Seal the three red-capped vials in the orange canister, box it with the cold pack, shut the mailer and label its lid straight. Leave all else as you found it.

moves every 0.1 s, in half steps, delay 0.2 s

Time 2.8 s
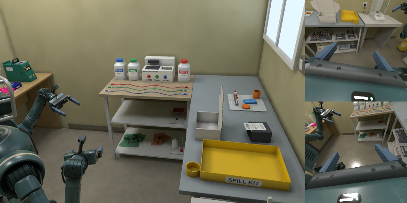C526 R423658461491537592599498510110e413708389 L376665571585533459453512413110e286708584

hold
R500494500 L500494500
R500480500e501480499 L500480500e500482500
R500464500e500464500 L500464500e500464500
R500454500e500456500 L500454500e500454500
R500456500e500456500 L500456500e500456500
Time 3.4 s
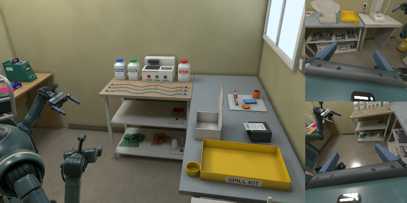C526 R423655461491537592599498510110e413706389 L376662571585533459453511413110e286706584

R500460500e499460501 L500460500e499460499
R500474500e494474503 L500474500e497472497
hold
R500500500
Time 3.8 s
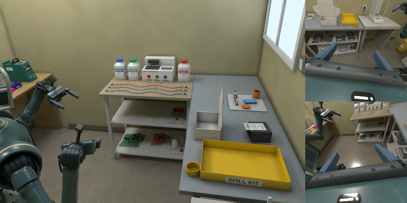C526 R423646461491537592599498510110e413696389 L376653571585533459453512413110e286696584

hold
hold
hold
hold
R500500503
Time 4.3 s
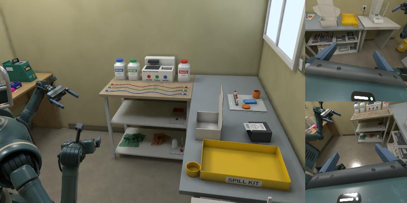C526 R423646461491537592599498510110e413695389 L376653571585533459453512413110e286695584

R503500508499500501500
R506502514497502503500e510494507
R508504520497502506500e514494511
R511504525496502507500e517492511
R514504531493504507500e520486511
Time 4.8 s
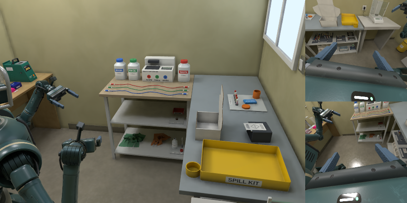C526 R424646463492538592600499509110e414695390 L376652571585533459453512413110e286695584

R514506537491506508500e521484513
R514508542490508510500e524484513
R515510544490508510500e525482514
R517512548489510508500e527478516
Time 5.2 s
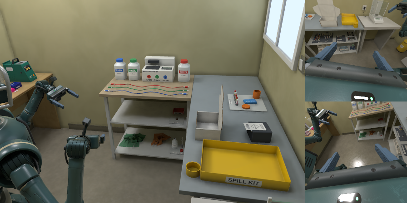C526 R427647470492542590600506506110e418692392 L376652571585533459453512413110e286695584

R518516550487512507500e527476516
R518518550487514507500e525474514
R520520548487516507500e525470514
R521522547486516506500e524468513
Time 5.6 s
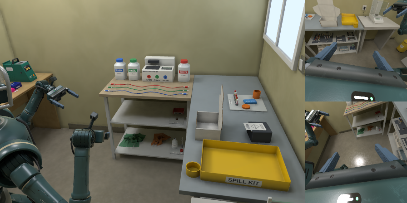C526 R431650482496551586599513497110e425686396 L376653571585533459453512413110e286695584

R523526545484518504500e523466511
R524528541486520503500e520466509
R527530535486522500500e518466507
R528530531487522499500e516466504
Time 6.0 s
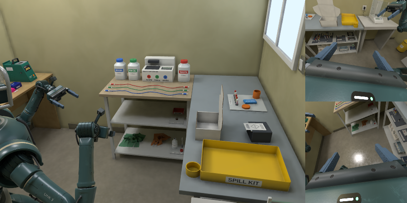C526 R435655491503559580597516485110e429680399 L376652571585533459453512413110e286695584

R531530526489522497500e513466501
R531532520489522497500e511468503
R532530516490522496500e510468501
R533528510492522494500e507470499
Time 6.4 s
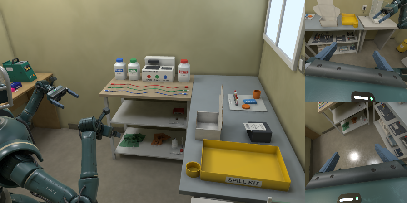C526 R441662498516567572594513467110e433673400 L376652571585533459453512413110e286695584

R531526506493520496500e504472493
R530524501493518496500e504476496
R528522500494516494500e503480497
R525520497496514496500e501484496
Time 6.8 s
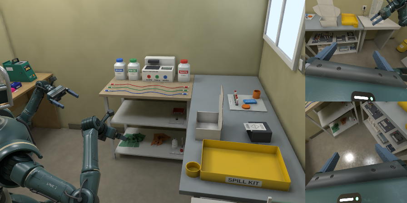C526 R449669500531571563586507450110e435665400 L376652571585533459453512413110e286695584

R521516496496512496500e501484496
R518512496499510496500e500486500
R514508497499508496500e500490497
R510508496499506499500e499492496
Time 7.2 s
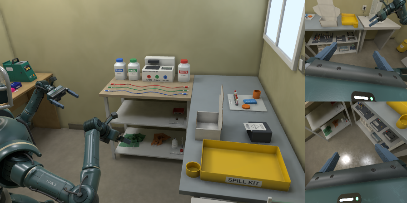C526 R454673500539572557581502442110e435662399 L376653571585533459453512413110e286695584

R506504497
hold
hold
hold
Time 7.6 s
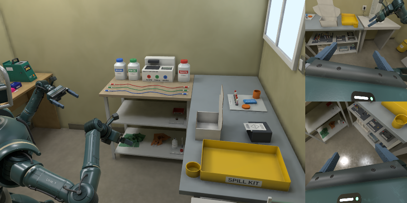C526 R456674499543572555579500438110e435660399 L376652571585533459453512413110e286695584

hold
L500504503500496503500
L501510510499492510500
L503518517499486516500e480476514
L503524525499480521500e469464520
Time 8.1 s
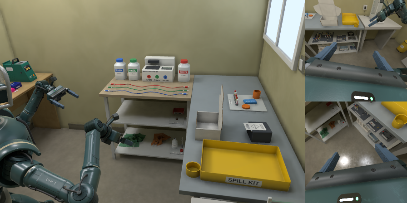C526 R456674499543572555579500438110e435660399 L376653572585535460454510412110e285694584

L500530537497474525500e462456521
L496536549494466528500e453450518
L487542561494458531500e448440515
L476544572497452531500e442432513
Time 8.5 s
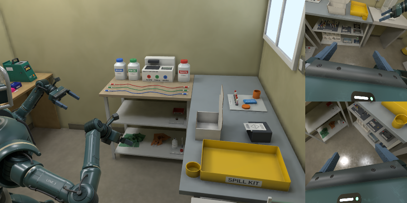C526 R456674499543572555579500438110e435661399 L376659579583549474469502405110e279687588

L464546583496446530500e436426507
L452544593496440527500e431426498
L435538602499436524500e428422490
L419534606500432520500e428420481
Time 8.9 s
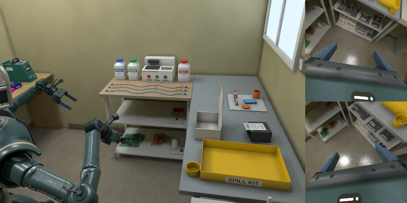C526 R456674499543572555579500438110e435661399 L369670598573568506513495401110e263669590

L405528606500430514500e431424473
L394520600501432510500
L385512592503434506500
L382508580506438503500e446442457
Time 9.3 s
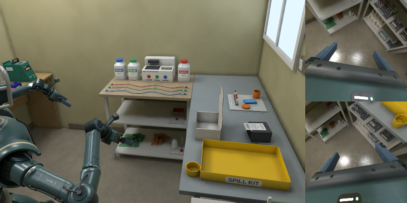C526 R456674499543572555579500438110e435661399 L348676621553575539561498421110e248652584

L384502570506442500500e452452455
L391498558506450497500e459462456
L402498544506458497500e465470459
L416496532506464497500
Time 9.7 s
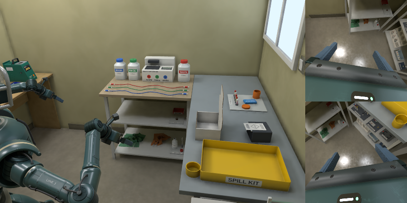C526 R456674499543572555579500438110e435661399 L323676636531573560589500454110e237641574

L436496521504472499500
L458496514503482500500
L479500507
L494500503500498500500
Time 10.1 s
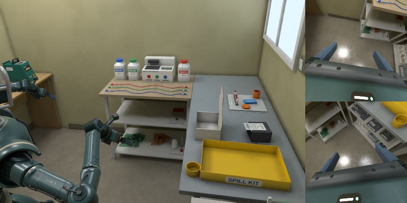C526 R456674499543572555579500438110e435661399 L309676641519571568596500473110e233637569

L500500500
hold
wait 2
B501501499
B503503497
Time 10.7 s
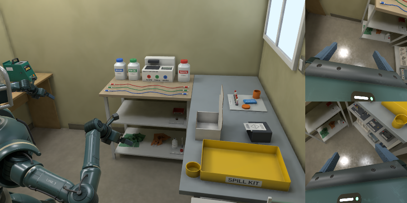C526 R456674499543572555579500438110e435661399 L308676642518571568597500475110e232636567

B505505495
B506507493
B508509491
B509510490
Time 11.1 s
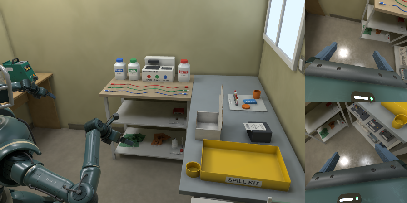C526 R457674500543572554578500438110e434661399 L310676644519571568596500474110e233636570

B511512488
B512514486
B514515485
B515516484
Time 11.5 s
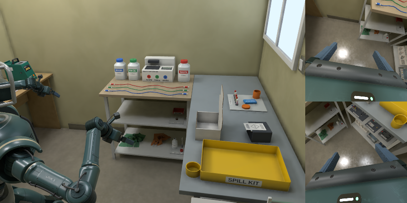C526 R458674502545572553576500434110e432661403 L317675652521571567595500470110e238636581

B517518482
B519520480
B520521478
B521522477
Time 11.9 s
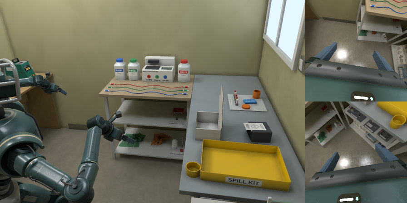C526 R460674505548572550572500431110e430661406 L326675661524571566594500465110e243636592

B522524476
B524526474
B525527473
B526528472
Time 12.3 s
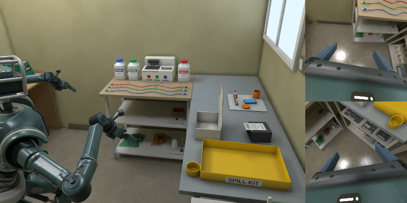C526 R463674508551572547567500426110e426661412 L341675673529571564591500459110e253636611

B527529470
B529530469
B530531468
B531532467
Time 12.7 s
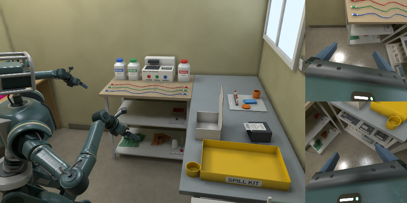C526 R467674512555572542560500420110e422661419 L360676688535571561587500451110e267636633

B532533466
B533534465
B533535464
B534535463
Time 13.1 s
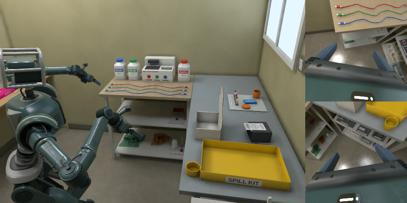C526 R474674517560572536551500414110e417661431 L388676704542571557581500441110e291636662

B535536463
B535537463
B536537462
B537538461
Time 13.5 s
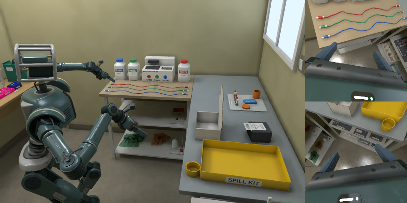C526 R480674521563572529542500409110e415661439 L413675715547571552575500433110e309636681

B537538460
B537539460
B538539460
B538539460
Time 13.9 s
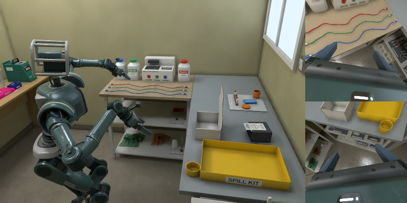C526 R487674524566572522531500405110e413661451 L444675725553571546566500425110e336636703

B538539459
B538539459
B538539459
B538540459
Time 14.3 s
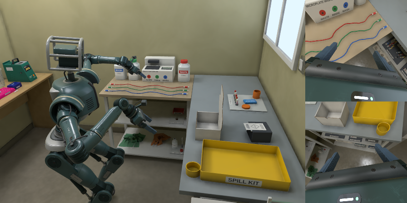C526 R495674527568572513519500402110e413661463 L477676732558571539556500417110e367636723

B538539460
B537539460
B537539460
B537538461
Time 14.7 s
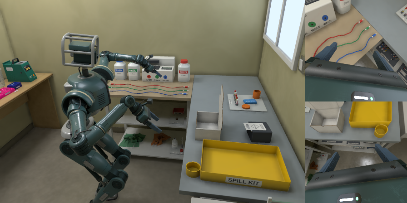C526 R503674529569572505506500400110e414661476 L511676734563571532545500411110e401636739

B537537462
B536537462
B535537462
R500500500 B534536462
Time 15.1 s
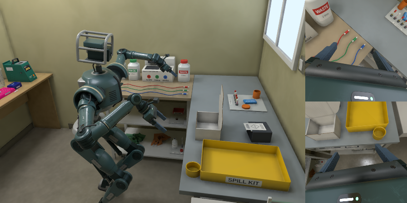C526 R512674529569572496493500400110e417661490 L547676732566571523533500406110e444636753

B534535464
B533535465
B532534466
B531533466
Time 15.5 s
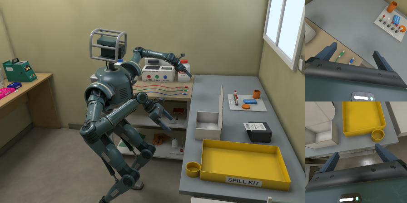C526 R519674529568572489483500401110e420661498 L574676727568571517524500403110e469636757

B530531467
B530530468
B529530470
B527529471
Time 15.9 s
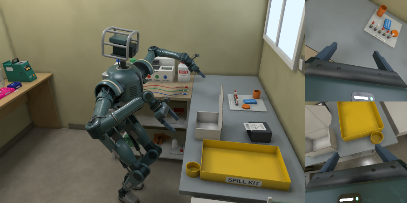C526 R526674528567572482473500404110e424661508 L600676719570571510514500401110e499636760

B525527472
B524526473
B523525475
B522523476
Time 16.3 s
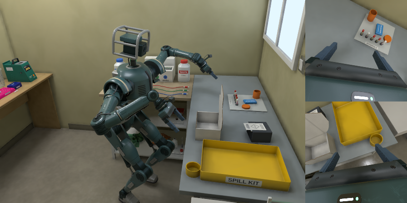C526 R532674526565572475464500407110e430661517 L625675709570571503504500400110e532636760

B521521478
B519520479
B518520481
B516518483
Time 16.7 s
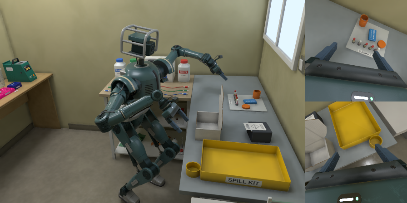C526 R536674524563572471458500409110e434661522 L642676701570571498497500400110e553636757

B514516484
B513514486
B512512487
B510511489
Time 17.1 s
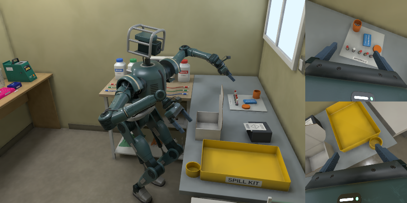C526 R539674523562572468454500411110e436661526 L653676695570571495492500400110e565636756

B508509491
B507508493
B505506494
B504504496
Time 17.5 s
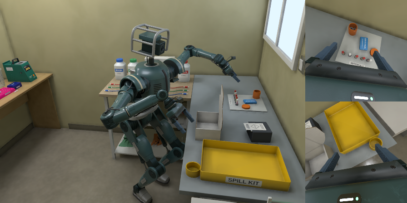C526 R541674522561572466451500413110e439661528 L660676690570571492489500401110e575636754

B502502497
hold
hold
hold
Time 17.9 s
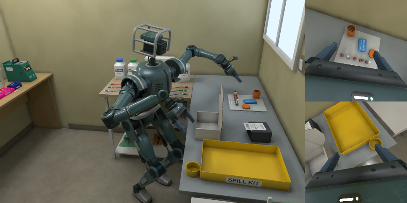C526 R542674522560572465450500414110e439661529 L663676688570571492488500401110e579636753

hold
L493524496500500503460
L483550491501500504460
L473574487501502507460
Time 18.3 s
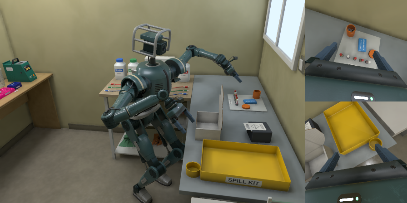C526 R542674522560572465450500413110e439661529 L662676688570571492488500401109e579636753

L468588484500502508460
L472582486500502508460
L480564491500502506460
L490542496500500503460
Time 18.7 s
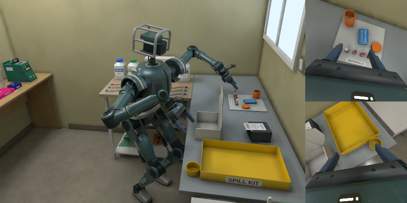C526 R542674522560572465450500413110e439661529 L657693686566575491487500401074e580637752

L496528499500500500467
L499514499500500500500
hold
hold
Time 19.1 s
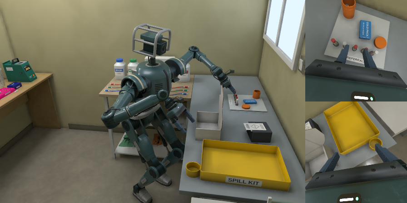C526 R542674522560572465450500413110e439661529 L655701685565576491487500401038e582638751

hold
hold
L511508500
L521516499
L525520497
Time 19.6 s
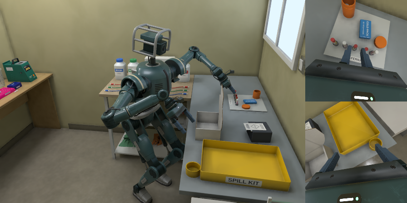C526 R542674522560572465450500413110e439661529 L655701685565576491487500401027e582638751

L523518497
L514518500
L506516500
L500510500
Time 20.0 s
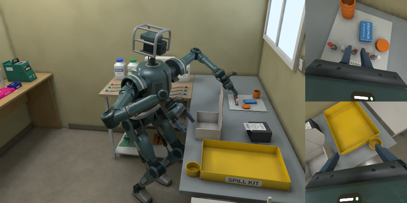C526 R542674522560572465450500414110e439661529 L660706684565576491487500401027e586641749

hold
L500500500
L500500500500500500482
hold
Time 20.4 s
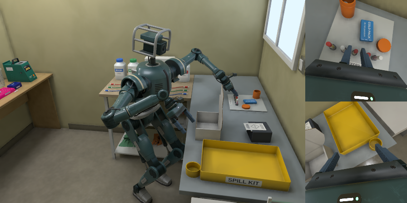C526 R542674522560572465450500414110e439661529 L660707684565576491487500401027e586642749

L500500500
hold
L500496500
L500478500
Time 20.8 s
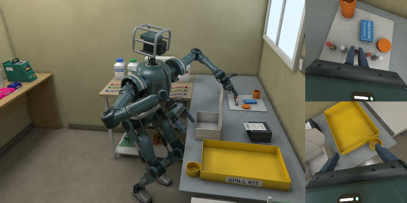C526 R542674522560572465450500414110e439661529 L660707684565576491487500401012e587642749

L500456500501500499497
L503430500
L511418503
L542436514
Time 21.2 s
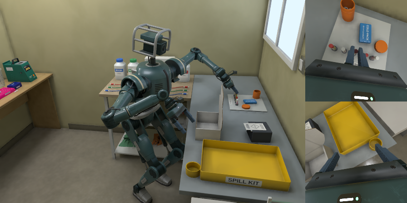C526 R542674522560572465450500414110e439661529 L660701684565576492487500401012e585641749

L578466527
L598490533
L598500533
L583504527
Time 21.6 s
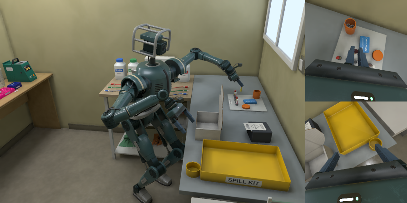C526 R542674522560572465450500413110e439661529 L675689689565576491487500401011e588643748

L565504523
L545502514
L528502509
L513502504
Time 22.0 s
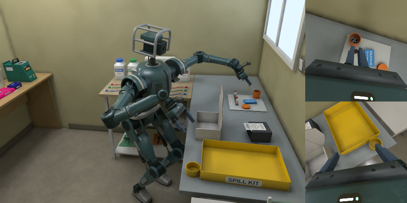C526 R542674522560572465450500413110e439661529 L688690694564576491487500401011e592648744

L504500501
hold
L500500500
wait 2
L523500500
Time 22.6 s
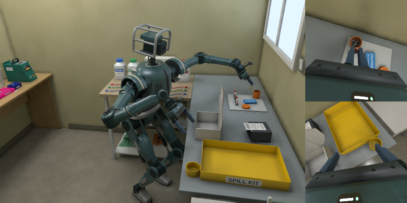C526 R542674522560572465450500414110e439661529 L691690695565576491487500401011e594649743

L547502502
L562506500
L564510502501498499500
L544526502
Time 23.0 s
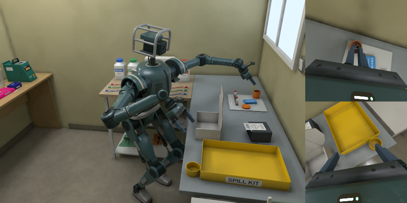C526 R542674522560572465450500413110e439661529 L697690695564576491487500401011e597653740

L521542501
L507540501500500500500
L501528501
L499520499
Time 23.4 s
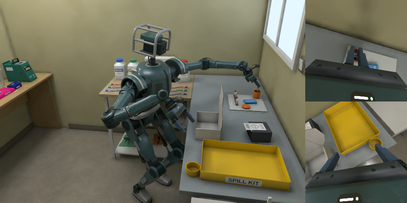C526 R542674522560572465450500413110e439661529 L705697695565576492488500401011e602659733

L499514499
L500508500
L500504500
hold
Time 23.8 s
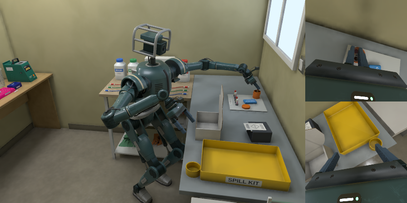C526 R542674522560572465450500414110e439661529 L705701695565576492487500401011e602660733

hold
L500506500
L500512500500500500507
hold
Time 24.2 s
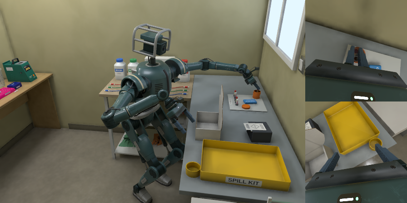C526 R542674522560572465450500414110e439661529 L705701695565576492488500401011e602660733

hold
hold
L499496501500500500509
L493478501
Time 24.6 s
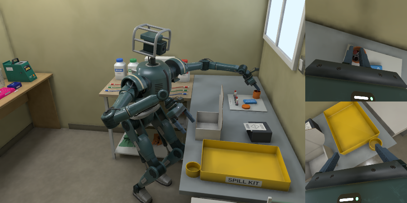C526 R542674522560572465450500414110e439661529 L705703695565576492488500401018e602660733

L480458497
L449464483500502500500
L417484467
L398500460
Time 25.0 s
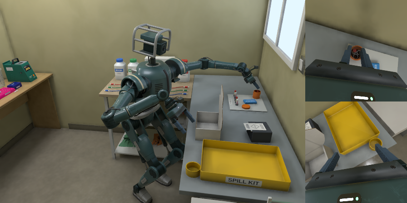C526 R542674522560572465450500414110e439661529 L702697695565576492487500401027e601658734

L395506460499502501500
L395508460499504501500
L395508460
L397508459500502503500e477482520
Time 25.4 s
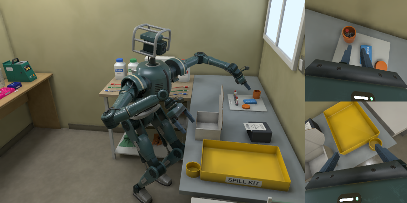C526 R542674522560572465450500414110e439661529 L681696686565575491486500401027e594649743

L400506459500502503500
L419508467
L441512477500502500500
L467518487
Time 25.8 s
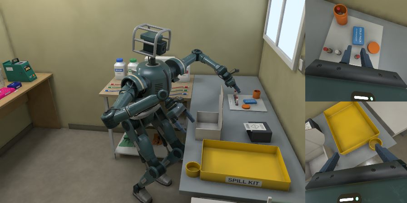C526 R542674522560572465450500414110e439661529 L659697677565576490484500401027e588644747

L487520496
L499516499
hold
hold
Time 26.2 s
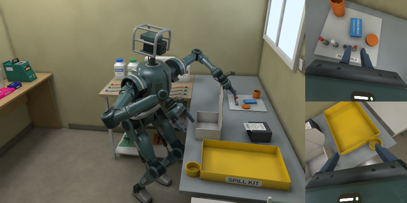C526 R542674522560572465450500413110e439661529 L653701675565575489484500401027e588643748

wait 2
L516510499500500503500
L528522497
L524526496
L513524499
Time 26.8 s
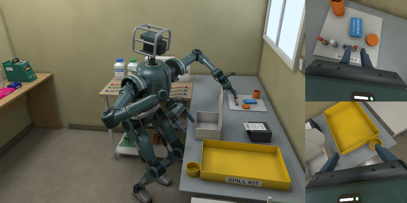C526 R542674522560572465450500414110e439661529 L656703675564576489484500401027e590645746

hold
L500504500
hold
L500500500500500500482
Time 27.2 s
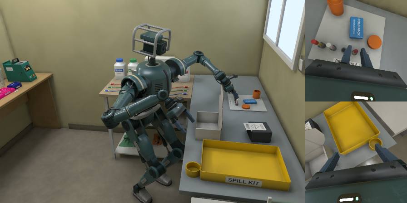C526 R542674522560572465450500414110e439661529 L658707674564576489484500401027e591647746

hold
L500500500
hold
hold
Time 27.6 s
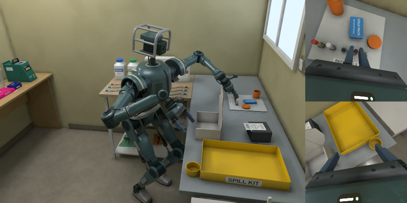C526 R542674522560572465450500414110e439661529 L658707674564576489484500401012e591647745

hold
L500490500500500500497
L500472500
L501450501
L503428500
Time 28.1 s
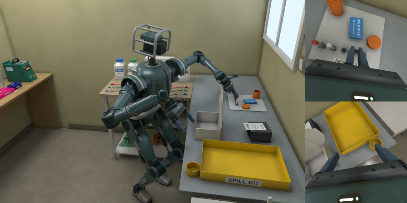C526 R542674522560572465450500414110e439661529 L658705674564576489483500401012e591646746

L517426509
L542444526
L568468540
L583490550
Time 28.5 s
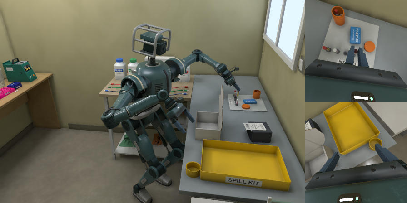C526 R542674522560572465450500414110e439661529 L661691676564576489483500401012e589644747

L586502553
L583506552
L575504547
L558504535501500499500
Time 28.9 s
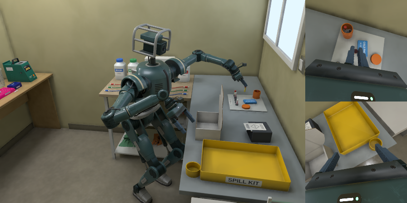C526 R542674522560572465450500413110e439661529 L678689687563577489483499401012e590645746

L540502526
L527500516
L516500510
hold
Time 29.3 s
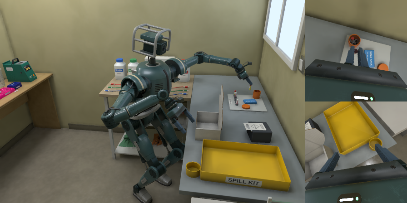C526 R542674522560572465450500413110e439661529 L689690694563577489483500401012e593648744

hold
hold
L500500500
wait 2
L523500492
L545502483
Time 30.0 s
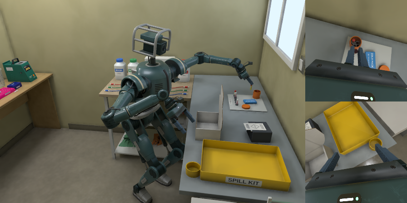C526 R542674522560572465450500414110e439661529 L691690695564576489483500401012e594649743

L559506477499500499500
L561508479500500497500
L541524485
L520542492
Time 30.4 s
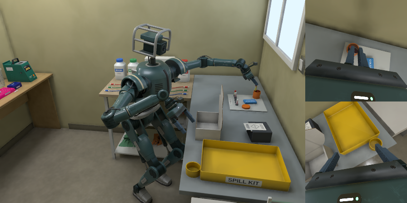C526 R542674522560572465450500414110e439661529 L701691691564576489483499401012e600656737

L506540500
L500528500
L500520500
L500514500
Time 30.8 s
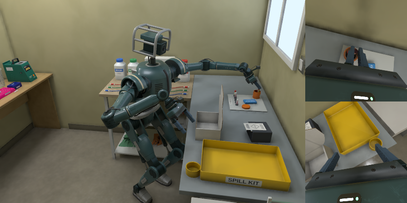C526 R542674522560572465450500413110e439661529 L705698690564576489483500401012e603661731

L500510500
hold
hold
hold
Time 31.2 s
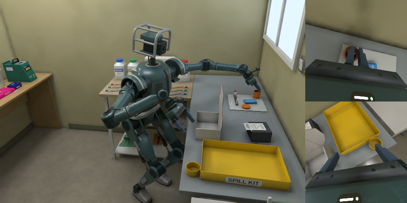C526 R542674522560572465450500414110e439661529 L705701690564576489483500401012e603661731

L500506500
L500512500500500500507
hold
hold
hold
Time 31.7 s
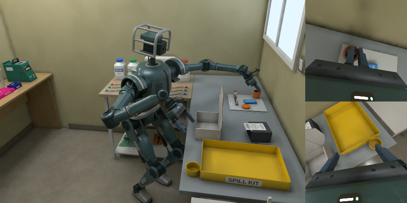C526 R542674522560572465450500414110e439661529 L705702690564576489483500401012e603662731

hold
hold
L497498500500500500509
L494480500
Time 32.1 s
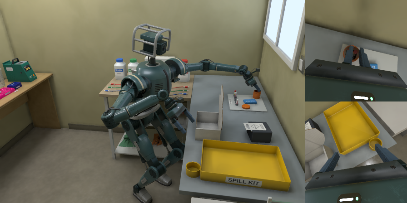C526 R542674522560572465450500414110e439661529 L705702690564576489483500401019e603662731

L484464504
L458466514500498500500
L426480522500496500500
L409494528500494500500
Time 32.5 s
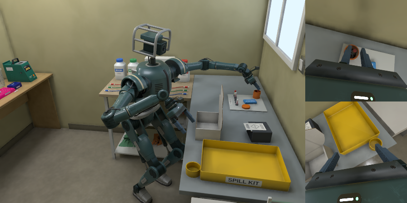C526 R542674522560572465450500414110e439661529 L702697690564576489484500401027e602660733

L402504529499494501500
L402508527499494501500e435426548
L404508528499494501500e433436541
L405506530499494501500e436444532
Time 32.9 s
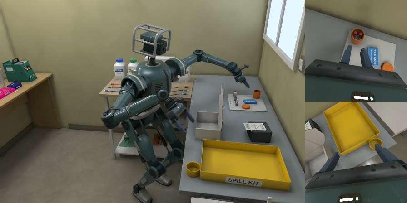C526 R542674522560572465450500414110e439661529 L683696696565575492488500401027e591645746

L411506527499494501500
L429510520499494501500
L452514514
L476518507
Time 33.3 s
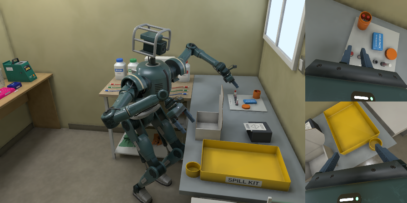C526 R542674522560572465450500413110e439661529 L663697702566575495492500400027e577632753

L493518501
L500512500
L500504500
hold
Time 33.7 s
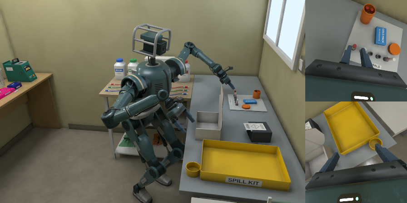C526 R542674522560572465450500413110e439661529 L658701703566575495493499400027e573630754

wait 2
L510508501
L523516503
L527520501
L524520501501500499500
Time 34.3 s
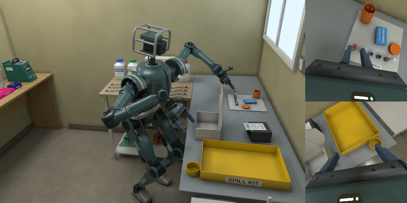C526 R542674522560572465450500414110e439661529 L659701703565575495493500400027e574630754

L516518501
L507516501
L501510501
hold
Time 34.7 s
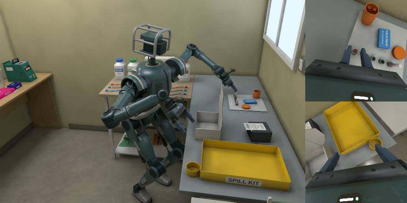C526 R542674522560572465450500414110e439661529 L664706704566575496493500400027e578634753

hold
L500500500500500500482
hold
hold
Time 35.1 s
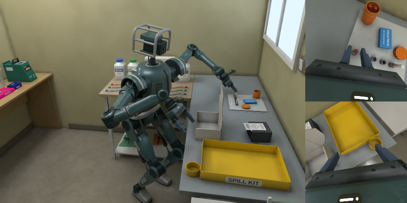C526 R542674522560572465450500414110e439661529 L664707704566575496493500400027e579634753

hold
L500496500
L500480500
L500460500500500500497
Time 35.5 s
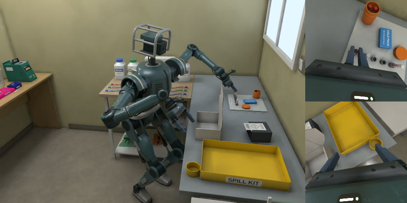C526 R542674522560572465450500414110e439661529 L664707704566575496493500400012e578634753

L500436500
L506424497
L535434487
L565458475
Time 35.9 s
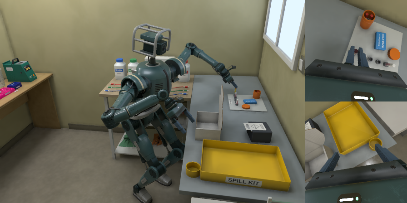C526 R542674522560572465450500414110e439661529 L665694704566575496493500400012e575630753

L585484466
L588498466
L574504472501498499500
L557504477
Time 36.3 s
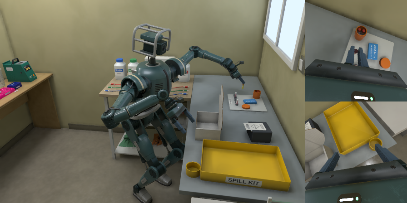C526 R542674522560572465450500414110e439661529 L679689698565576495493500400012e584637750

L540500486
L525500492
hold
hold
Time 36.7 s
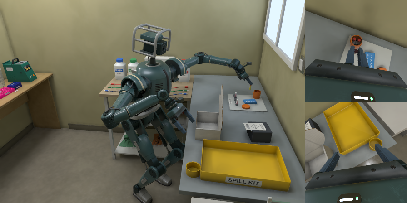C526 R542674522560572465450500413110e439661529 L690689694565576496494500400012e594649743

L500500500
hold
hold
L520500497
L540502497
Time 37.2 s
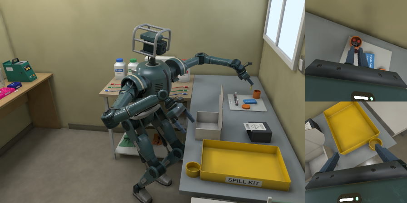C526 R542674522560572465450500414110e439661529 L690690694566575496494500400012e595650742

L550512496500502500500
L544520496
L525530497
L508538500
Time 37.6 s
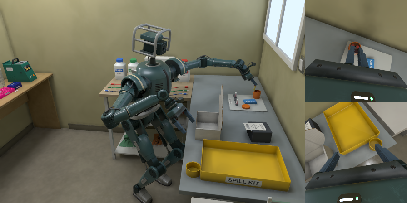C526 R542674522560572465450500414110e439661529 L699691693565576496493500400012e599656737

L501532501
L500524500
L500516500
L499514499
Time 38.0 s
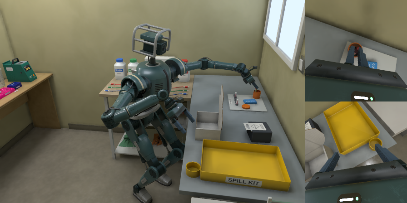C526 R542674522560572465450500413110e439661529 L701698693565575496493500400012e601659735

hold
L500502500
hold
hold
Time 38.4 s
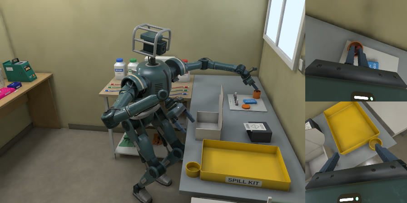C526 R542674522560572465450500414110e439661529 L701701693565575496493500400012e601659735

L500506500
L500512500500500500507
L500510500
hold
hold
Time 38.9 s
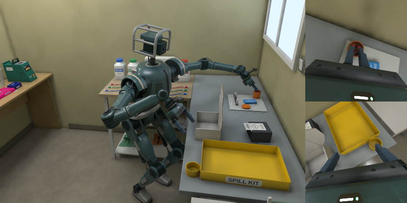C526 R542674522560572465450500413110e439661529 L701702693565575496493500400019e601660735

L499496499500500500509
L494476500
L489452497500500500540
L477444480499504504540
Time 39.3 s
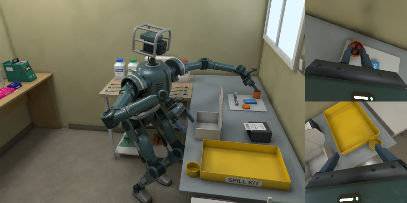C526 R542674522560572465450500414110e439661529 L701702693565576496493500400028e601660735

L463450457500508508534
L448472433501510507500
L437498416500510506500
L432512412500510506500
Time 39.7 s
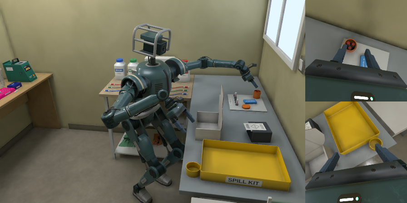C526 R542674522560572465450500414110e439661529 L694690687563578493489500401059e600657736

L432518412501510507500
L432522412501510507500
L435524415501510507500
L446524432501510507500
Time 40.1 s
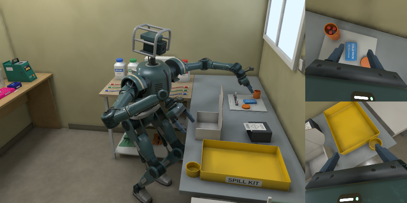C526 R542674522560572465450500414110e439661529 L680693667558580489482500402071e602660733

L461522449500508506500
L479522473
L493522490500502500500
L500514500500502500500
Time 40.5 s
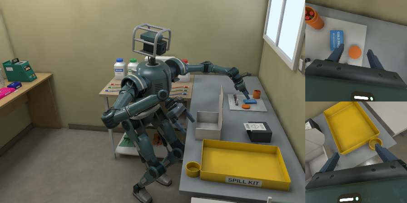C526 R542674522560572465450500414110e439661529 L669699653554583486476500403071e605665727

hold
hold
L500500500
hold
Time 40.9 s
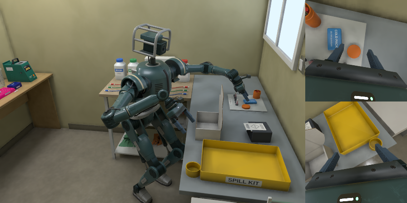C526 R542674522560572465450500413110e439661529 L669701653554583486475500403071e605666727

hold
L500518500
L497536500
L497550500
L499554501500502500500
L499548501e499502501
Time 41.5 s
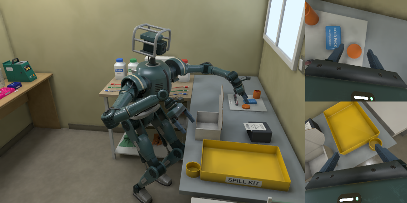C526 R542674522560572465450500414110e439661529 L669706653554583486475500403071e605666727

L499536501
L500524500
L500522500500500500479
L500514500
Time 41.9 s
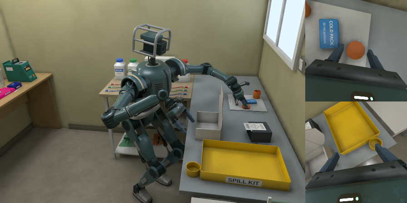C526 R542674522560572465450500414110e439661529 L669716653554583485474500403071e604668728

hold
hold
hold
hold
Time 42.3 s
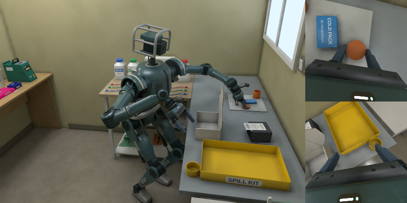C526 R542674522560572465450500414110e439661529 L669717653554583486474500403057e604668728

L500496500
L500476500500500500490
L500452500500498500500
L501430501500488500500
L506420506500474500500
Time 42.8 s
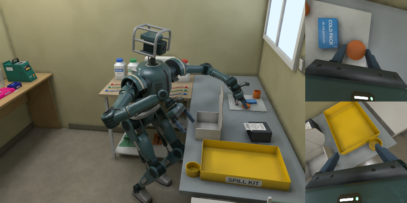C526 R542674522560572465450500413110e439661529 L669712653554583486475500403057e604667728

L517438523500460500500
L532464544500448500500
L552486567500444500500
L565498582501446499500
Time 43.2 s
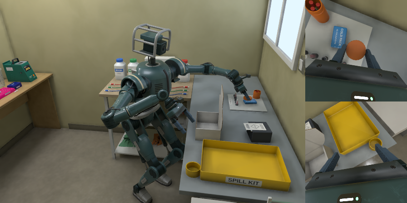C526 R542674522560572465450500414110e439661529 L671700657556583498497500400057e606667725

L568502588501448499500
L565502585501450499500
L555500569501458499500
L541500552501468499500
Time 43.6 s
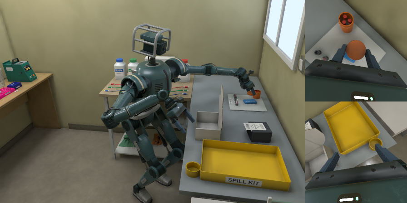C526 R542674522560572465450500413110e439661529 L684699675552583521537500407057e608667721

L527500535501478499500
L517500523500486500500
L508500511
L503500503500498500500
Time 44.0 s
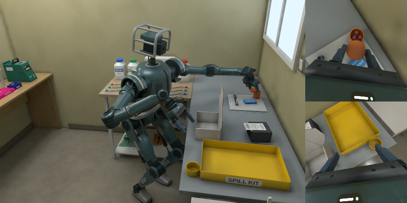C526 R542674522560572465450500414110e439661529 L692699685546583532557500418057e610668716

hold
hold
hold
L508502506504500490500
L518502513509500483500
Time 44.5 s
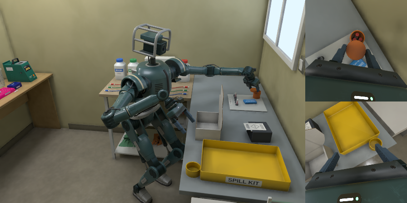C526 R542674522560572465450500414110e439661529 L693699686545583533559500419057e611668715

L524502518510502479500
L524502518511502477500
L521502518511500477500
L517502514510500482500
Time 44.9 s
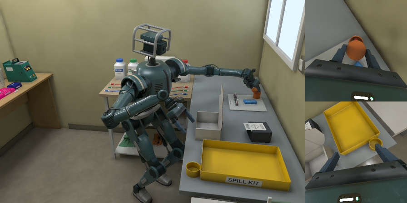C526 R542674522560572465450500413110e439661529 L697700690557573538558498419057e609669717

L510504507506500489500
L503508503
L501508501
L501508501
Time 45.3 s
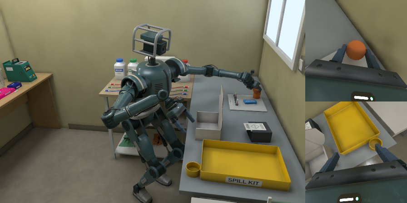C526 R542674522560572465450500413110e439661529 L700701692563565542558496419057e609669718

L506506503
L508502503
L510500504
L510500504
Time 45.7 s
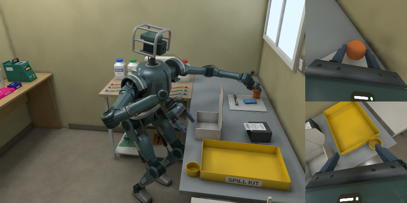C526 R542674522560572465450500414110e439661529 L701702692563565542558496419057e609670718

L508500503499500501500
L506500503499500504500
L506502503494500511500
L504504501491500517500
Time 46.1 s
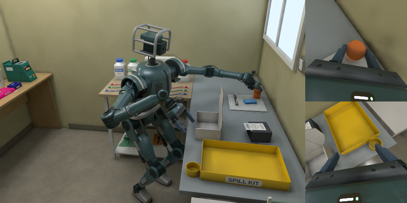C526 R542674522560572465450500414110e439661529 L703702693562566542558496419057e609670717

L503504503489500520500
L503504503489500520500
L503504503491500517500
L501504501494500514500
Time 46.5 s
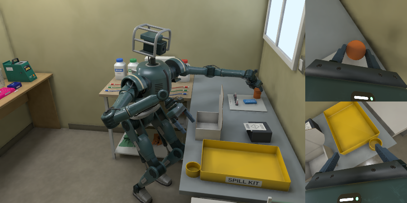C526 R542674522560572465450500414110e439661529 L704703694552578536558498419057e611669713

L500504500497500508500
L500504500499500504500
hold
hold
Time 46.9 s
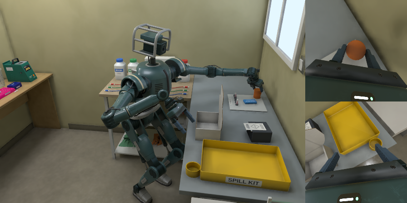C526 R542674522560572465450500414110e439661529 L704704694546583533558500419057e612668710

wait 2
L500504500
L500510500500502500500
L500516500500516500500
L501516499499532501500
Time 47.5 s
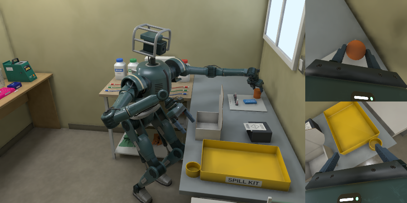C526 R542674522560572465450500414110e439661529 L704704694546583533558500419057e612668710

L500516500500538503500
L499516499500540503500
L499516499500540503500
L499518499500540503500
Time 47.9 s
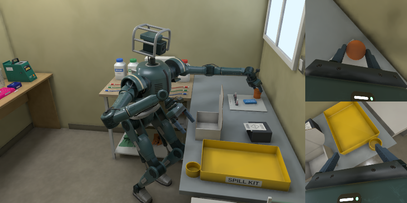C526 R542674522560572465450500413110e439661529 L704704694553582521539499408057e610668716

L499518499501540504500
L499518499503540503500
L499518501500540503500
L499518501500538503500
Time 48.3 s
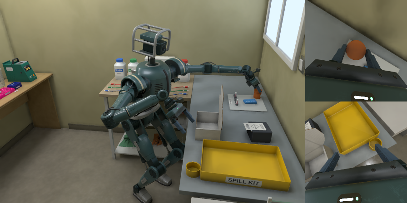C526 R542674522560572465450501413110e439661529 L704704693557582505510499400057e607666724

L497518500503538503500
L497518500503540503500
L499518501501540504500
L499518501501540504500
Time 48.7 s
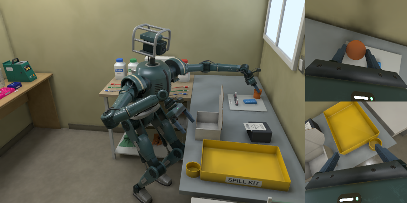C526 R542674522560572465450500414110e439661529 L704704693557582489481500402057e604664729

L499518501503540503500
L499518501503536503500
L499518501503522503500
L499518501503510503500
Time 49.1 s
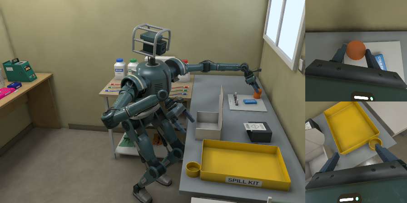C526 R542674522560572465450500414110e439661529 L704704693551582472453499412057e604664729

hold
hold
L500494503504500504500
L500466503506500506500
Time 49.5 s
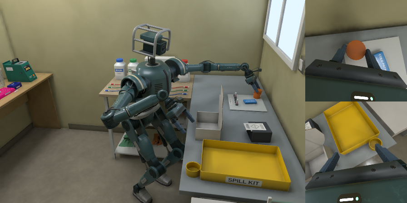C526 R542674522560572465450500414110e439661529 L704704693549582469447500415057e605664728

L500426497503500503500
L490404493
L465408482497506503500
L439424467496510504500
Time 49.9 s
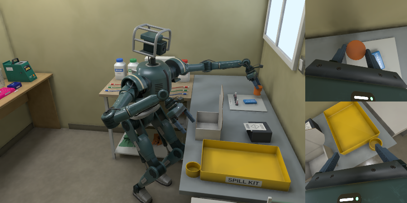C526 R542674522560572465450500413110e439661529 L703694693546584471447500415057e606662727

L422436459494512506500
L414446456496514507500
L411450453494516508500
L412452452493516507500
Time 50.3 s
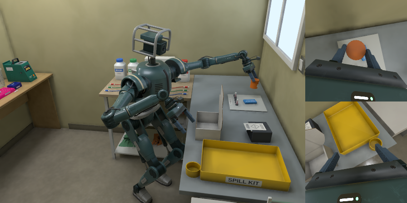C526 R542674522560572465450500414110e439661529 L687676684541584465440496420057e602655734

L412452449493516507500
L411452447493516507500
L411450447492516506500
L412452446490518507500
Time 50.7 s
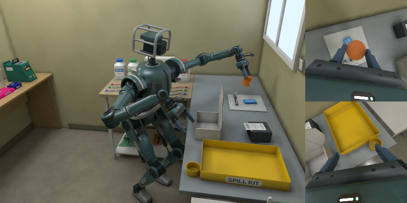C526 R542674522560572465450500414110e439661529 L671667675533584458432490427057e598652739

L412454443490518507500
L412456440490518507500
L412456440492518506500
L414458439492518506500
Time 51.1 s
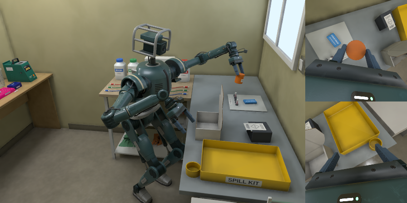C526 R542674522560572465450500414110e439661529 L649655661523582448423482439057e598651739

L415460438490518507500
R500498503500500500466 L417460436489518506500
R506486517499496499500 L415462432489520506500
R511472537496492499500 L417464431487520507500e533506448
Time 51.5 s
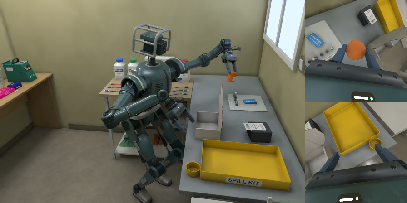C526 R542674522560572465450500414104e439661529 L631646648512579440417475451057e603654732

R518458558493488499500 L418466429487520507500
R524446575492486497500 L420470428486522506500
R525442582492482497500 L420474425486522506500
R525440585492480497500 L422476422484522504500
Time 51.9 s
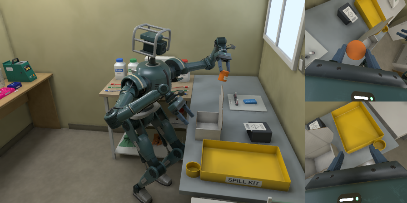C526 R545665534564569467457497410076e447659527 L613639632499573432411468467057e611655719

R525440585489478497500 L425480419484522504500
R525440585487478496500 L428484416483522506500
R527440586487474496500 L429488412482522504500
R525440585484470496500 L434494411480524503500
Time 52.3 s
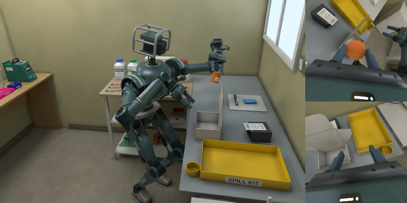C526 R550654550570566471470491405076e459656525 L598635617486567427409463483057e615656706

R525446579483466494500 L438500409480524503500
R524454572480462494500 L444506407479524504500
R517468554480462494500 L449512404479524504500
R510484533482466493500 L456516408480522503500
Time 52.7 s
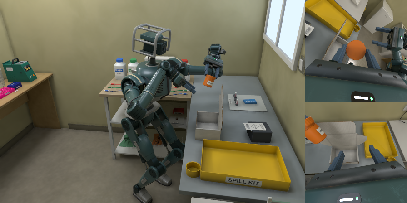C526 R556640570578560483496477403076e477647526 L582634594469554421409460508057e617661684

R503496514486474494500 L468516425482516501500
R501500504492482497500 L480514446487512501500
R501502501496490499500 L493508473493506501500
hold
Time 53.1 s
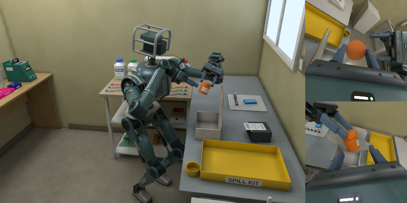C526 R557638574583555493514467407076e476648526 L575637577458543420412461525057e614667672

hold
L501500501
hold
hold
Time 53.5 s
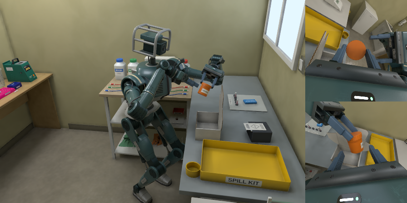C526 R557638574583555494515466407076e475649526 L575638576457542420412461526057e614668671

R511520497
R528540494
R545546494
R555544496
R555536496
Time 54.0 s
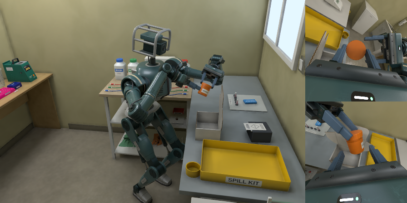C526 R562644574583555494515466407076e476652526 L575638576457542420412461526057e614668671

R545526497e524510507
R524514499
R506504500
hold
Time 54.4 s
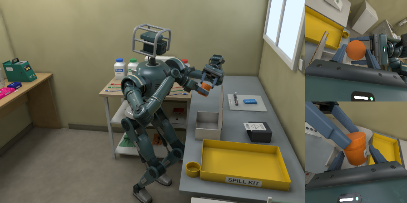C526 R572651573583555494516466407076e482656527 L575638576457542420412461526057e614668671

R500500500500502500470
hold
hold
hold
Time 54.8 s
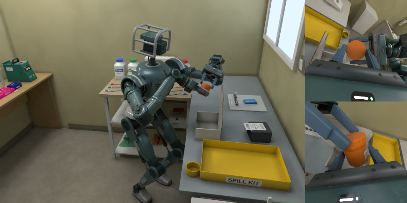C526 R573651573583555493515466407068e482656528 L575638576457542420412461526057e614668671

hold
hold
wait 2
L500500500500500500511
hold
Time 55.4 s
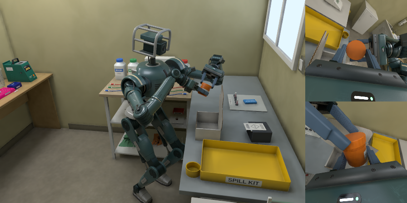C526 R573651573583555493514466407054e482656528 L575638576457542420412461526057e614668671

hold
hold
L499502499510500499500
L500504497528502497500
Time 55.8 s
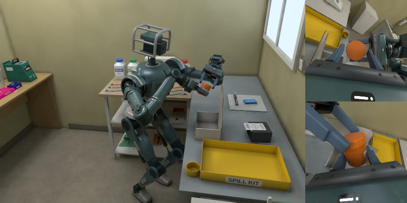C526 R573651573583555493515466407054e482656528 L575638576457542420412461526068e614668671

L500504497549500502500
L501506499572492507500
L500506500583478519500
L499502501583460530500
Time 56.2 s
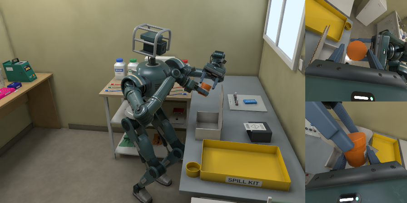C526 R573651573583555493515466407054e482656528 L575639576456562435413454514068e614659666

L499500504573442537500
L500500503559426540500
L500500500549418538500
L500500500547414538500
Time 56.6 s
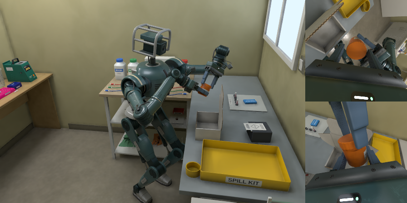C526 R573651573583555493515466407054e482656528 L574639576454581463432441456068e610643654

L500500500547414538500
L500500500547416538500
L500500500549414538500
L500500500548416537500
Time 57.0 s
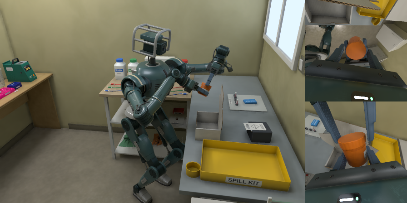C526 R573651573583555493515466407054e482656528 L574639576454581463493455411068e610640656

L500500500545418537500
L501500501545418537500
L501500501540430531500
L500500500528450523500
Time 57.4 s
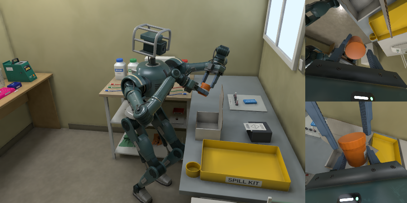C526 R573651573583555493515466407054e482656528 L574639576454581463557494418068e610637658

L500500500517470514482
L500500500
L500500500501498501500
R499500501500498500500
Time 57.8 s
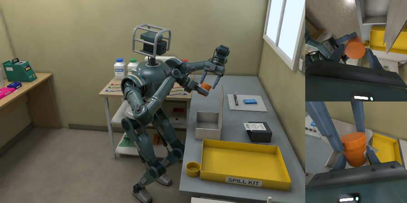C526 R573651573583555493514466407054e482656528 L574639577454581463579519442060e610634660

hold
hold
R499498501
L501500499499500499490
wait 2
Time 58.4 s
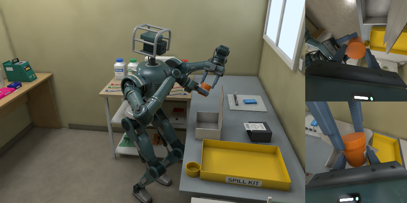C526 R573651573583555493515467407054e482656528 L574639577454581463579519442057e610634660

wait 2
R499498504501496501500 L501502499490518490500
R499498504504490504500 L501502499477540480500
R499500504508482506500 L501502499465564470500
R497500506511478509500 L501502499455580463500
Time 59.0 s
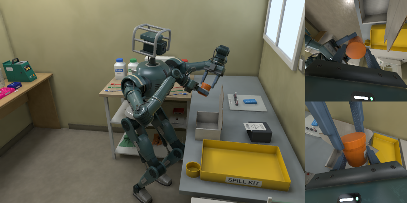C526 R573651573582556497518468407054e482657527 L574639577454581463571509430057e610635659

R497500506511476511500 L501502499451588459500
R499500504513476513500 L501502499451588459500e497520486
R499498504514476511500 L500500500451588459500
R499498504513476510500 L500502500452588457500
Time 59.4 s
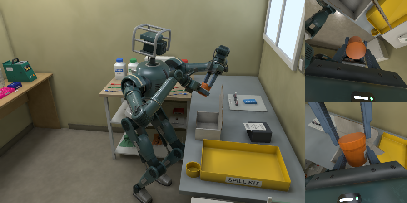C526 R572651574578561514534478409054e480658527 L574639576454580462523470407057e610638658

R499498504513476510500 L500502500453588459500
R497498503514476511500 L501502501453588459500
R497498503513474513500 L501502501451588459500
R496498501513476513500 L501504501452588457500
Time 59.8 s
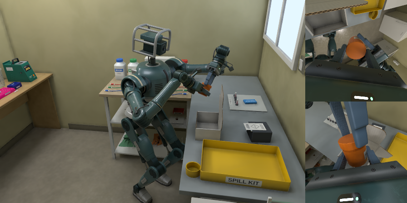C526 R572651575568564535552491415054e481660527 L574639576454580462453442434057e610641655

R496500501513478513500 L501504501452588457500
R497498500514478511500 L501504501452588457500
R497498500516478513500 L501502501452586457500
R496498501514478514500 L501502501451588456500
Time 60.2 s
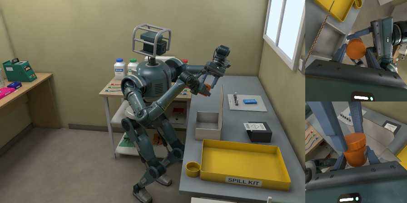C526 R572651576554565553568503427054e485661529 L574639576453580463413450502057e609644653

R494498500514478514500 L501504501451588456500e501496504
R497498500516478516500 L503504503449586457500
R497496500516478516500 L504502501449586457500
R497498500516480513500 L503502500451586456500e500496500
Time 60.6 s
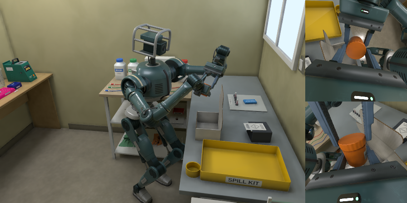C526 R571651577534563570581518444054e492662531 L574639576453580463435496576057e609645652

R496498501516480513500 L501502501449586457500e503494506
R496496501514480511500 L501500501448586459500
R499498501511486509500 L503500500449588460500
R499498501508492506500 L501500499451588459500e501496504
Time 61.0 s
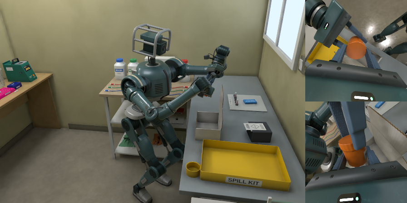C526 R570651577516557580587530461054e499661535 L574639576454581463498541591057e608645652

L500500500449588460500
R499498501501498501500 L501500501449588460500e503498506
R500500500 L500500500449588460500
L500500500449588460500
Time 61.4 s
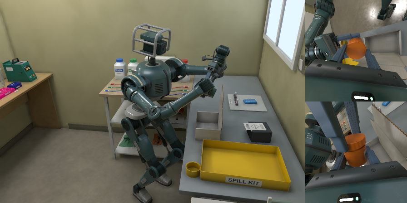C526 R570650577511555583587534466054e501661535 L574639577454581463564559549057e609645652

L499500499451586462500
L499498499458576466500
L499498499473548479500
hold
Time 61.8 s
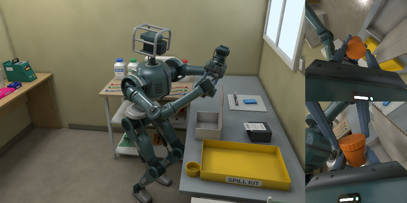C526 R570650577511555583587534466054e501661535 L575639576455581463589544488057e608646651

L499500501
hold
L499498501501502501510
L500498500501502501508
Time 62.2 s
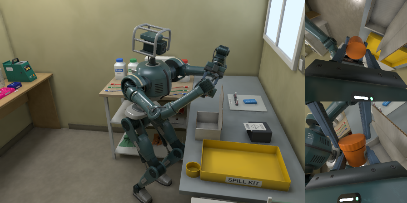C526 R570650577511555583588534466054e501661535 L575639576455581462589537473057e608647650

L500500500
L500502500500500500500
L500500500501496501500
L500500500511480509500
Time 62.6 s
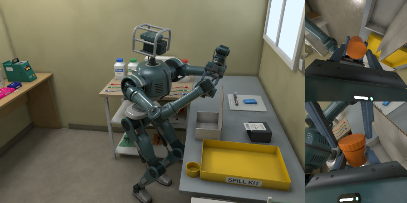C526 R570650577511555583588534466054e501661536 L574639576454581463588538472065e608647650

L500500500523462517500
L500500500534440528500
L500500500544420535500
L500500500549414538500
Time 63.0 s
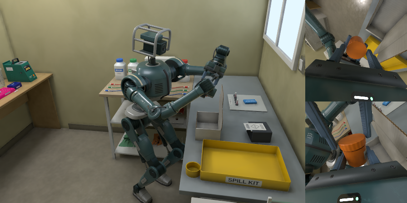C526 R570650577511555583588534466054e501661536 L574639576454581463586551504065e608646651

L500500500549412538500
L501500501549412538500
L500500500549410541500
L500500500549412541500
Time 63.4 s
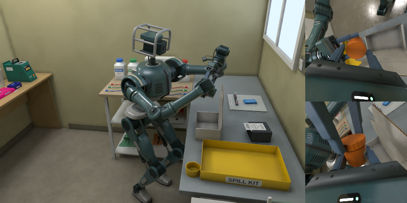C526 R570650577511555583588534466054e501661536 L574639576455581463552558563065e609644652

L500500500549412541500
L500500500549412538500
L500500500549412538500
L499500501549412538500
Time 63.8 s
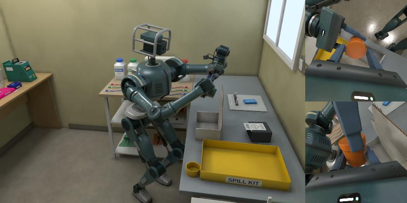C526 R570650577511555583588534466054e501661536 L574639576454581463473527592065e610641655

L500500500548410540500
L500500500548412540500
L501500501551412540500
L500500500551412540500
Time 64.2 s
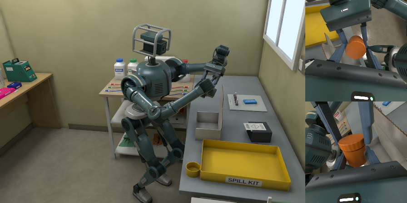C526 R570650577511555583588534466054e501661536 L574639576454581463424486563065e610639657

L500500500551410540500
L500500500548410540500
L501500501548412540500
L500500500551412540500
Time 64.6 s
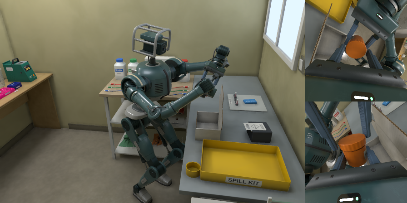C526 R570650577511555583588534466054e501661535 L574639576454581463417446484065e610635660

L500500500551410540500
L500500500549412538500
L501500501549412538500
L500500500548412540500
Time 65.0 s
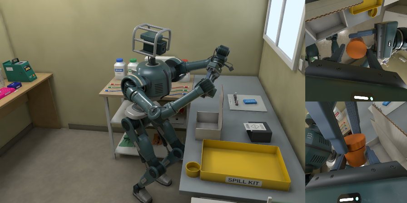C526 R570650577511555583588534466054e501661535 L574639576454581463468446422065e610631662

L500500500549412541500
L500502500551412540500
L500500500548416537500
L500500500534442526500
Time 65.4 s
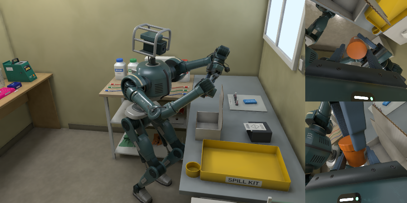C526 R570650577511555583588534466054e501661536 L574639576454581463531475408065e610628664

L500500500517470514500
L500500500506488506500
hold
hold
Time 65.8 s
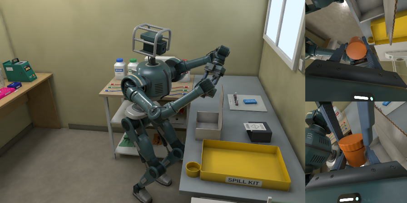C526 R570650577511555583588534466054e501661536 L574639576454581463564502423065e609624665

L500500500500500500484
hold
hold
hold
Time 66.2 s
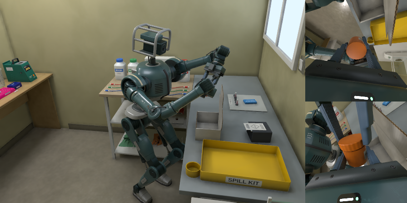C526 R570650577511555583588534466054e501661536 L574639576454581463565502424059e609624665

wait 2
L499500501490520490500
L499500501477542480500
R500500500501498501500 L499500501465564473500
L499500501456580465500
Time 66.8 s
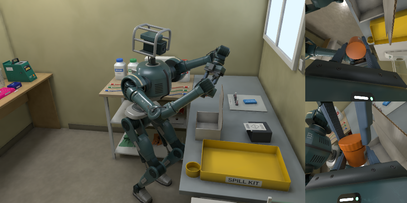C526 R570650577511555583588534466054e501661535 L574639576455581463557494418058e610625665

R501500499500500500500 L499500501453588462500
L497500500452590460500
L497500500452590460500
L499500501452590460500
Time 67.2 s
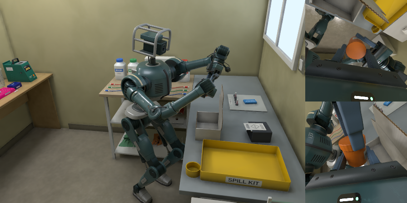C526 R570650577510554584588535467054e501661536 L575639576455581462507461408058e610629663

L497500503452592460500
L497500503452592460500
R500500497 L499500501452590460500
L500500503452590460500
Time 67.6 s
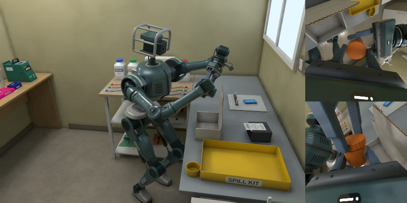C526 R570650577510554584588534467054e501661536 L575639576455580462440441447058e611633661

L500500503452590457500
R500498497 L500500503452590457500
L500500503451590459500
L501502501452590460500
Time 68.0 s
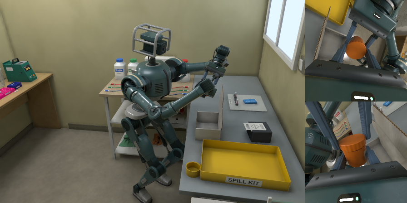C526 R570650577510554583588534467054e501661536 L574639576454580462411463528058e610638657

L501502501452590460500
R500498497 L501500501451588459500
L500500503451588459500
L500500503453586462500
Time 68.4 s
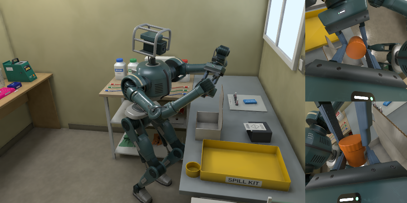C526 R570650577510554583588535467054e501661536 L574639576454580462446508584058e610642655

L500500500465566470500
L500500500476546479500
L501500501480536483500
L500500503482536484500
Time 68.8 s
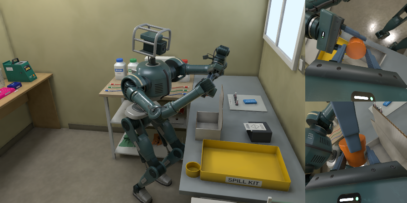C526 R570650577510554583588534467054e501661536 L574639576454580462502543590058e609644653

L501500501483536483500
L500500500484534484500
L499500501487526487500
L500500503492518491500
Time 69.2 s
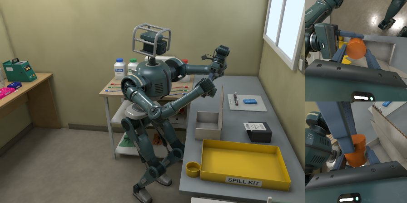C526 R570650577511554583588534466054e501661536 L574639576454580462530554579058e609645652

R500500500501500501500 L500500500501496501500
hold
hold
hold
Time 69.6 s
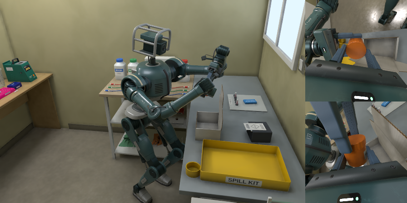C526 R570650577511555583588534466054e501661536 L574639576454581463535555576058e609645652

hold
R500500500500500500521
hold
hold
hold
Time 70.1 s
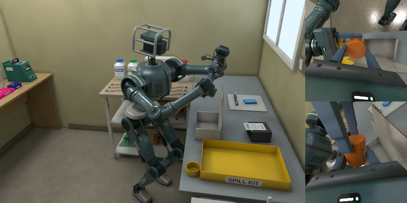C526 R570650577511554583588534466058e501661536 L574639576454581463534555576058e609645652

hold
hold
R500496494
R497484477
R493472456499504499500
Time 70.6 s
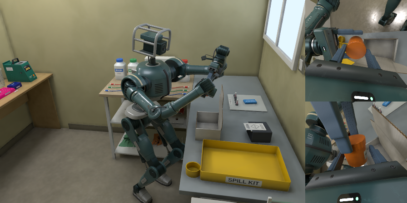C526 R570650577511554583588534466075e501660536 L574639576454581462534555576058e609645653

R487468434497512500500
R480478421494524500500e446466472 L499500499504496501500
R473510425487548501500 L500500497516484501500
R466538432483568503500 L497502494527466501500
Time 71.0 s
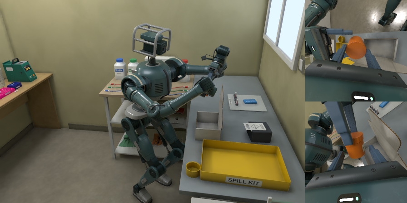C526 R569645568514555582586534462075e499656534 L574639576454581462534555576058e609645653

R463552435480576503500 L496510493537448500500e490456493
R462552433480576503500 L497518492544436499500e484444490
R459550433480576503500 L497526492544432499500e482456484
R458550432480576503500 L497538492541428496500e482466484
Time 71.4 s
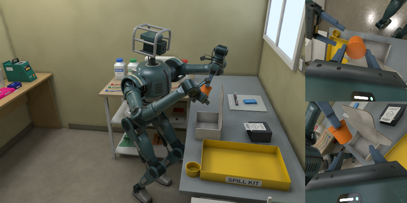C526 R561652551551566556553527420075e467658525 L574641575464588470507535593058e606636650

R456548431480576503500 L499548493538426493500e482464487
R453548431482576504500 L499556493535424490500e480472483
R451548431482576504500 L497566492533424487500
R453544436483570503500 L497578492528424486500
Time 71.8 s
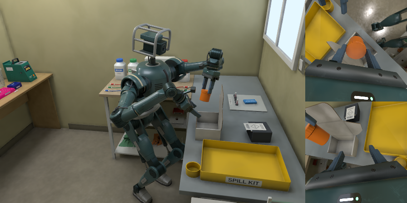C526 R553662538568572515506515401075e449657526 L573648573478596482462509592058e603630648

R462534450486556500500 L497588492523422483500
R473522465490540501500 L496588493518426484500
R487510482496520501500 L493578493511440492500
R497502494499506501500 L496560493503456497500
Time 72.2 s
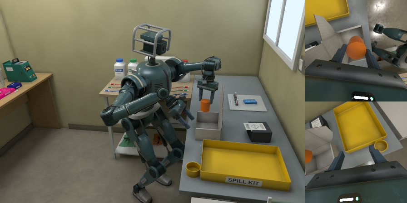C526 R543672524563572469454502411075e438657529 L572668571497600497414499551058e598631640

R500500500 L497542497500470500500
L499524499500482500500
L499510499
hold
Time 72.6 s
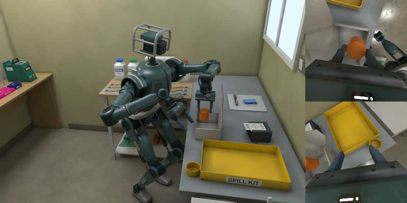C526 R542673522560572465449500414075e439657529 L572679570499600500403499524058e598634639

hold
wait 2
L513518499499498499500
L525540497
L523566497
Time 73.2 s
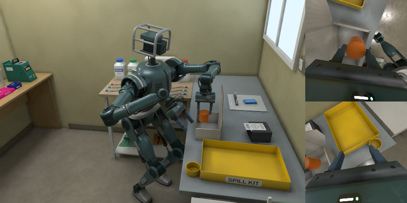C526 R542673522560572465449500414075e439657529 L572681569500600500402500521058e599636639

L510580499
L501584501
L500576500
L500556500
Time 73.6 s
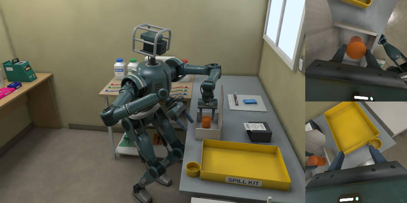C526 R542673522560572465449500414075e439657529 L576696569500600500402500520058e601644640

L500534500
L499522501
L499516501
L500510500
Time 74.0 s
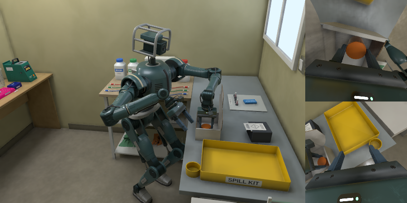C526 R542673522560572465449500414075e439657529 L576707569500600500402500520058e601648640

hold
hold
L500500500
hold
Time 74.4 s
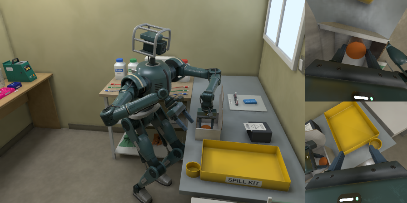C526 R542673522560572465449500414075e439657529 L576708569500600500402500520058e601649639

hold
hold
L500500500500500500512
hold
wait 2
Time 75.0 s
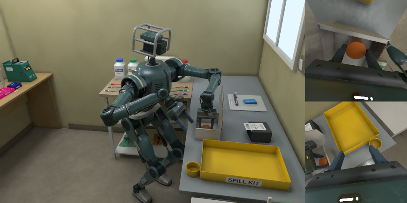C526 R542673522560572465449500414075e439657529 L576708569500600500402500520067e601649639

L500492500
L497474500
L496448504500498500500
L496422510497494500500
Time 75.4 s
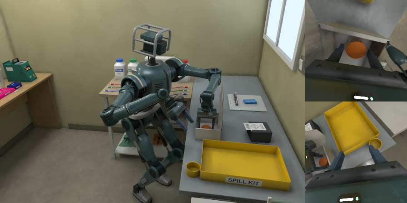C526 R542673522560572465449500414075e439657529 L575705569500600500402500520070e601648640

L501406524492488500503
L510410544483480497500
L517418559475472494500
L524426564466466491500
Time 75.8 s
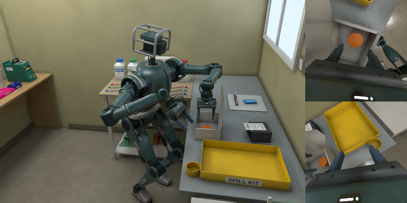C526 R542673522560572465449500414075e439657529 L575689573501600495401501513073e603641643

L531430568460464489500
L539434571458464486500
L548440574459464484500
L554448576465464484500
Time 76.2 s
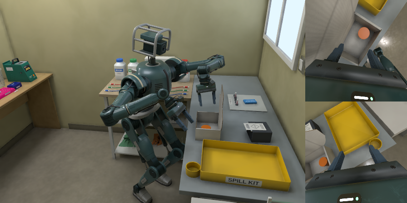C526 R542673522560572465449500414075e439657529 L582671589516593466402510482073e613632671

L561456578473462487500
L568468579480462491500
L572478581486462494500e494510599
L575488581490462499500e488514593
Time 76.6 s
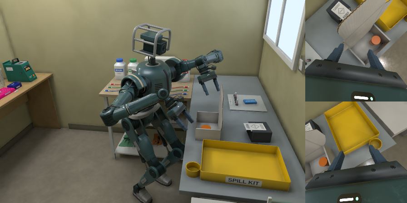C526 R542673522560572465449500414075e439657529 L595661607536581454412512453073e615632694

L578498578494464503500e484522586
L580506575497466503500e481526578
L582514574497466503500
L582520571499468504500
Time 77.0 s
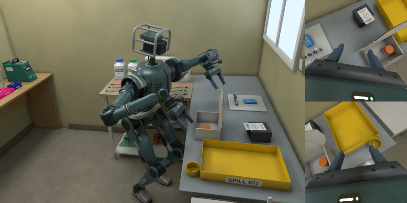C526 R542673522560572465449500414075e439657529 L610660622546579459426509433073e612635710

L583526567500470506500
L583532564500470508500
L582536562500470508500
L580540561501472510500
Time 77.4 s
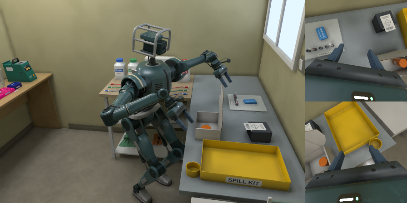C526 R542673522560572465449500414075e439657529 L628665638551580470444505417073e608642724

L580544558503472514500
L582546554503472514500
L581548552503474514500
L579550551503476514500
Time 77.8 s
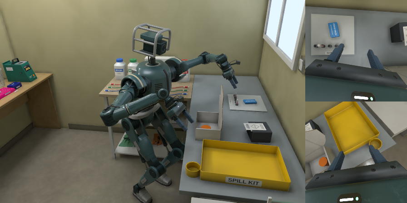C526 R542673522560572465449500414075e439657529 L648675652548586483466501406073e603647732

L578552550503476514500
L578554547503476511500e509498483
L578556544501478510500
L579554543501478507500
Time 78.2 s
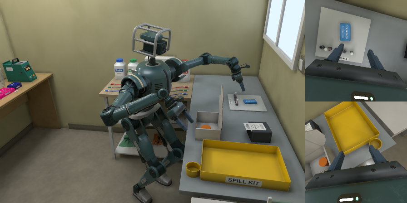C526 R542673522560572465449500414075e439657529 L663685662541591492481500402073e604648731

L569554535503482506500
L549550524500488503500
L528544514499492501500
L510532504
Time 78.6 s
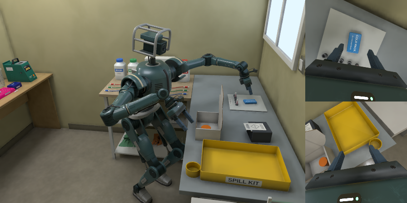C526 R542673522560572465449500414075e439657529 L679697671536593499496500400073e607649726

L501520499
L500508497
hold
hold
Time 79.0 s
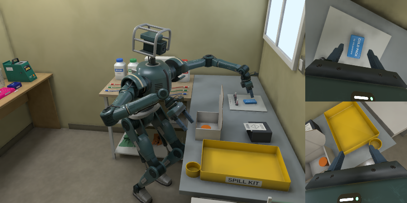C526 R542673522560572465449500414075e439657529 L682704673536593499498500400073e608650725

L500500500
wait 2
L503522500
L506544500
L507552499
L506546497
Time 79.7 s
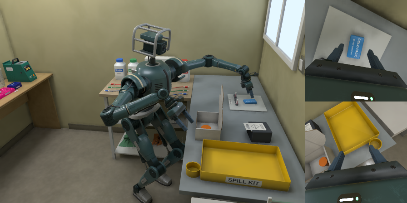C526 R542673522560572465449500414075e439657529 L682705672536593499498500400073e608651725

L504538499
L501530501
L500516500
hold
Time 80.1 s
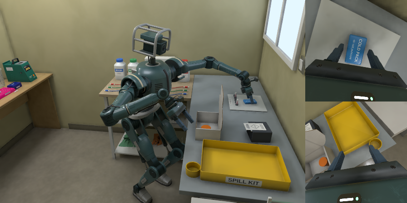C526 R542673522560572465449500414075e439657529 L683716672536593499498500400073e609653723

hold
L500500500500500500476
hold
hold
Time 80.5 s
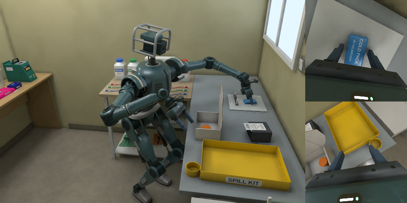C526 R542673522560572465449500414075e439657529 L683718672536593499499500400072e609653723

hold
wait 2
L500496500500500500493
L500476500500500500504
L500450500
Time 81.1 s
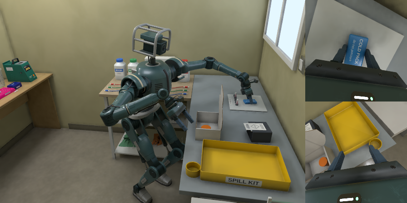C526 R542673522560572465449500414075e439657529 L683718672536593499499500400054e609653723

L499420499
L492404497
Re500498500 L473402490501500499500e493474513
L451412482501502496500
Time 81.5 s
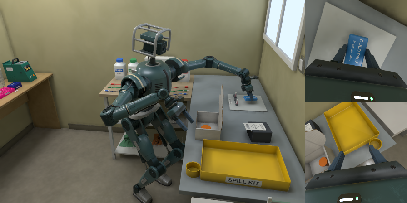C526 R542673522560572465449500414075e439657529 L683708672536593499498500400054e609651724

L432426477500502494500
L421436472497502494500
L417442470497502492500
L417444467497502489500
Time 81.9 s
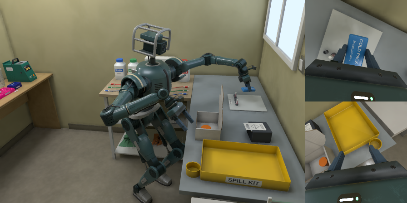C526 R542673522560572465449500414075e439657529 L673688669539592499497500400054e606647728

L415446466496502487500
L414448462496504487500
L414450459494504486500
L415454457492504486500
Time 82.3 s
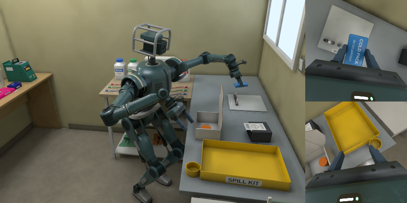C526 R542673522560572465449500414075e439657529 L655676662546588496496498400054e604646732

L414458456492504489500e510476479
L411460450492504489500e517470466
L411464447492504491500
L410470443493504496500
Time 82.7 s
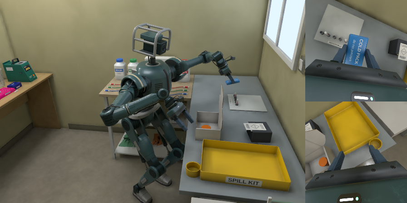C526 R542673522560572465449500414075e439657529 L636665653556583491492494400054e605643729

L412478438494504500500
L414484433496506504500e520446418
L411496433497506508500e509432421
L411508436499506513500e500434418
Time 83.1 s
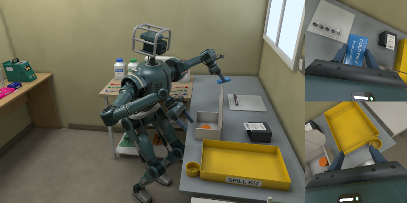C526 R542673522560572465449500414075e439657529 L617659641559579485489489401054e610636716

L417522433500506514500e500452409
L425530428500506511500e500470401
L432542423500506511500e499486397
L439550425501506510500
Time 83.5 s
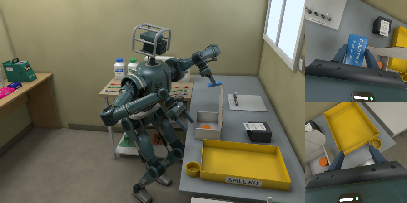C526 R542673522560572465449500414075e439657529 L598660626552583481486487402054e612623698

L448560428506506511500
L456568431511504514500
L463574432514504514500
L472576438516504513500
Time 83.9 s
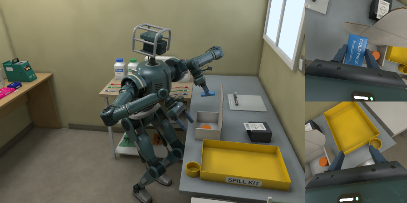C526 R542673522560572465449500414075e439657529 L583672608544588483483489402054e610623669

L480564449513504507500
L487548462507504504500
L493534473506502503500
L497522483503502503500
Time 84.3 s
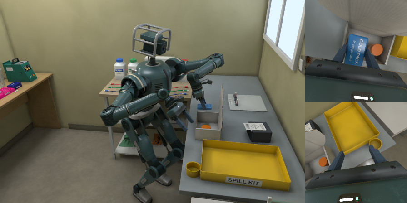C526 R542673522560572465449500414075e439657529 L578686596537593491481498402054e608629657

L499510493
L499502499500500500500
hold
hold
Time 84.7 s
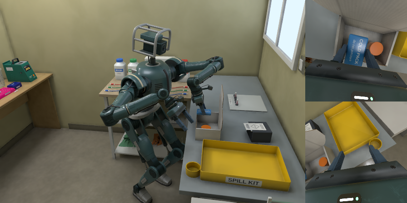C526 R542673522560572465449500414075e439657529 L577692592535593493480500402054e607632652

hold
L516510496
L530524493
L537542492e510518510
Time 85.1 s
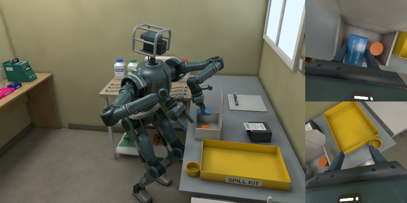C526 R542673522560572465449500414075e439657529 L577692592535593493480500402054e607633652

L535556490e508524506
L524568493
L511574497
L503566500
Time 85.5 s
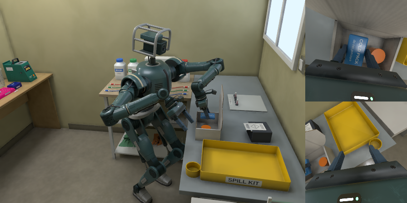C526 R542673522560572465449500414075e439657529 L584700590535593493480500402054e608636654

L500554500
L500538500
L500524500
L500516500
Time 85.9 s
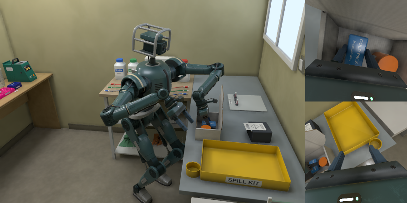C526 R542673522560572465449500414075e439657529 L586715590535593493480500402054e609644652

L500514500
L500508500
hold
hold
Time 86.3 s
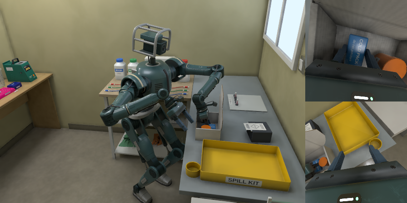C526 R542673522560572465449500414075e439657529 L586719590536593493480500402054e609647652

L500500500
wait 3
R513498499499484504460 L500500500500500500510
R527494496497466508460 L500496500500500500509
R537490494499454513460 L499478501
R541490493497448514464 L496454501
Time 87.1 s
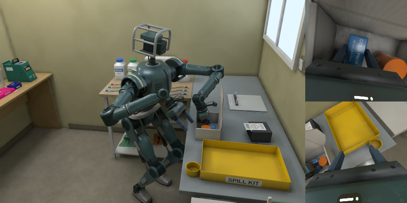C526 R544673522561573469456499410070e440657528 L586719590536593493480500402058e609647652

R542490494497444514500 L490424501
R542490494497444514500 L484404504500500500467
R541488493496444516500 L480396511500502500500
R541490493496442516500 L477398523500508500500
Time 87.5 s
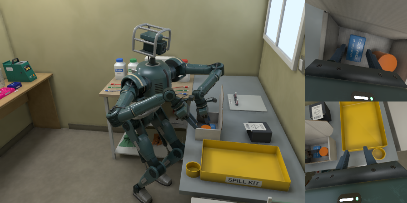C526 R552671521561578490490495401039e449657526 L585709590535593493480500402063e609642653

R540490494496444516500 L484410544500520500500
R538490493496444516500 L496422564500532500500e518456578
R537488492497444514500 L506428574499540501500
R537490489497446514500 L511428576499546501500
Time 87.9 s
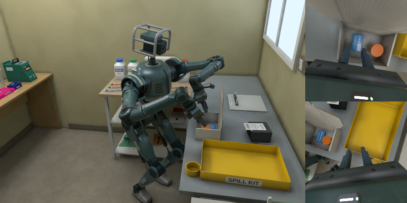C526 R561668519551585513533495406030e466655525 L580687595535593490473500404030e609631659

R531492489497454514500 L515428575500552500500
R524492493497464511500 L521430569499558499500
R513496496497480506500 L528436557499560499500
L535444547500560500500
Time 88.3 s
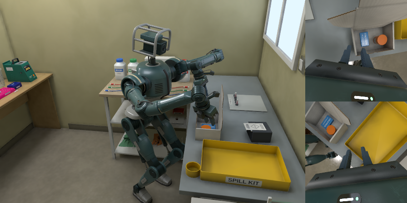C526 R568666517533590529568499426030e487647529 L582671612529593477442498419030e613626682

L541454530499562501500
L548462514497562500500
L557474500499562499500
L562484486499564499500e499516518
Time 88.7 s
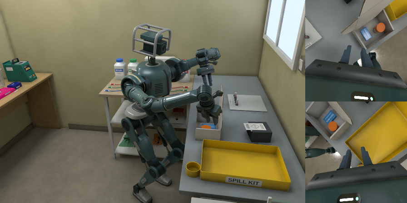C526 R570665517528591531574500433030e493645531 L591658623514592464409497458030e613633708

L567494470499562499500e506514494
L572502456496562499500
L575514445497560500500
L578520437497556497500
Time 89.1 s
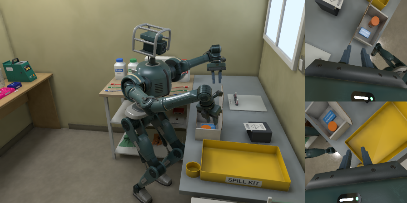C526 R570665517528591531574500433030e492645531 L603654620499592460400497498030e613636709

L575524431497550497500
L572528428497546497500
L569532425499542499500
L565532427500538497500
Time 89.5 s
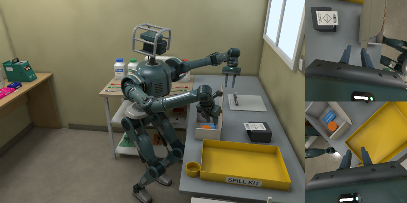C526 R570665517528591531574500432030e492645531 L620658607482591462408498539030e616640695

L551526441499530496500
L537520458499522496500
L518510479
L506502492
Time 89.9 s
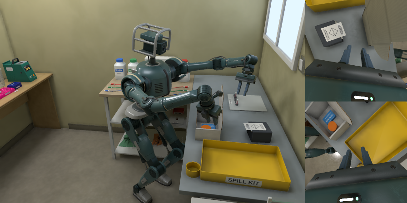C526 R570665517528591531574500432030e492645531 L633664592472590467423499563030e615640673

L501500499500500500500
L500500500
hold
hold
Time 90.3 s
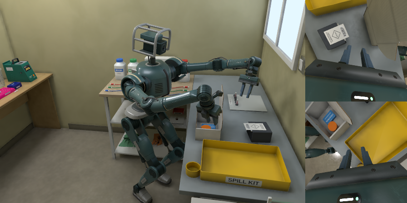C526 R570665517528591531574500433030e492645531 L636666590471590469426500567030e614640667

B499498503
B498493509
B497488515
B496483520
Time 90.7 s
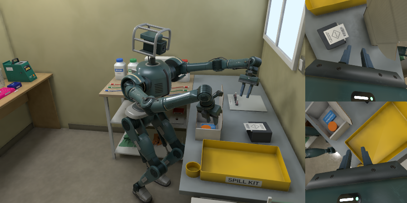C526 R570665517528591531574500433030e493645531 L636666590471590468425499566030e614640668

B495479526
B494475531
B494472535
B493468539
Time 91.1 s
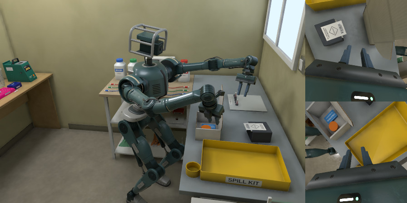C526 R573665518526591533579500438030e494645527 L633666596473590466421499561030e607640671

B492466542
B492464545
B492463546
B492463546
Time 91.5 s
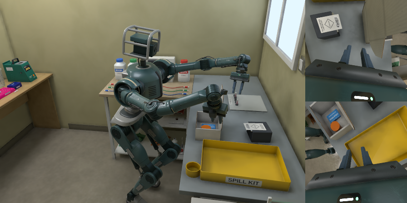C526 R577665520522591536586500448030e498645520 L627666604478590463414499551030e593640676

B492463546
B492464545
B492466543
B493468540
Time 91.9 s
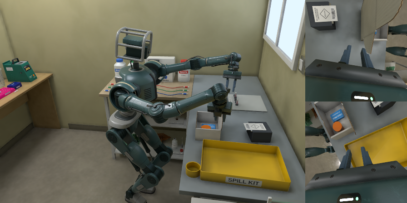C526 R582665524516591539593500462030e505645510 L618666615484590460407500537030e571640680

L500500500 B494471537
B494474533
R500500500 B494477528
B495481523
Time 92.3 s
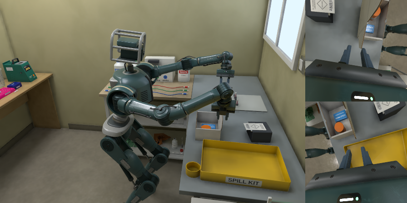C526 R585665527512591540596500472030e509645506 L612666621488590459404499527030e560640681

B497486518
B498491512
B499496505
hold
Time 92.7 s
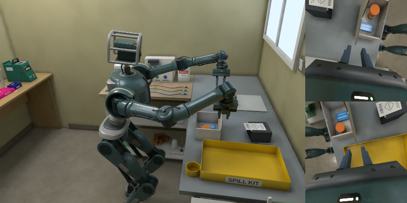C526 R587665529509591541598500479030e513645502 L607666625491590458402499520030e549640681

hold
hold
hold
R503514511500500500496 L503520494500500500493
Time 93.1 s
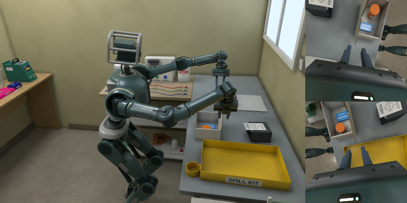C526 R587665529509591541598500479030e513645502 L607666625491590458402499520030e549640681

R506528523500500500493 L504542490501500499500
R510538530500498500493 L501552484501500499493
R508540528500498500495 L499548482500500500495
R507540524 L496546479
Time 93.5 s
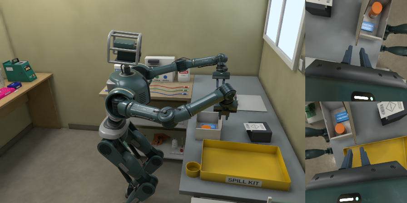C526 R588670533509591541598500479019e514648502 L608673623491591459402500520019e550643681

R506540520 L496540482499500499493
R504536518 L497522489
R501532516 L499506499500500500496
R501518507
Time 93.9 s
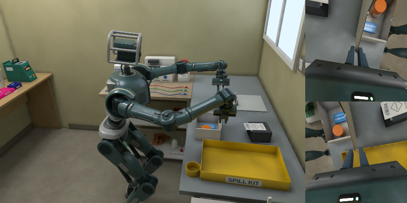C526 R589678537508591541598500480018e514651503 L607681619492591459402500520011e550647681

R500506500 L500498500500500500497
hold
R500500500500500500493
hold
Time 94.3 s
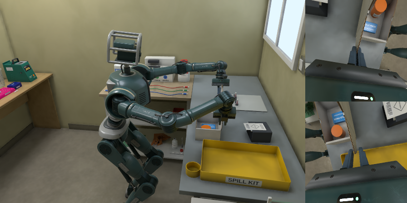C526 R589681539509591541598500480018e514654503 L607681619492591459402500520002e550648681

R500500500500500500494
R500498500500500500496
R500498500500500500497
R500500500
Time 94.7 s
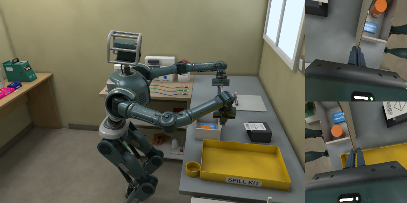C526 R589681539509591541598500480003e514654503 L607681619492591459402500520002e550648681

L500500500
hold
R500500500500500500497
hold
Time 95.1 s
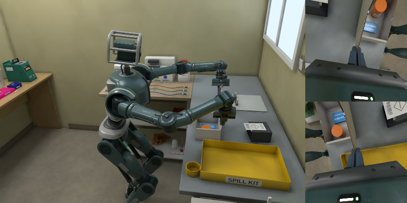C526 R589681539508591541598500480002e514653503 L607681619492591459402500520002e550648681

hold
R497500500501506499500 L496500501500494500500
R492500503500514497500 L490500501499486499500
R484500504501524496500 L483500503497476497500
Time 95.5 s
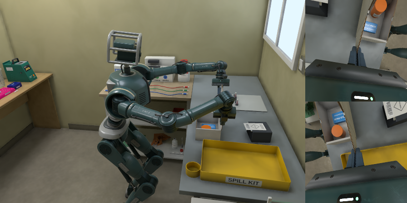C526 R589681539508591541598500479002e514653503 L607681619492591459402500520002e550648681

R479500507501534496500 L476500501499466496500
R476500510501540496500 L472502500497462497500
R476500513501540493500 L472502500497460497500
R476502516503540494500 L472502497496458496500
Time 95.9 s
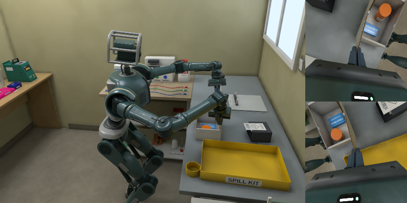C526 R585681540521590537590497456002e507657495 L602681620505590457400504495002e546649693

R477502517503542494500 L472502494496458496500
R479502518503542494500 L473504493496458496500
R480502520503542494500 L473504490494458497500
R482502521503542494500 L475504489494460497500
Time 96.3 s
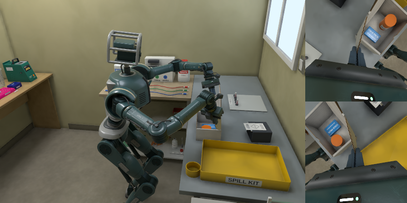C526 R580682543534589530574494433002e502658490 L597682619520589459406507468002e542649699

R484504521506540494500 L476504487494460497500
R486504523506540494500 L476504484494460497500
R487504524504540493500 L477506483494460497500e504490493
R489504525504540493500 L480506483494460497500
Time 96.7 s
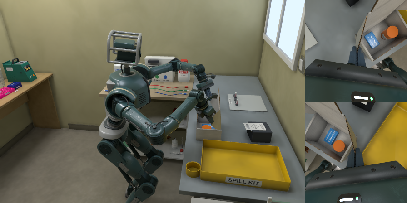C526 R576683548547586517546493411002e499659488 L591682616537586465423508436002e540648703

R490504524506540494500 L480506483494462497500
R493504524506538494500 L482506482493462496500
R494504523504536493500 L484506482493464496500
R496506524506536494500 L486506480492464497500
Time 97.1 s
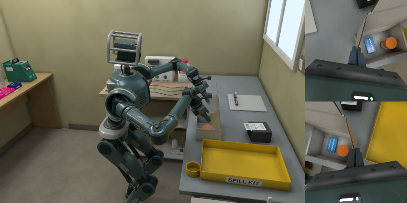C526 R574684552554584506520494402002e501660490 L588683613548583473443507418002e542647701

R497506523507536493500 L489506480492464497500
R497506523506536492500 L489508480492464494500
R497508523506536489500 L489508480490464493500
R499508521506534486500 L489510480489466491500
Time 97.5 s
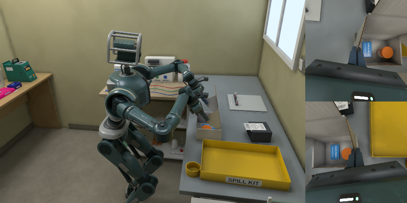C526 R573685557559580493492497400002e507662495 L585685609557580483468503405002e545648694

R499510521506530483500e521500527 L490512482489470489500
R494514514503518480500e508488509 L490516490490482482500
R493518507499506476500e497496497 L489520497492494477500
R490520504494500475500e493500490 L487522501493500476500
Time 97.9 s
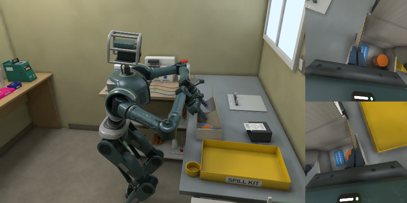C526 R572688561567572481468504405001e512663502 L582687605569572492492496400002e549651684

R489522500492498475500e493496490 L489522503496504476500
R490522499490494476500e490500487 L490524504497506475500
R492522497487492476500e493496490 L492524506497508475500
R494518497490494482500e497490494 L494520506500508480500
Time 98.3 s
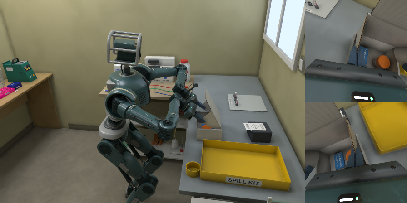C526 R570692562580556479470506405001e510663500 L580692606582556489490495401002e549655685

R497512497494496489500e501480499 L496512504501506487500
R499504499497498494500 L496506501500504494500
hold
hold
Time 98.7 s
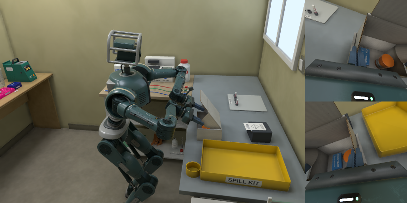C526 R569695561586547480475505403001e510660499 L580695607587547486486496401002e548658687

hold
L500500503499502501513
L500500506
L501500504
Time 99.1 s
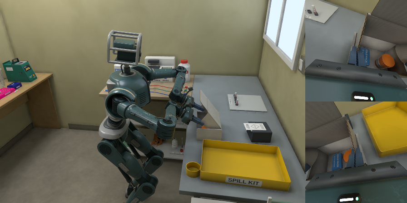C526 R569695561586547480475505403001e510660499 L579695607587547486486496401002e548658687

L499500504500500503500
L479498507503500514500
L455494511507500527500e501474504
R500500500 L441490517510502538500
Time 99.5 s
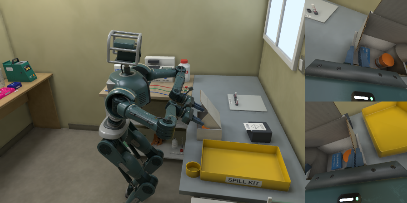C526 R569695561586548480475505403001e510660498 L577695608585551486486496401015e547658689

L439486527513508544515
L472472548514526540500
L510454558514546531500
L540440543510560521500
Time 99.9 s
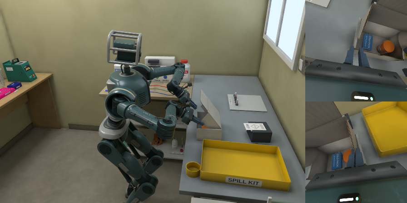C526 R569695561586548480475505403001e510660499 L567692612568572486481499402019e546652691

L558432519506568514500
L565430506504572510500
L565430503504572507500
L562430500504572507500
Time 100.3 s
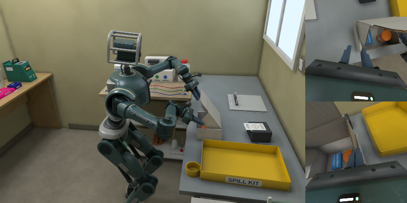C526 R569695561586547480475505403001e510660499 L578677620542583463434499425030e534645712

L558434493506572508540
L547446470508570511540
L534458444511566514540
L516476417513558516540
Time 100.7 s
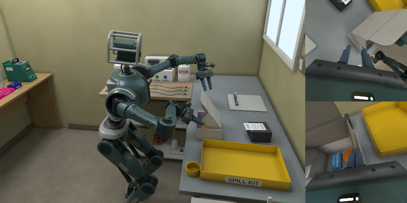C526 R569695561586547480475505403001e510660499 L589663619516586451407496462038e538642706

L502488402514550517539
L496498405514542514500
L496498411513536510500
L490500411510528507500
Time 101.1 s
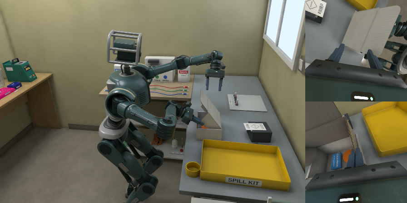C526 R569695561586548480475504403001e510660499 L591659599482590461402483507078e551635670

L479502402506516506500
L473506405503508503500
L472508421
L470514442
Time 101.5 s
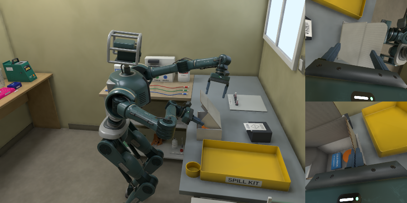C526 R569695561586548480475504403001e510660499 L588659581472591468405478520090e549633647

L470518465
L476516482
L483512494
L483516503
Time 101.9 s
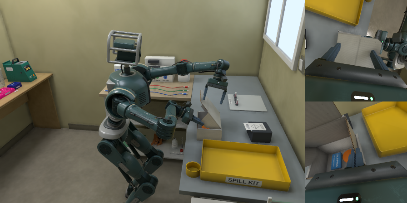C526 R569695561586548480474504403001e510660499 L581662569472591469405478521090e547633639

L479524504
L479532504
L479538504
L486544503
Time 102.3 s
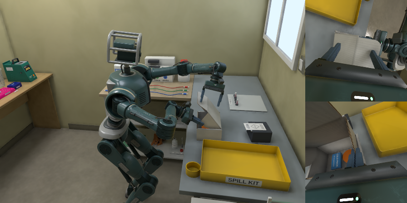C526 R569695561586547479474505403001e510660499 L577666570472591469405478520090e549636644

L493544501
L500544500
L504542499500500500495
L511540497
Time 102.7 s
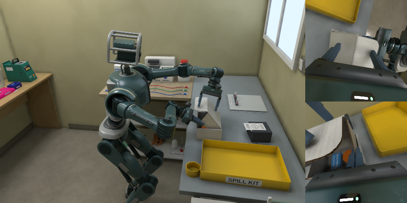C526 R569695561586547479474505403001e510660499 L575674570472591469405478520090e551641649

L517534497501500499488
L518528496
L517522497500500497493
L513518499
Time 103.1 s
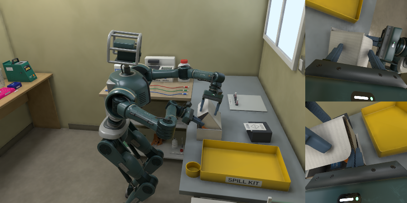C526 R569695561585548479474504404001e510660499 L578681569471591469405477521076e551645647

L510518499
L510518499
L510518499
L508516500500498497500
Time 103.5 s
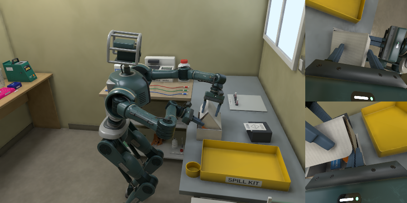C526 R569696561585548479474504404001e510660499 L579683569471591469405477521071e551646646

hold
hold
hold
hold
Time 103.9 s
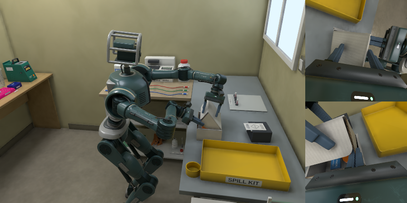C526 R569696561585548479474504404001e510660499 L579683569471590469405477521071e551646645

R499494499499494499500
R497494497494490500500
R497496494493490499500e492482489
R497496494494490497513 L503510500
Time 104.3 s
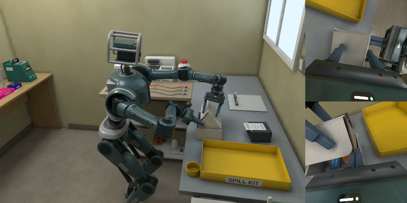C526 R569696560585548480476502403001e510660498 L579683569471591469405477521070e551646646

R497496494
R499498493499498499500
R499504493
R497502497500500503500
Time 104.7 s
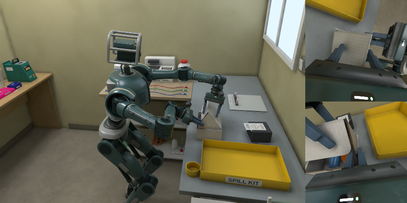C526 R568695559587547483482499402014e508657496 L580684569472591469405478521070e551646646

R477500503503500514500
R455498508506500528500e499476496
R439496507508500537500
R441498497508496540485
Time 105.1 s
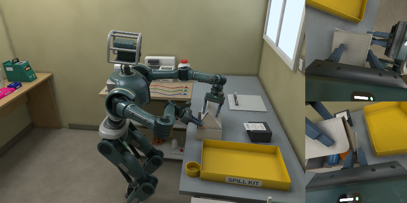C526 R565695559583554484482499402014e507656495 L580684569472591469405478521070e551646646

R483504466504486527500
R534506441501470510500
R569502439501454501500
R585496452501440499500
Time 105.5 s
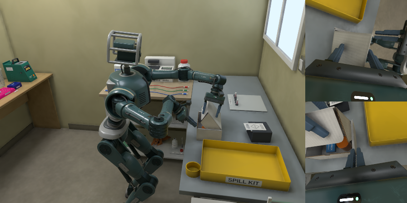C526 R559695553570572495493499400000e496651485 L580684569472591469405478521070e551646646

R584492465501438496500e458482477 Le500500500
R575492470500444494500e483476491 Le500498500
R568494475500450494500
R564498482503452494500
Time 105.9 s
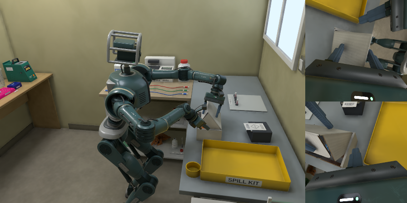C526 R575694546567571523532500405000e487650480 L580684569472591469405478521070e551646646

R561500490503454494500
R561504496503452494500e542548526
R561508504503448494500e555564538
R558514510506446494500e568556554
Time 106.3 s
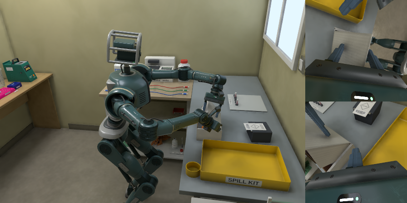C526 R590693543555567549566500425000e492652483 L580684569472591469405478521070e551646646

R551514517506450494500e573542565
R542516520506456494500e571526571
R540516523506460494500
R528526542506466494500
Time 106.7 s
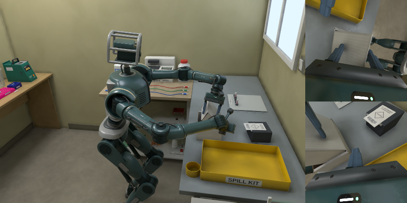C526 R601696546535562570589501455000e508662497 L580684569472591469405478521070e551646646

R513538569507472496500
R497534565506482497500
R486520545503490497500
R477510525
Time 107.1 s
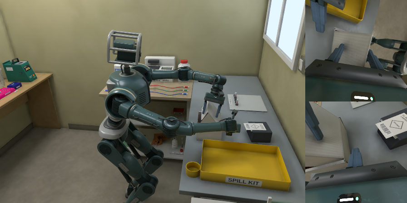C526 R605701557521558579597500474000e517665510 L580684569472591469405478521070e551646646

R473504516500500500500
R479502510
hold
hold
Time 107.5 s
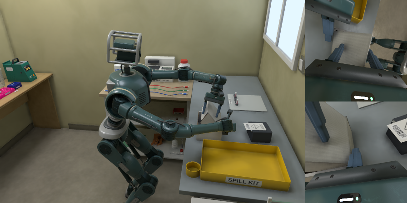C526 R599703563520557580597499477000e515668508 L580684569472591469405478521070e551646646

hold
L500508500499500493500
L496512501497500486497
L492518503494500477508
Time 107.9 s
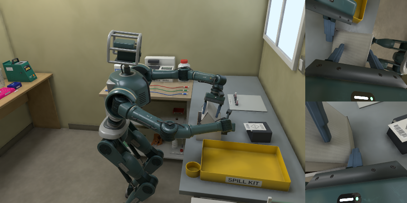C526 R599703563520557580597499477000e514668507 L579685569474591469404479521070e551646647

L490524504494500472500
R500500500 L487526504494500469500e504500552
L487528504493500467500e503498548
L490530504493500467500e500498545
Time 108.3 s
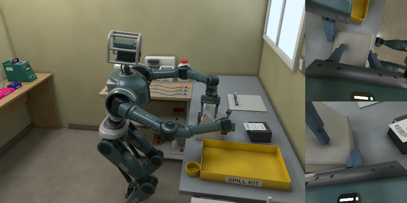C526 R599703563520557580597499477000e514668507 L578688569490593465402497521069e552647655

L490528504494500472500
L493524504496500476500
L494522503496502479500
L496518501497502486500
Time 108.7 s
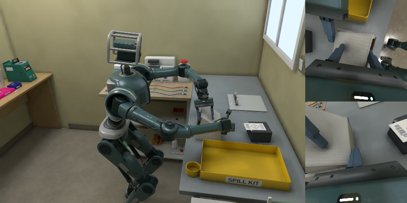C526 R599703563520557580597499477000e514668507 L575693570512591460404522520069e553647664

L497514500499500490500
hold
hold
hold
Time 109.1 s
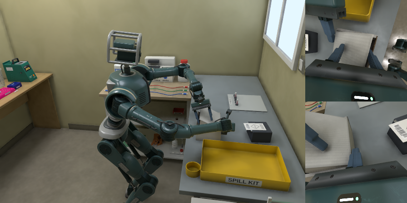C526 R599703563520557580597499477000e514668507 L575695570523588458408533519069e552647667

hold
L500506500503500514516
L499506501507500527527
L494506503508500534500
L492502503508500534523
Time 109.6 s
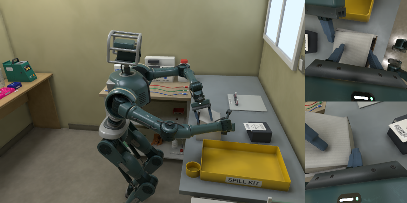C526 R599703563520557580597499477000e514668507 L575695570520589458406530519069e552647667

L489502503508500531500
L489504503507500527500
L489508503506500523500
L489512503504500516500
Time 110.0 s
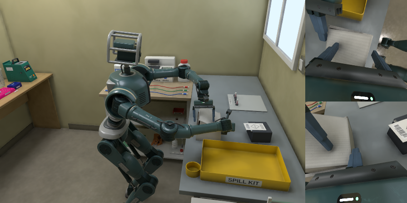C526 R599703563520557580597499477000e514668507 L572695571499593463402507521102e553649663

L490516501504500510500
L493518501
L496518501
L499518501
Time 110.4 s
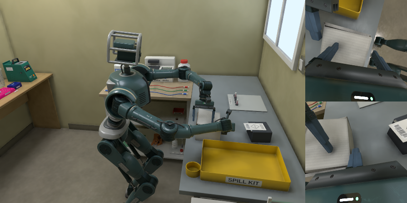C526 R599703563520557580597499477000e514668507 L570697571489593466402496520102e553650661

L499516501
L499514501500500503500
L500514500
L500514500
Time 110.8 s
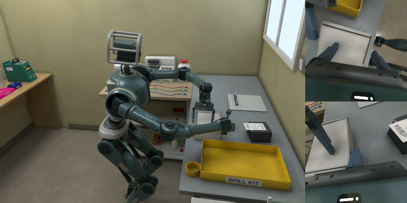C526 R599703563520557580597499477000e514668507 L570699571488593466402495521102e553651661

hold
hold
L499516501
L500520500
hold
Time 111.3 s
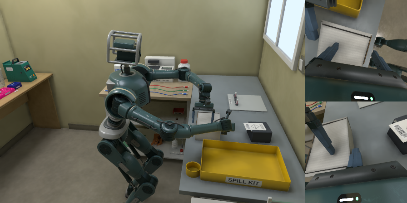C526 R599703563520557580597499477000e514668507 L570699571489593465402497520101e553652661

hold
hold
R508482497 L501500501
R517462497499500499532 L506480506501500507460
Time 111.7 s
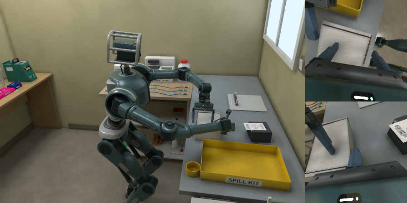C526 R599703563520557580597499477000e514668507 L570699571490593464402497520101e553652662

R524454499486504489500 L525464526494500506460
R528460503472510480500 L544458547487500504460
R537478503460516472500 L558464561484500504460
R542498503455518466500 L564468564483500503460
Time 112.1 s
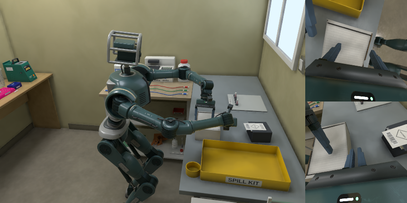C526 R603696563525561575596492475014e515664507 L574694575488592462402495521083e553651663

R544508504453518465500 L562470562482500501460
R542506503452518466500 L556472560483500503460
R542504503451518465500 L547478550486500503460
R544502502452518463500 L535482535490500501460
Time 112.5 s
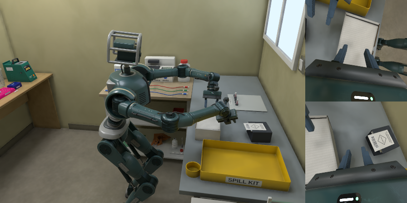C526 R612695564550573547587460471032e516655506 L587687589486586450402496521047e551652675

R544502502453518465500 L524488524494500500467
R541500501455518466500 L516492516496500499500
R535496501459516470500 L507496507497500500500
R528496500466514474500
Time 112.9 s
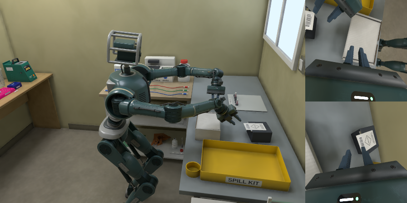C526 R621696564573567513568430481032e520647513 L594683596485582444402497522011e550653679

R520496500476510482500
R511498500486506489500 L500502500
R506500500
R501502499499500499500
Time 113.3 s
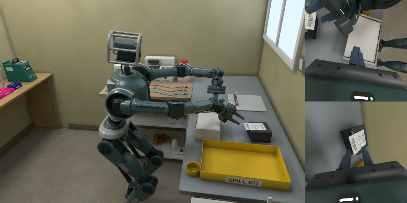C526 R627695565584554492553416493032e524647523 L594683597485581444402497522000e550653680

R500500500499500499500
hold
hold
hold
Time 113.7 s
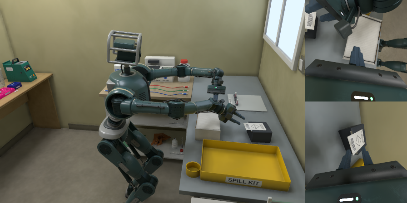C526 R627695565584553491552415494032e525647523 L594683597485581444402497522000e550653680

R510520499
R520536497
R525536497
R527522496500502500500
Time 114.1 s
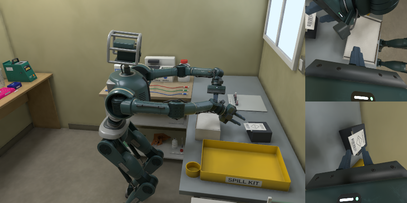C526 R628698565584553491553415494032e525648524 L594683597485581444402497522000e550653680

R528508497
R525498497
R517496497
hold
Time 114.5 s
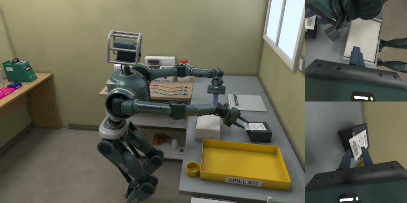C526 R634702564584553490553415494032e527653530 L594683597485581444402497522000e550653680

hold
R499498499500500500495
hold
R500500500500500500495
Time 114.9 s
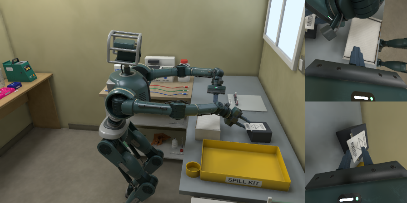C526 R636702564584553490553415494032e527653532 L594683597485581444402497522000e550653680

R500500500500500500495
R500500500500500500495
R500500500500500500495
R500500500500500500495
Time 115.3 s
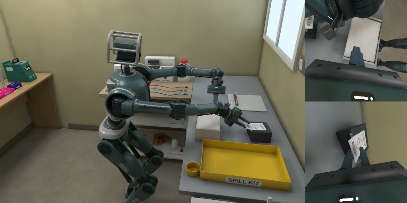C526 R636702564584553490553415494019e527653531 L594683597485581444402497522000e550653680

R500500500500500500495
R500500500500500500495
R500500500500500500497
R500500500500500500497
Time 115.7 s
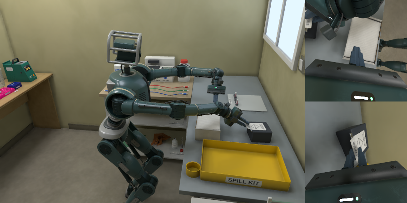C526 R636702564584553490553415494009e527653531 L594683597485581444402497522000e550653680

hold
R500500500500500500497
hold
hold
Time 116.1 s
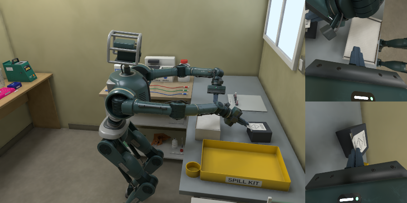C526 R636701564584553490552415494000e527653532 L594683597485581444402497522000e550653680

R497490500500500503500
R494470500
R486444503
R477430503
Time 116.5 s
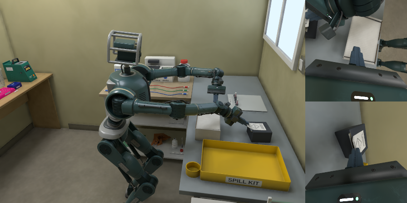C526 R636698564584553490553415494000e527651531 L594683597485581444402497522000e550653680

R467420504
R455416506e482436465
R439428513500502500500
R425446521500504497500
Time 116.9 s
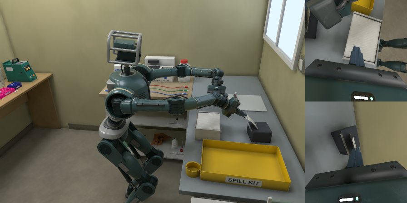C526 R630684564584553490553415494000e525643526 L594683597485581444402497522000e550653680

R415472531500506497500
R409492537500506497500
R408504538500508497500
R408506538499508496500
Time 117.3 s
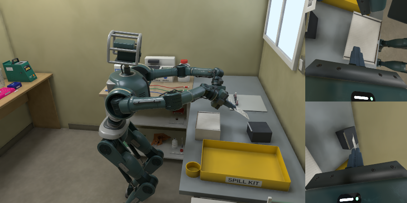C526 R613674570585552488551415493000e521633518 L594683597485581444402497522000e550653680

R409504539499508496500e501484513
R415504537500508497500e503482517
R431504530500506497500 L500500500
R448504521500504497500
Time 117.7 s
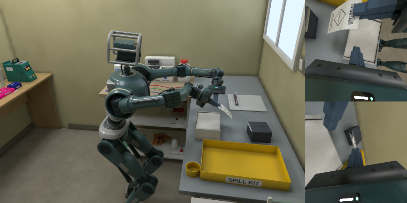C526 R590674578585549482548413490000e520629519 L594683597485581444402497522000e550653680

R465504515
R479502510500502500500
R489500506
hold
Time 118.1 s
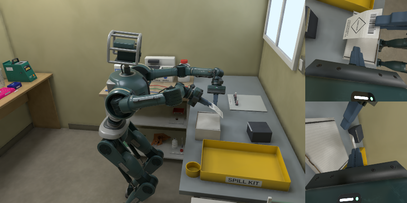C526 R582675581586548481546412490000e520628521 L594683597485581444402497522000e550653680

hold
hold
hold
R489516503500502500500
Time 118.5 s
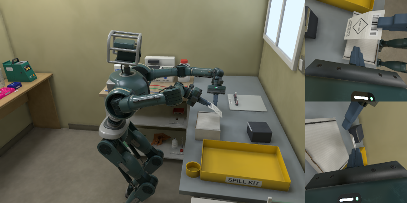C526 R581675582586548480546412489000e521628522 L594683597485581444402497522000e550653680

R475530506
R470536507499502499500
R473538507
R480538506500502500500
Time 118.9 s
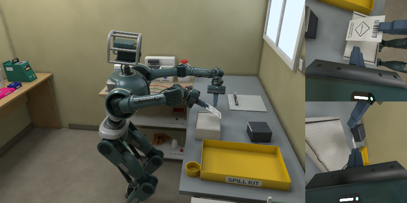C526 R577680583586547479546412489000e522630523 L594683597485581444402497522000e550653680

R486536503
R487534501
R487530504
R487530504
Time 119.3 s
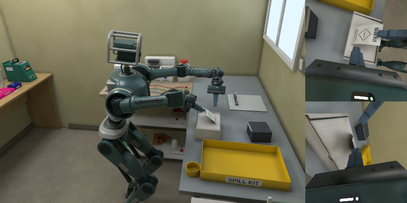C526 R574687584585547478546412489000e523634525 L594683597485581444402497522000e550653680

R487530504
R489528503
R492526503
R493524501
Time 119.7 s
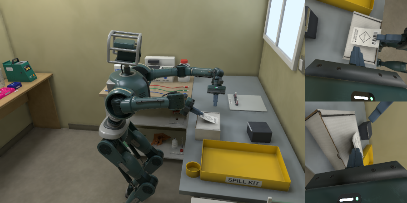C526 R571693584585547478546412489000e525638527 L594683597485581444402497522000e550653680

R494520500
R497514500
hold
hold
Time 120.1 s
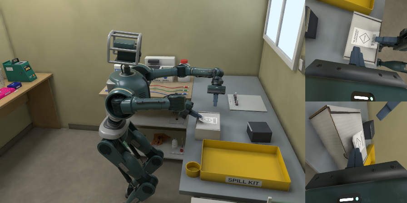C526 R569698585586547478546412489000e526641528 L594683597485581444402497522000e550653680

hold
L496510479
L492520452499502499500
L486532426499504496500
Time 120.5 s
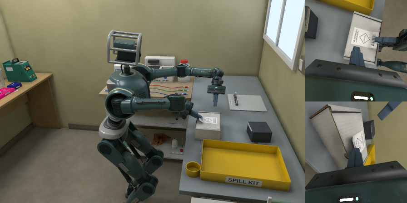C526 R569699585585547478546412489000e526642528 L594683596485581444402497522000e550653680

L485540417
L487548434497502497500
L493554465
L499550487
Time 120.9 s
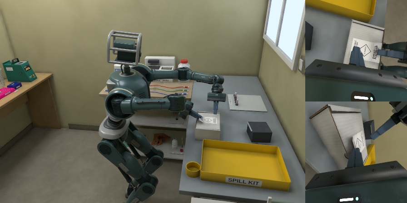C526 R569699585585547478546412489000e526641528 L591692579485581443403499524000e552657668

L500536497
L500520500
L499514501
L494502503
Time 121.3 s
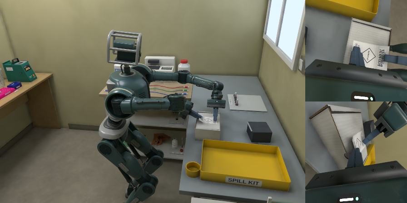C526 R569698585586547478546412489000e526641528 L591699578486580442403500524000e552660667

L486490503
L470490507e500488523
L463498511
L472514508
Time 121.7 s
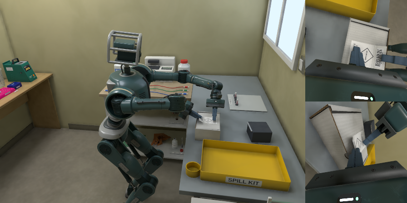C526 R569699585585547478546412489000e526642528 L589698578486581443403500524000e552660669

L489522503
L499516501
hold
hold
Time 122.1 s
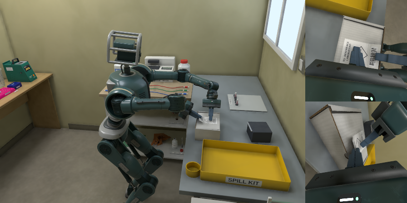C526 R569699585585547478546412489000e526642528 L584699579487580442403501524000e551660674

R499494501501500499510
R496490501501500499509e499486501
R482490504e500478511
R466490503500500500540e500470514
R460480480501500501540e490464487
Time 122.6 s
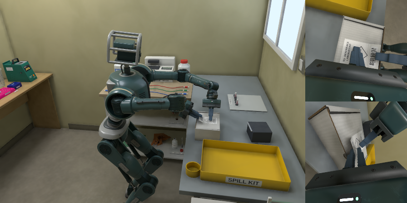C526 R570698585586547478545412488008e526640528 L584699579486580442403500524000e551660674

R463472452507502504540e476466448
R475472424517504509539
R489476407527506513500
R499480400534508517500
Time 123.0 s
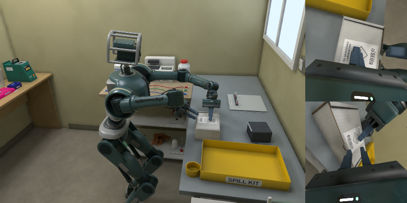C526 R561692578585549479547413484035e520632518 L584699579486580442403500524000e551660674

R503482401534508517500 L501514501
R502482402532508516500 L494502503
R497482407532508516500e381508406 L487490504
R492484426525506511500e400506433 L472490508
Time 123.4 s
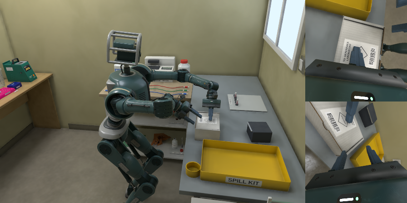C526 R560688559578561487554424464060e505632496 L584699579486580442403500524000e551660674

R489490449518504507500 L463498511
R493496473 L475514508
L490522501
L497518500
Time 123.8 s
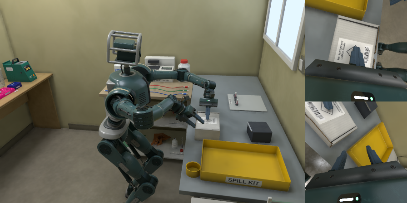C526 R558685543571570498559438447060e482634479 L578698581486581443403500524000e550660679

L497512500
L493500501
L486488503
L472488506
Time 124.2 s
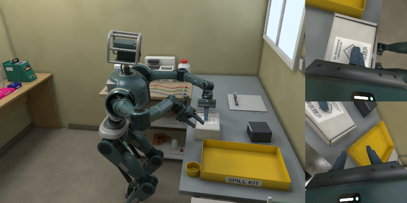C526 R558685542571570498559438448060e482634479 L578699581487580442403501523000e550660679

L462498510
L473516507
L490524504
L499518501
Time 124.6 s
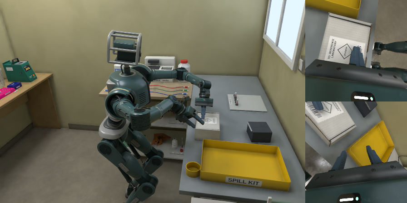C526 R558685542571570498559438448060e482634479 L572698582486581443403500524000e549659682

hold
hold
hold
hold
R501502499
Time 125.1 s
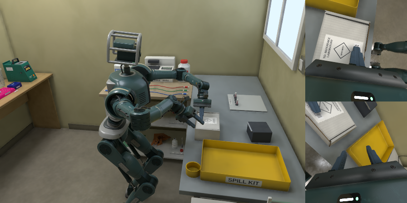C526 R558685542571570498559438448060e482634479 L571699583487580442403501524000e549661683

R503502497
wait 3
L500494500
L501474504501500501540
L508452523497492500540
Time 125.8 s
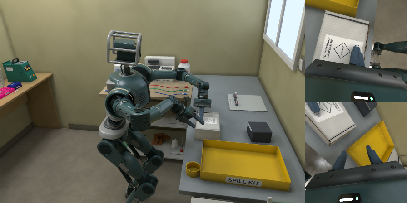C526 R558685542571570498559438448060e482635479 L571699583486580442403501524000e549661683

L514444548493484501540
L521444567490478501540
L527450578487474501540
L527454578487474501540
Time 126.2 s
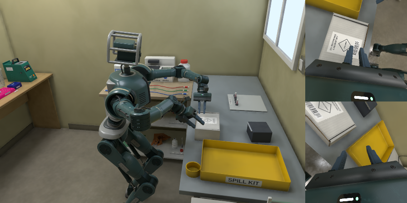C526 R559685542571570498559438448060e482635479 L573689590491578438401500516023e547657689

L525456574487476501534
L520464559490482501500
L514474545493486501500
L510482530494490500500
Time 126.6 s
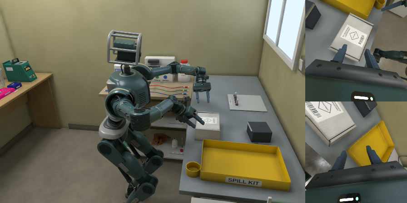C526 R559685542571570498559438448060e482635479 L578679607503572431400501497059e539655705

L508488520496494501500
L504496510499496501500
hold
hold
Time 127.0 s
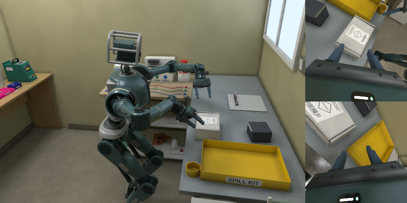C526 R558685542571570498559438448060e482635479 L580676613507569428400499490070e534655711

hold
hold
hold
hold
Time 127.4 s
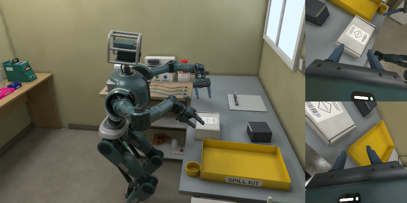C526 R559685542571570498559438448060e482635479 L580676613507569428401499490070e534655712

hold
hold
hold
hold
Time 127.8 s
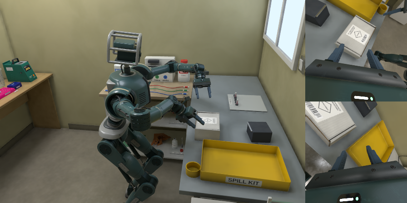C526 R559685542571570498559438448060e482635479 L580676613507569428401499490070e534655711

done
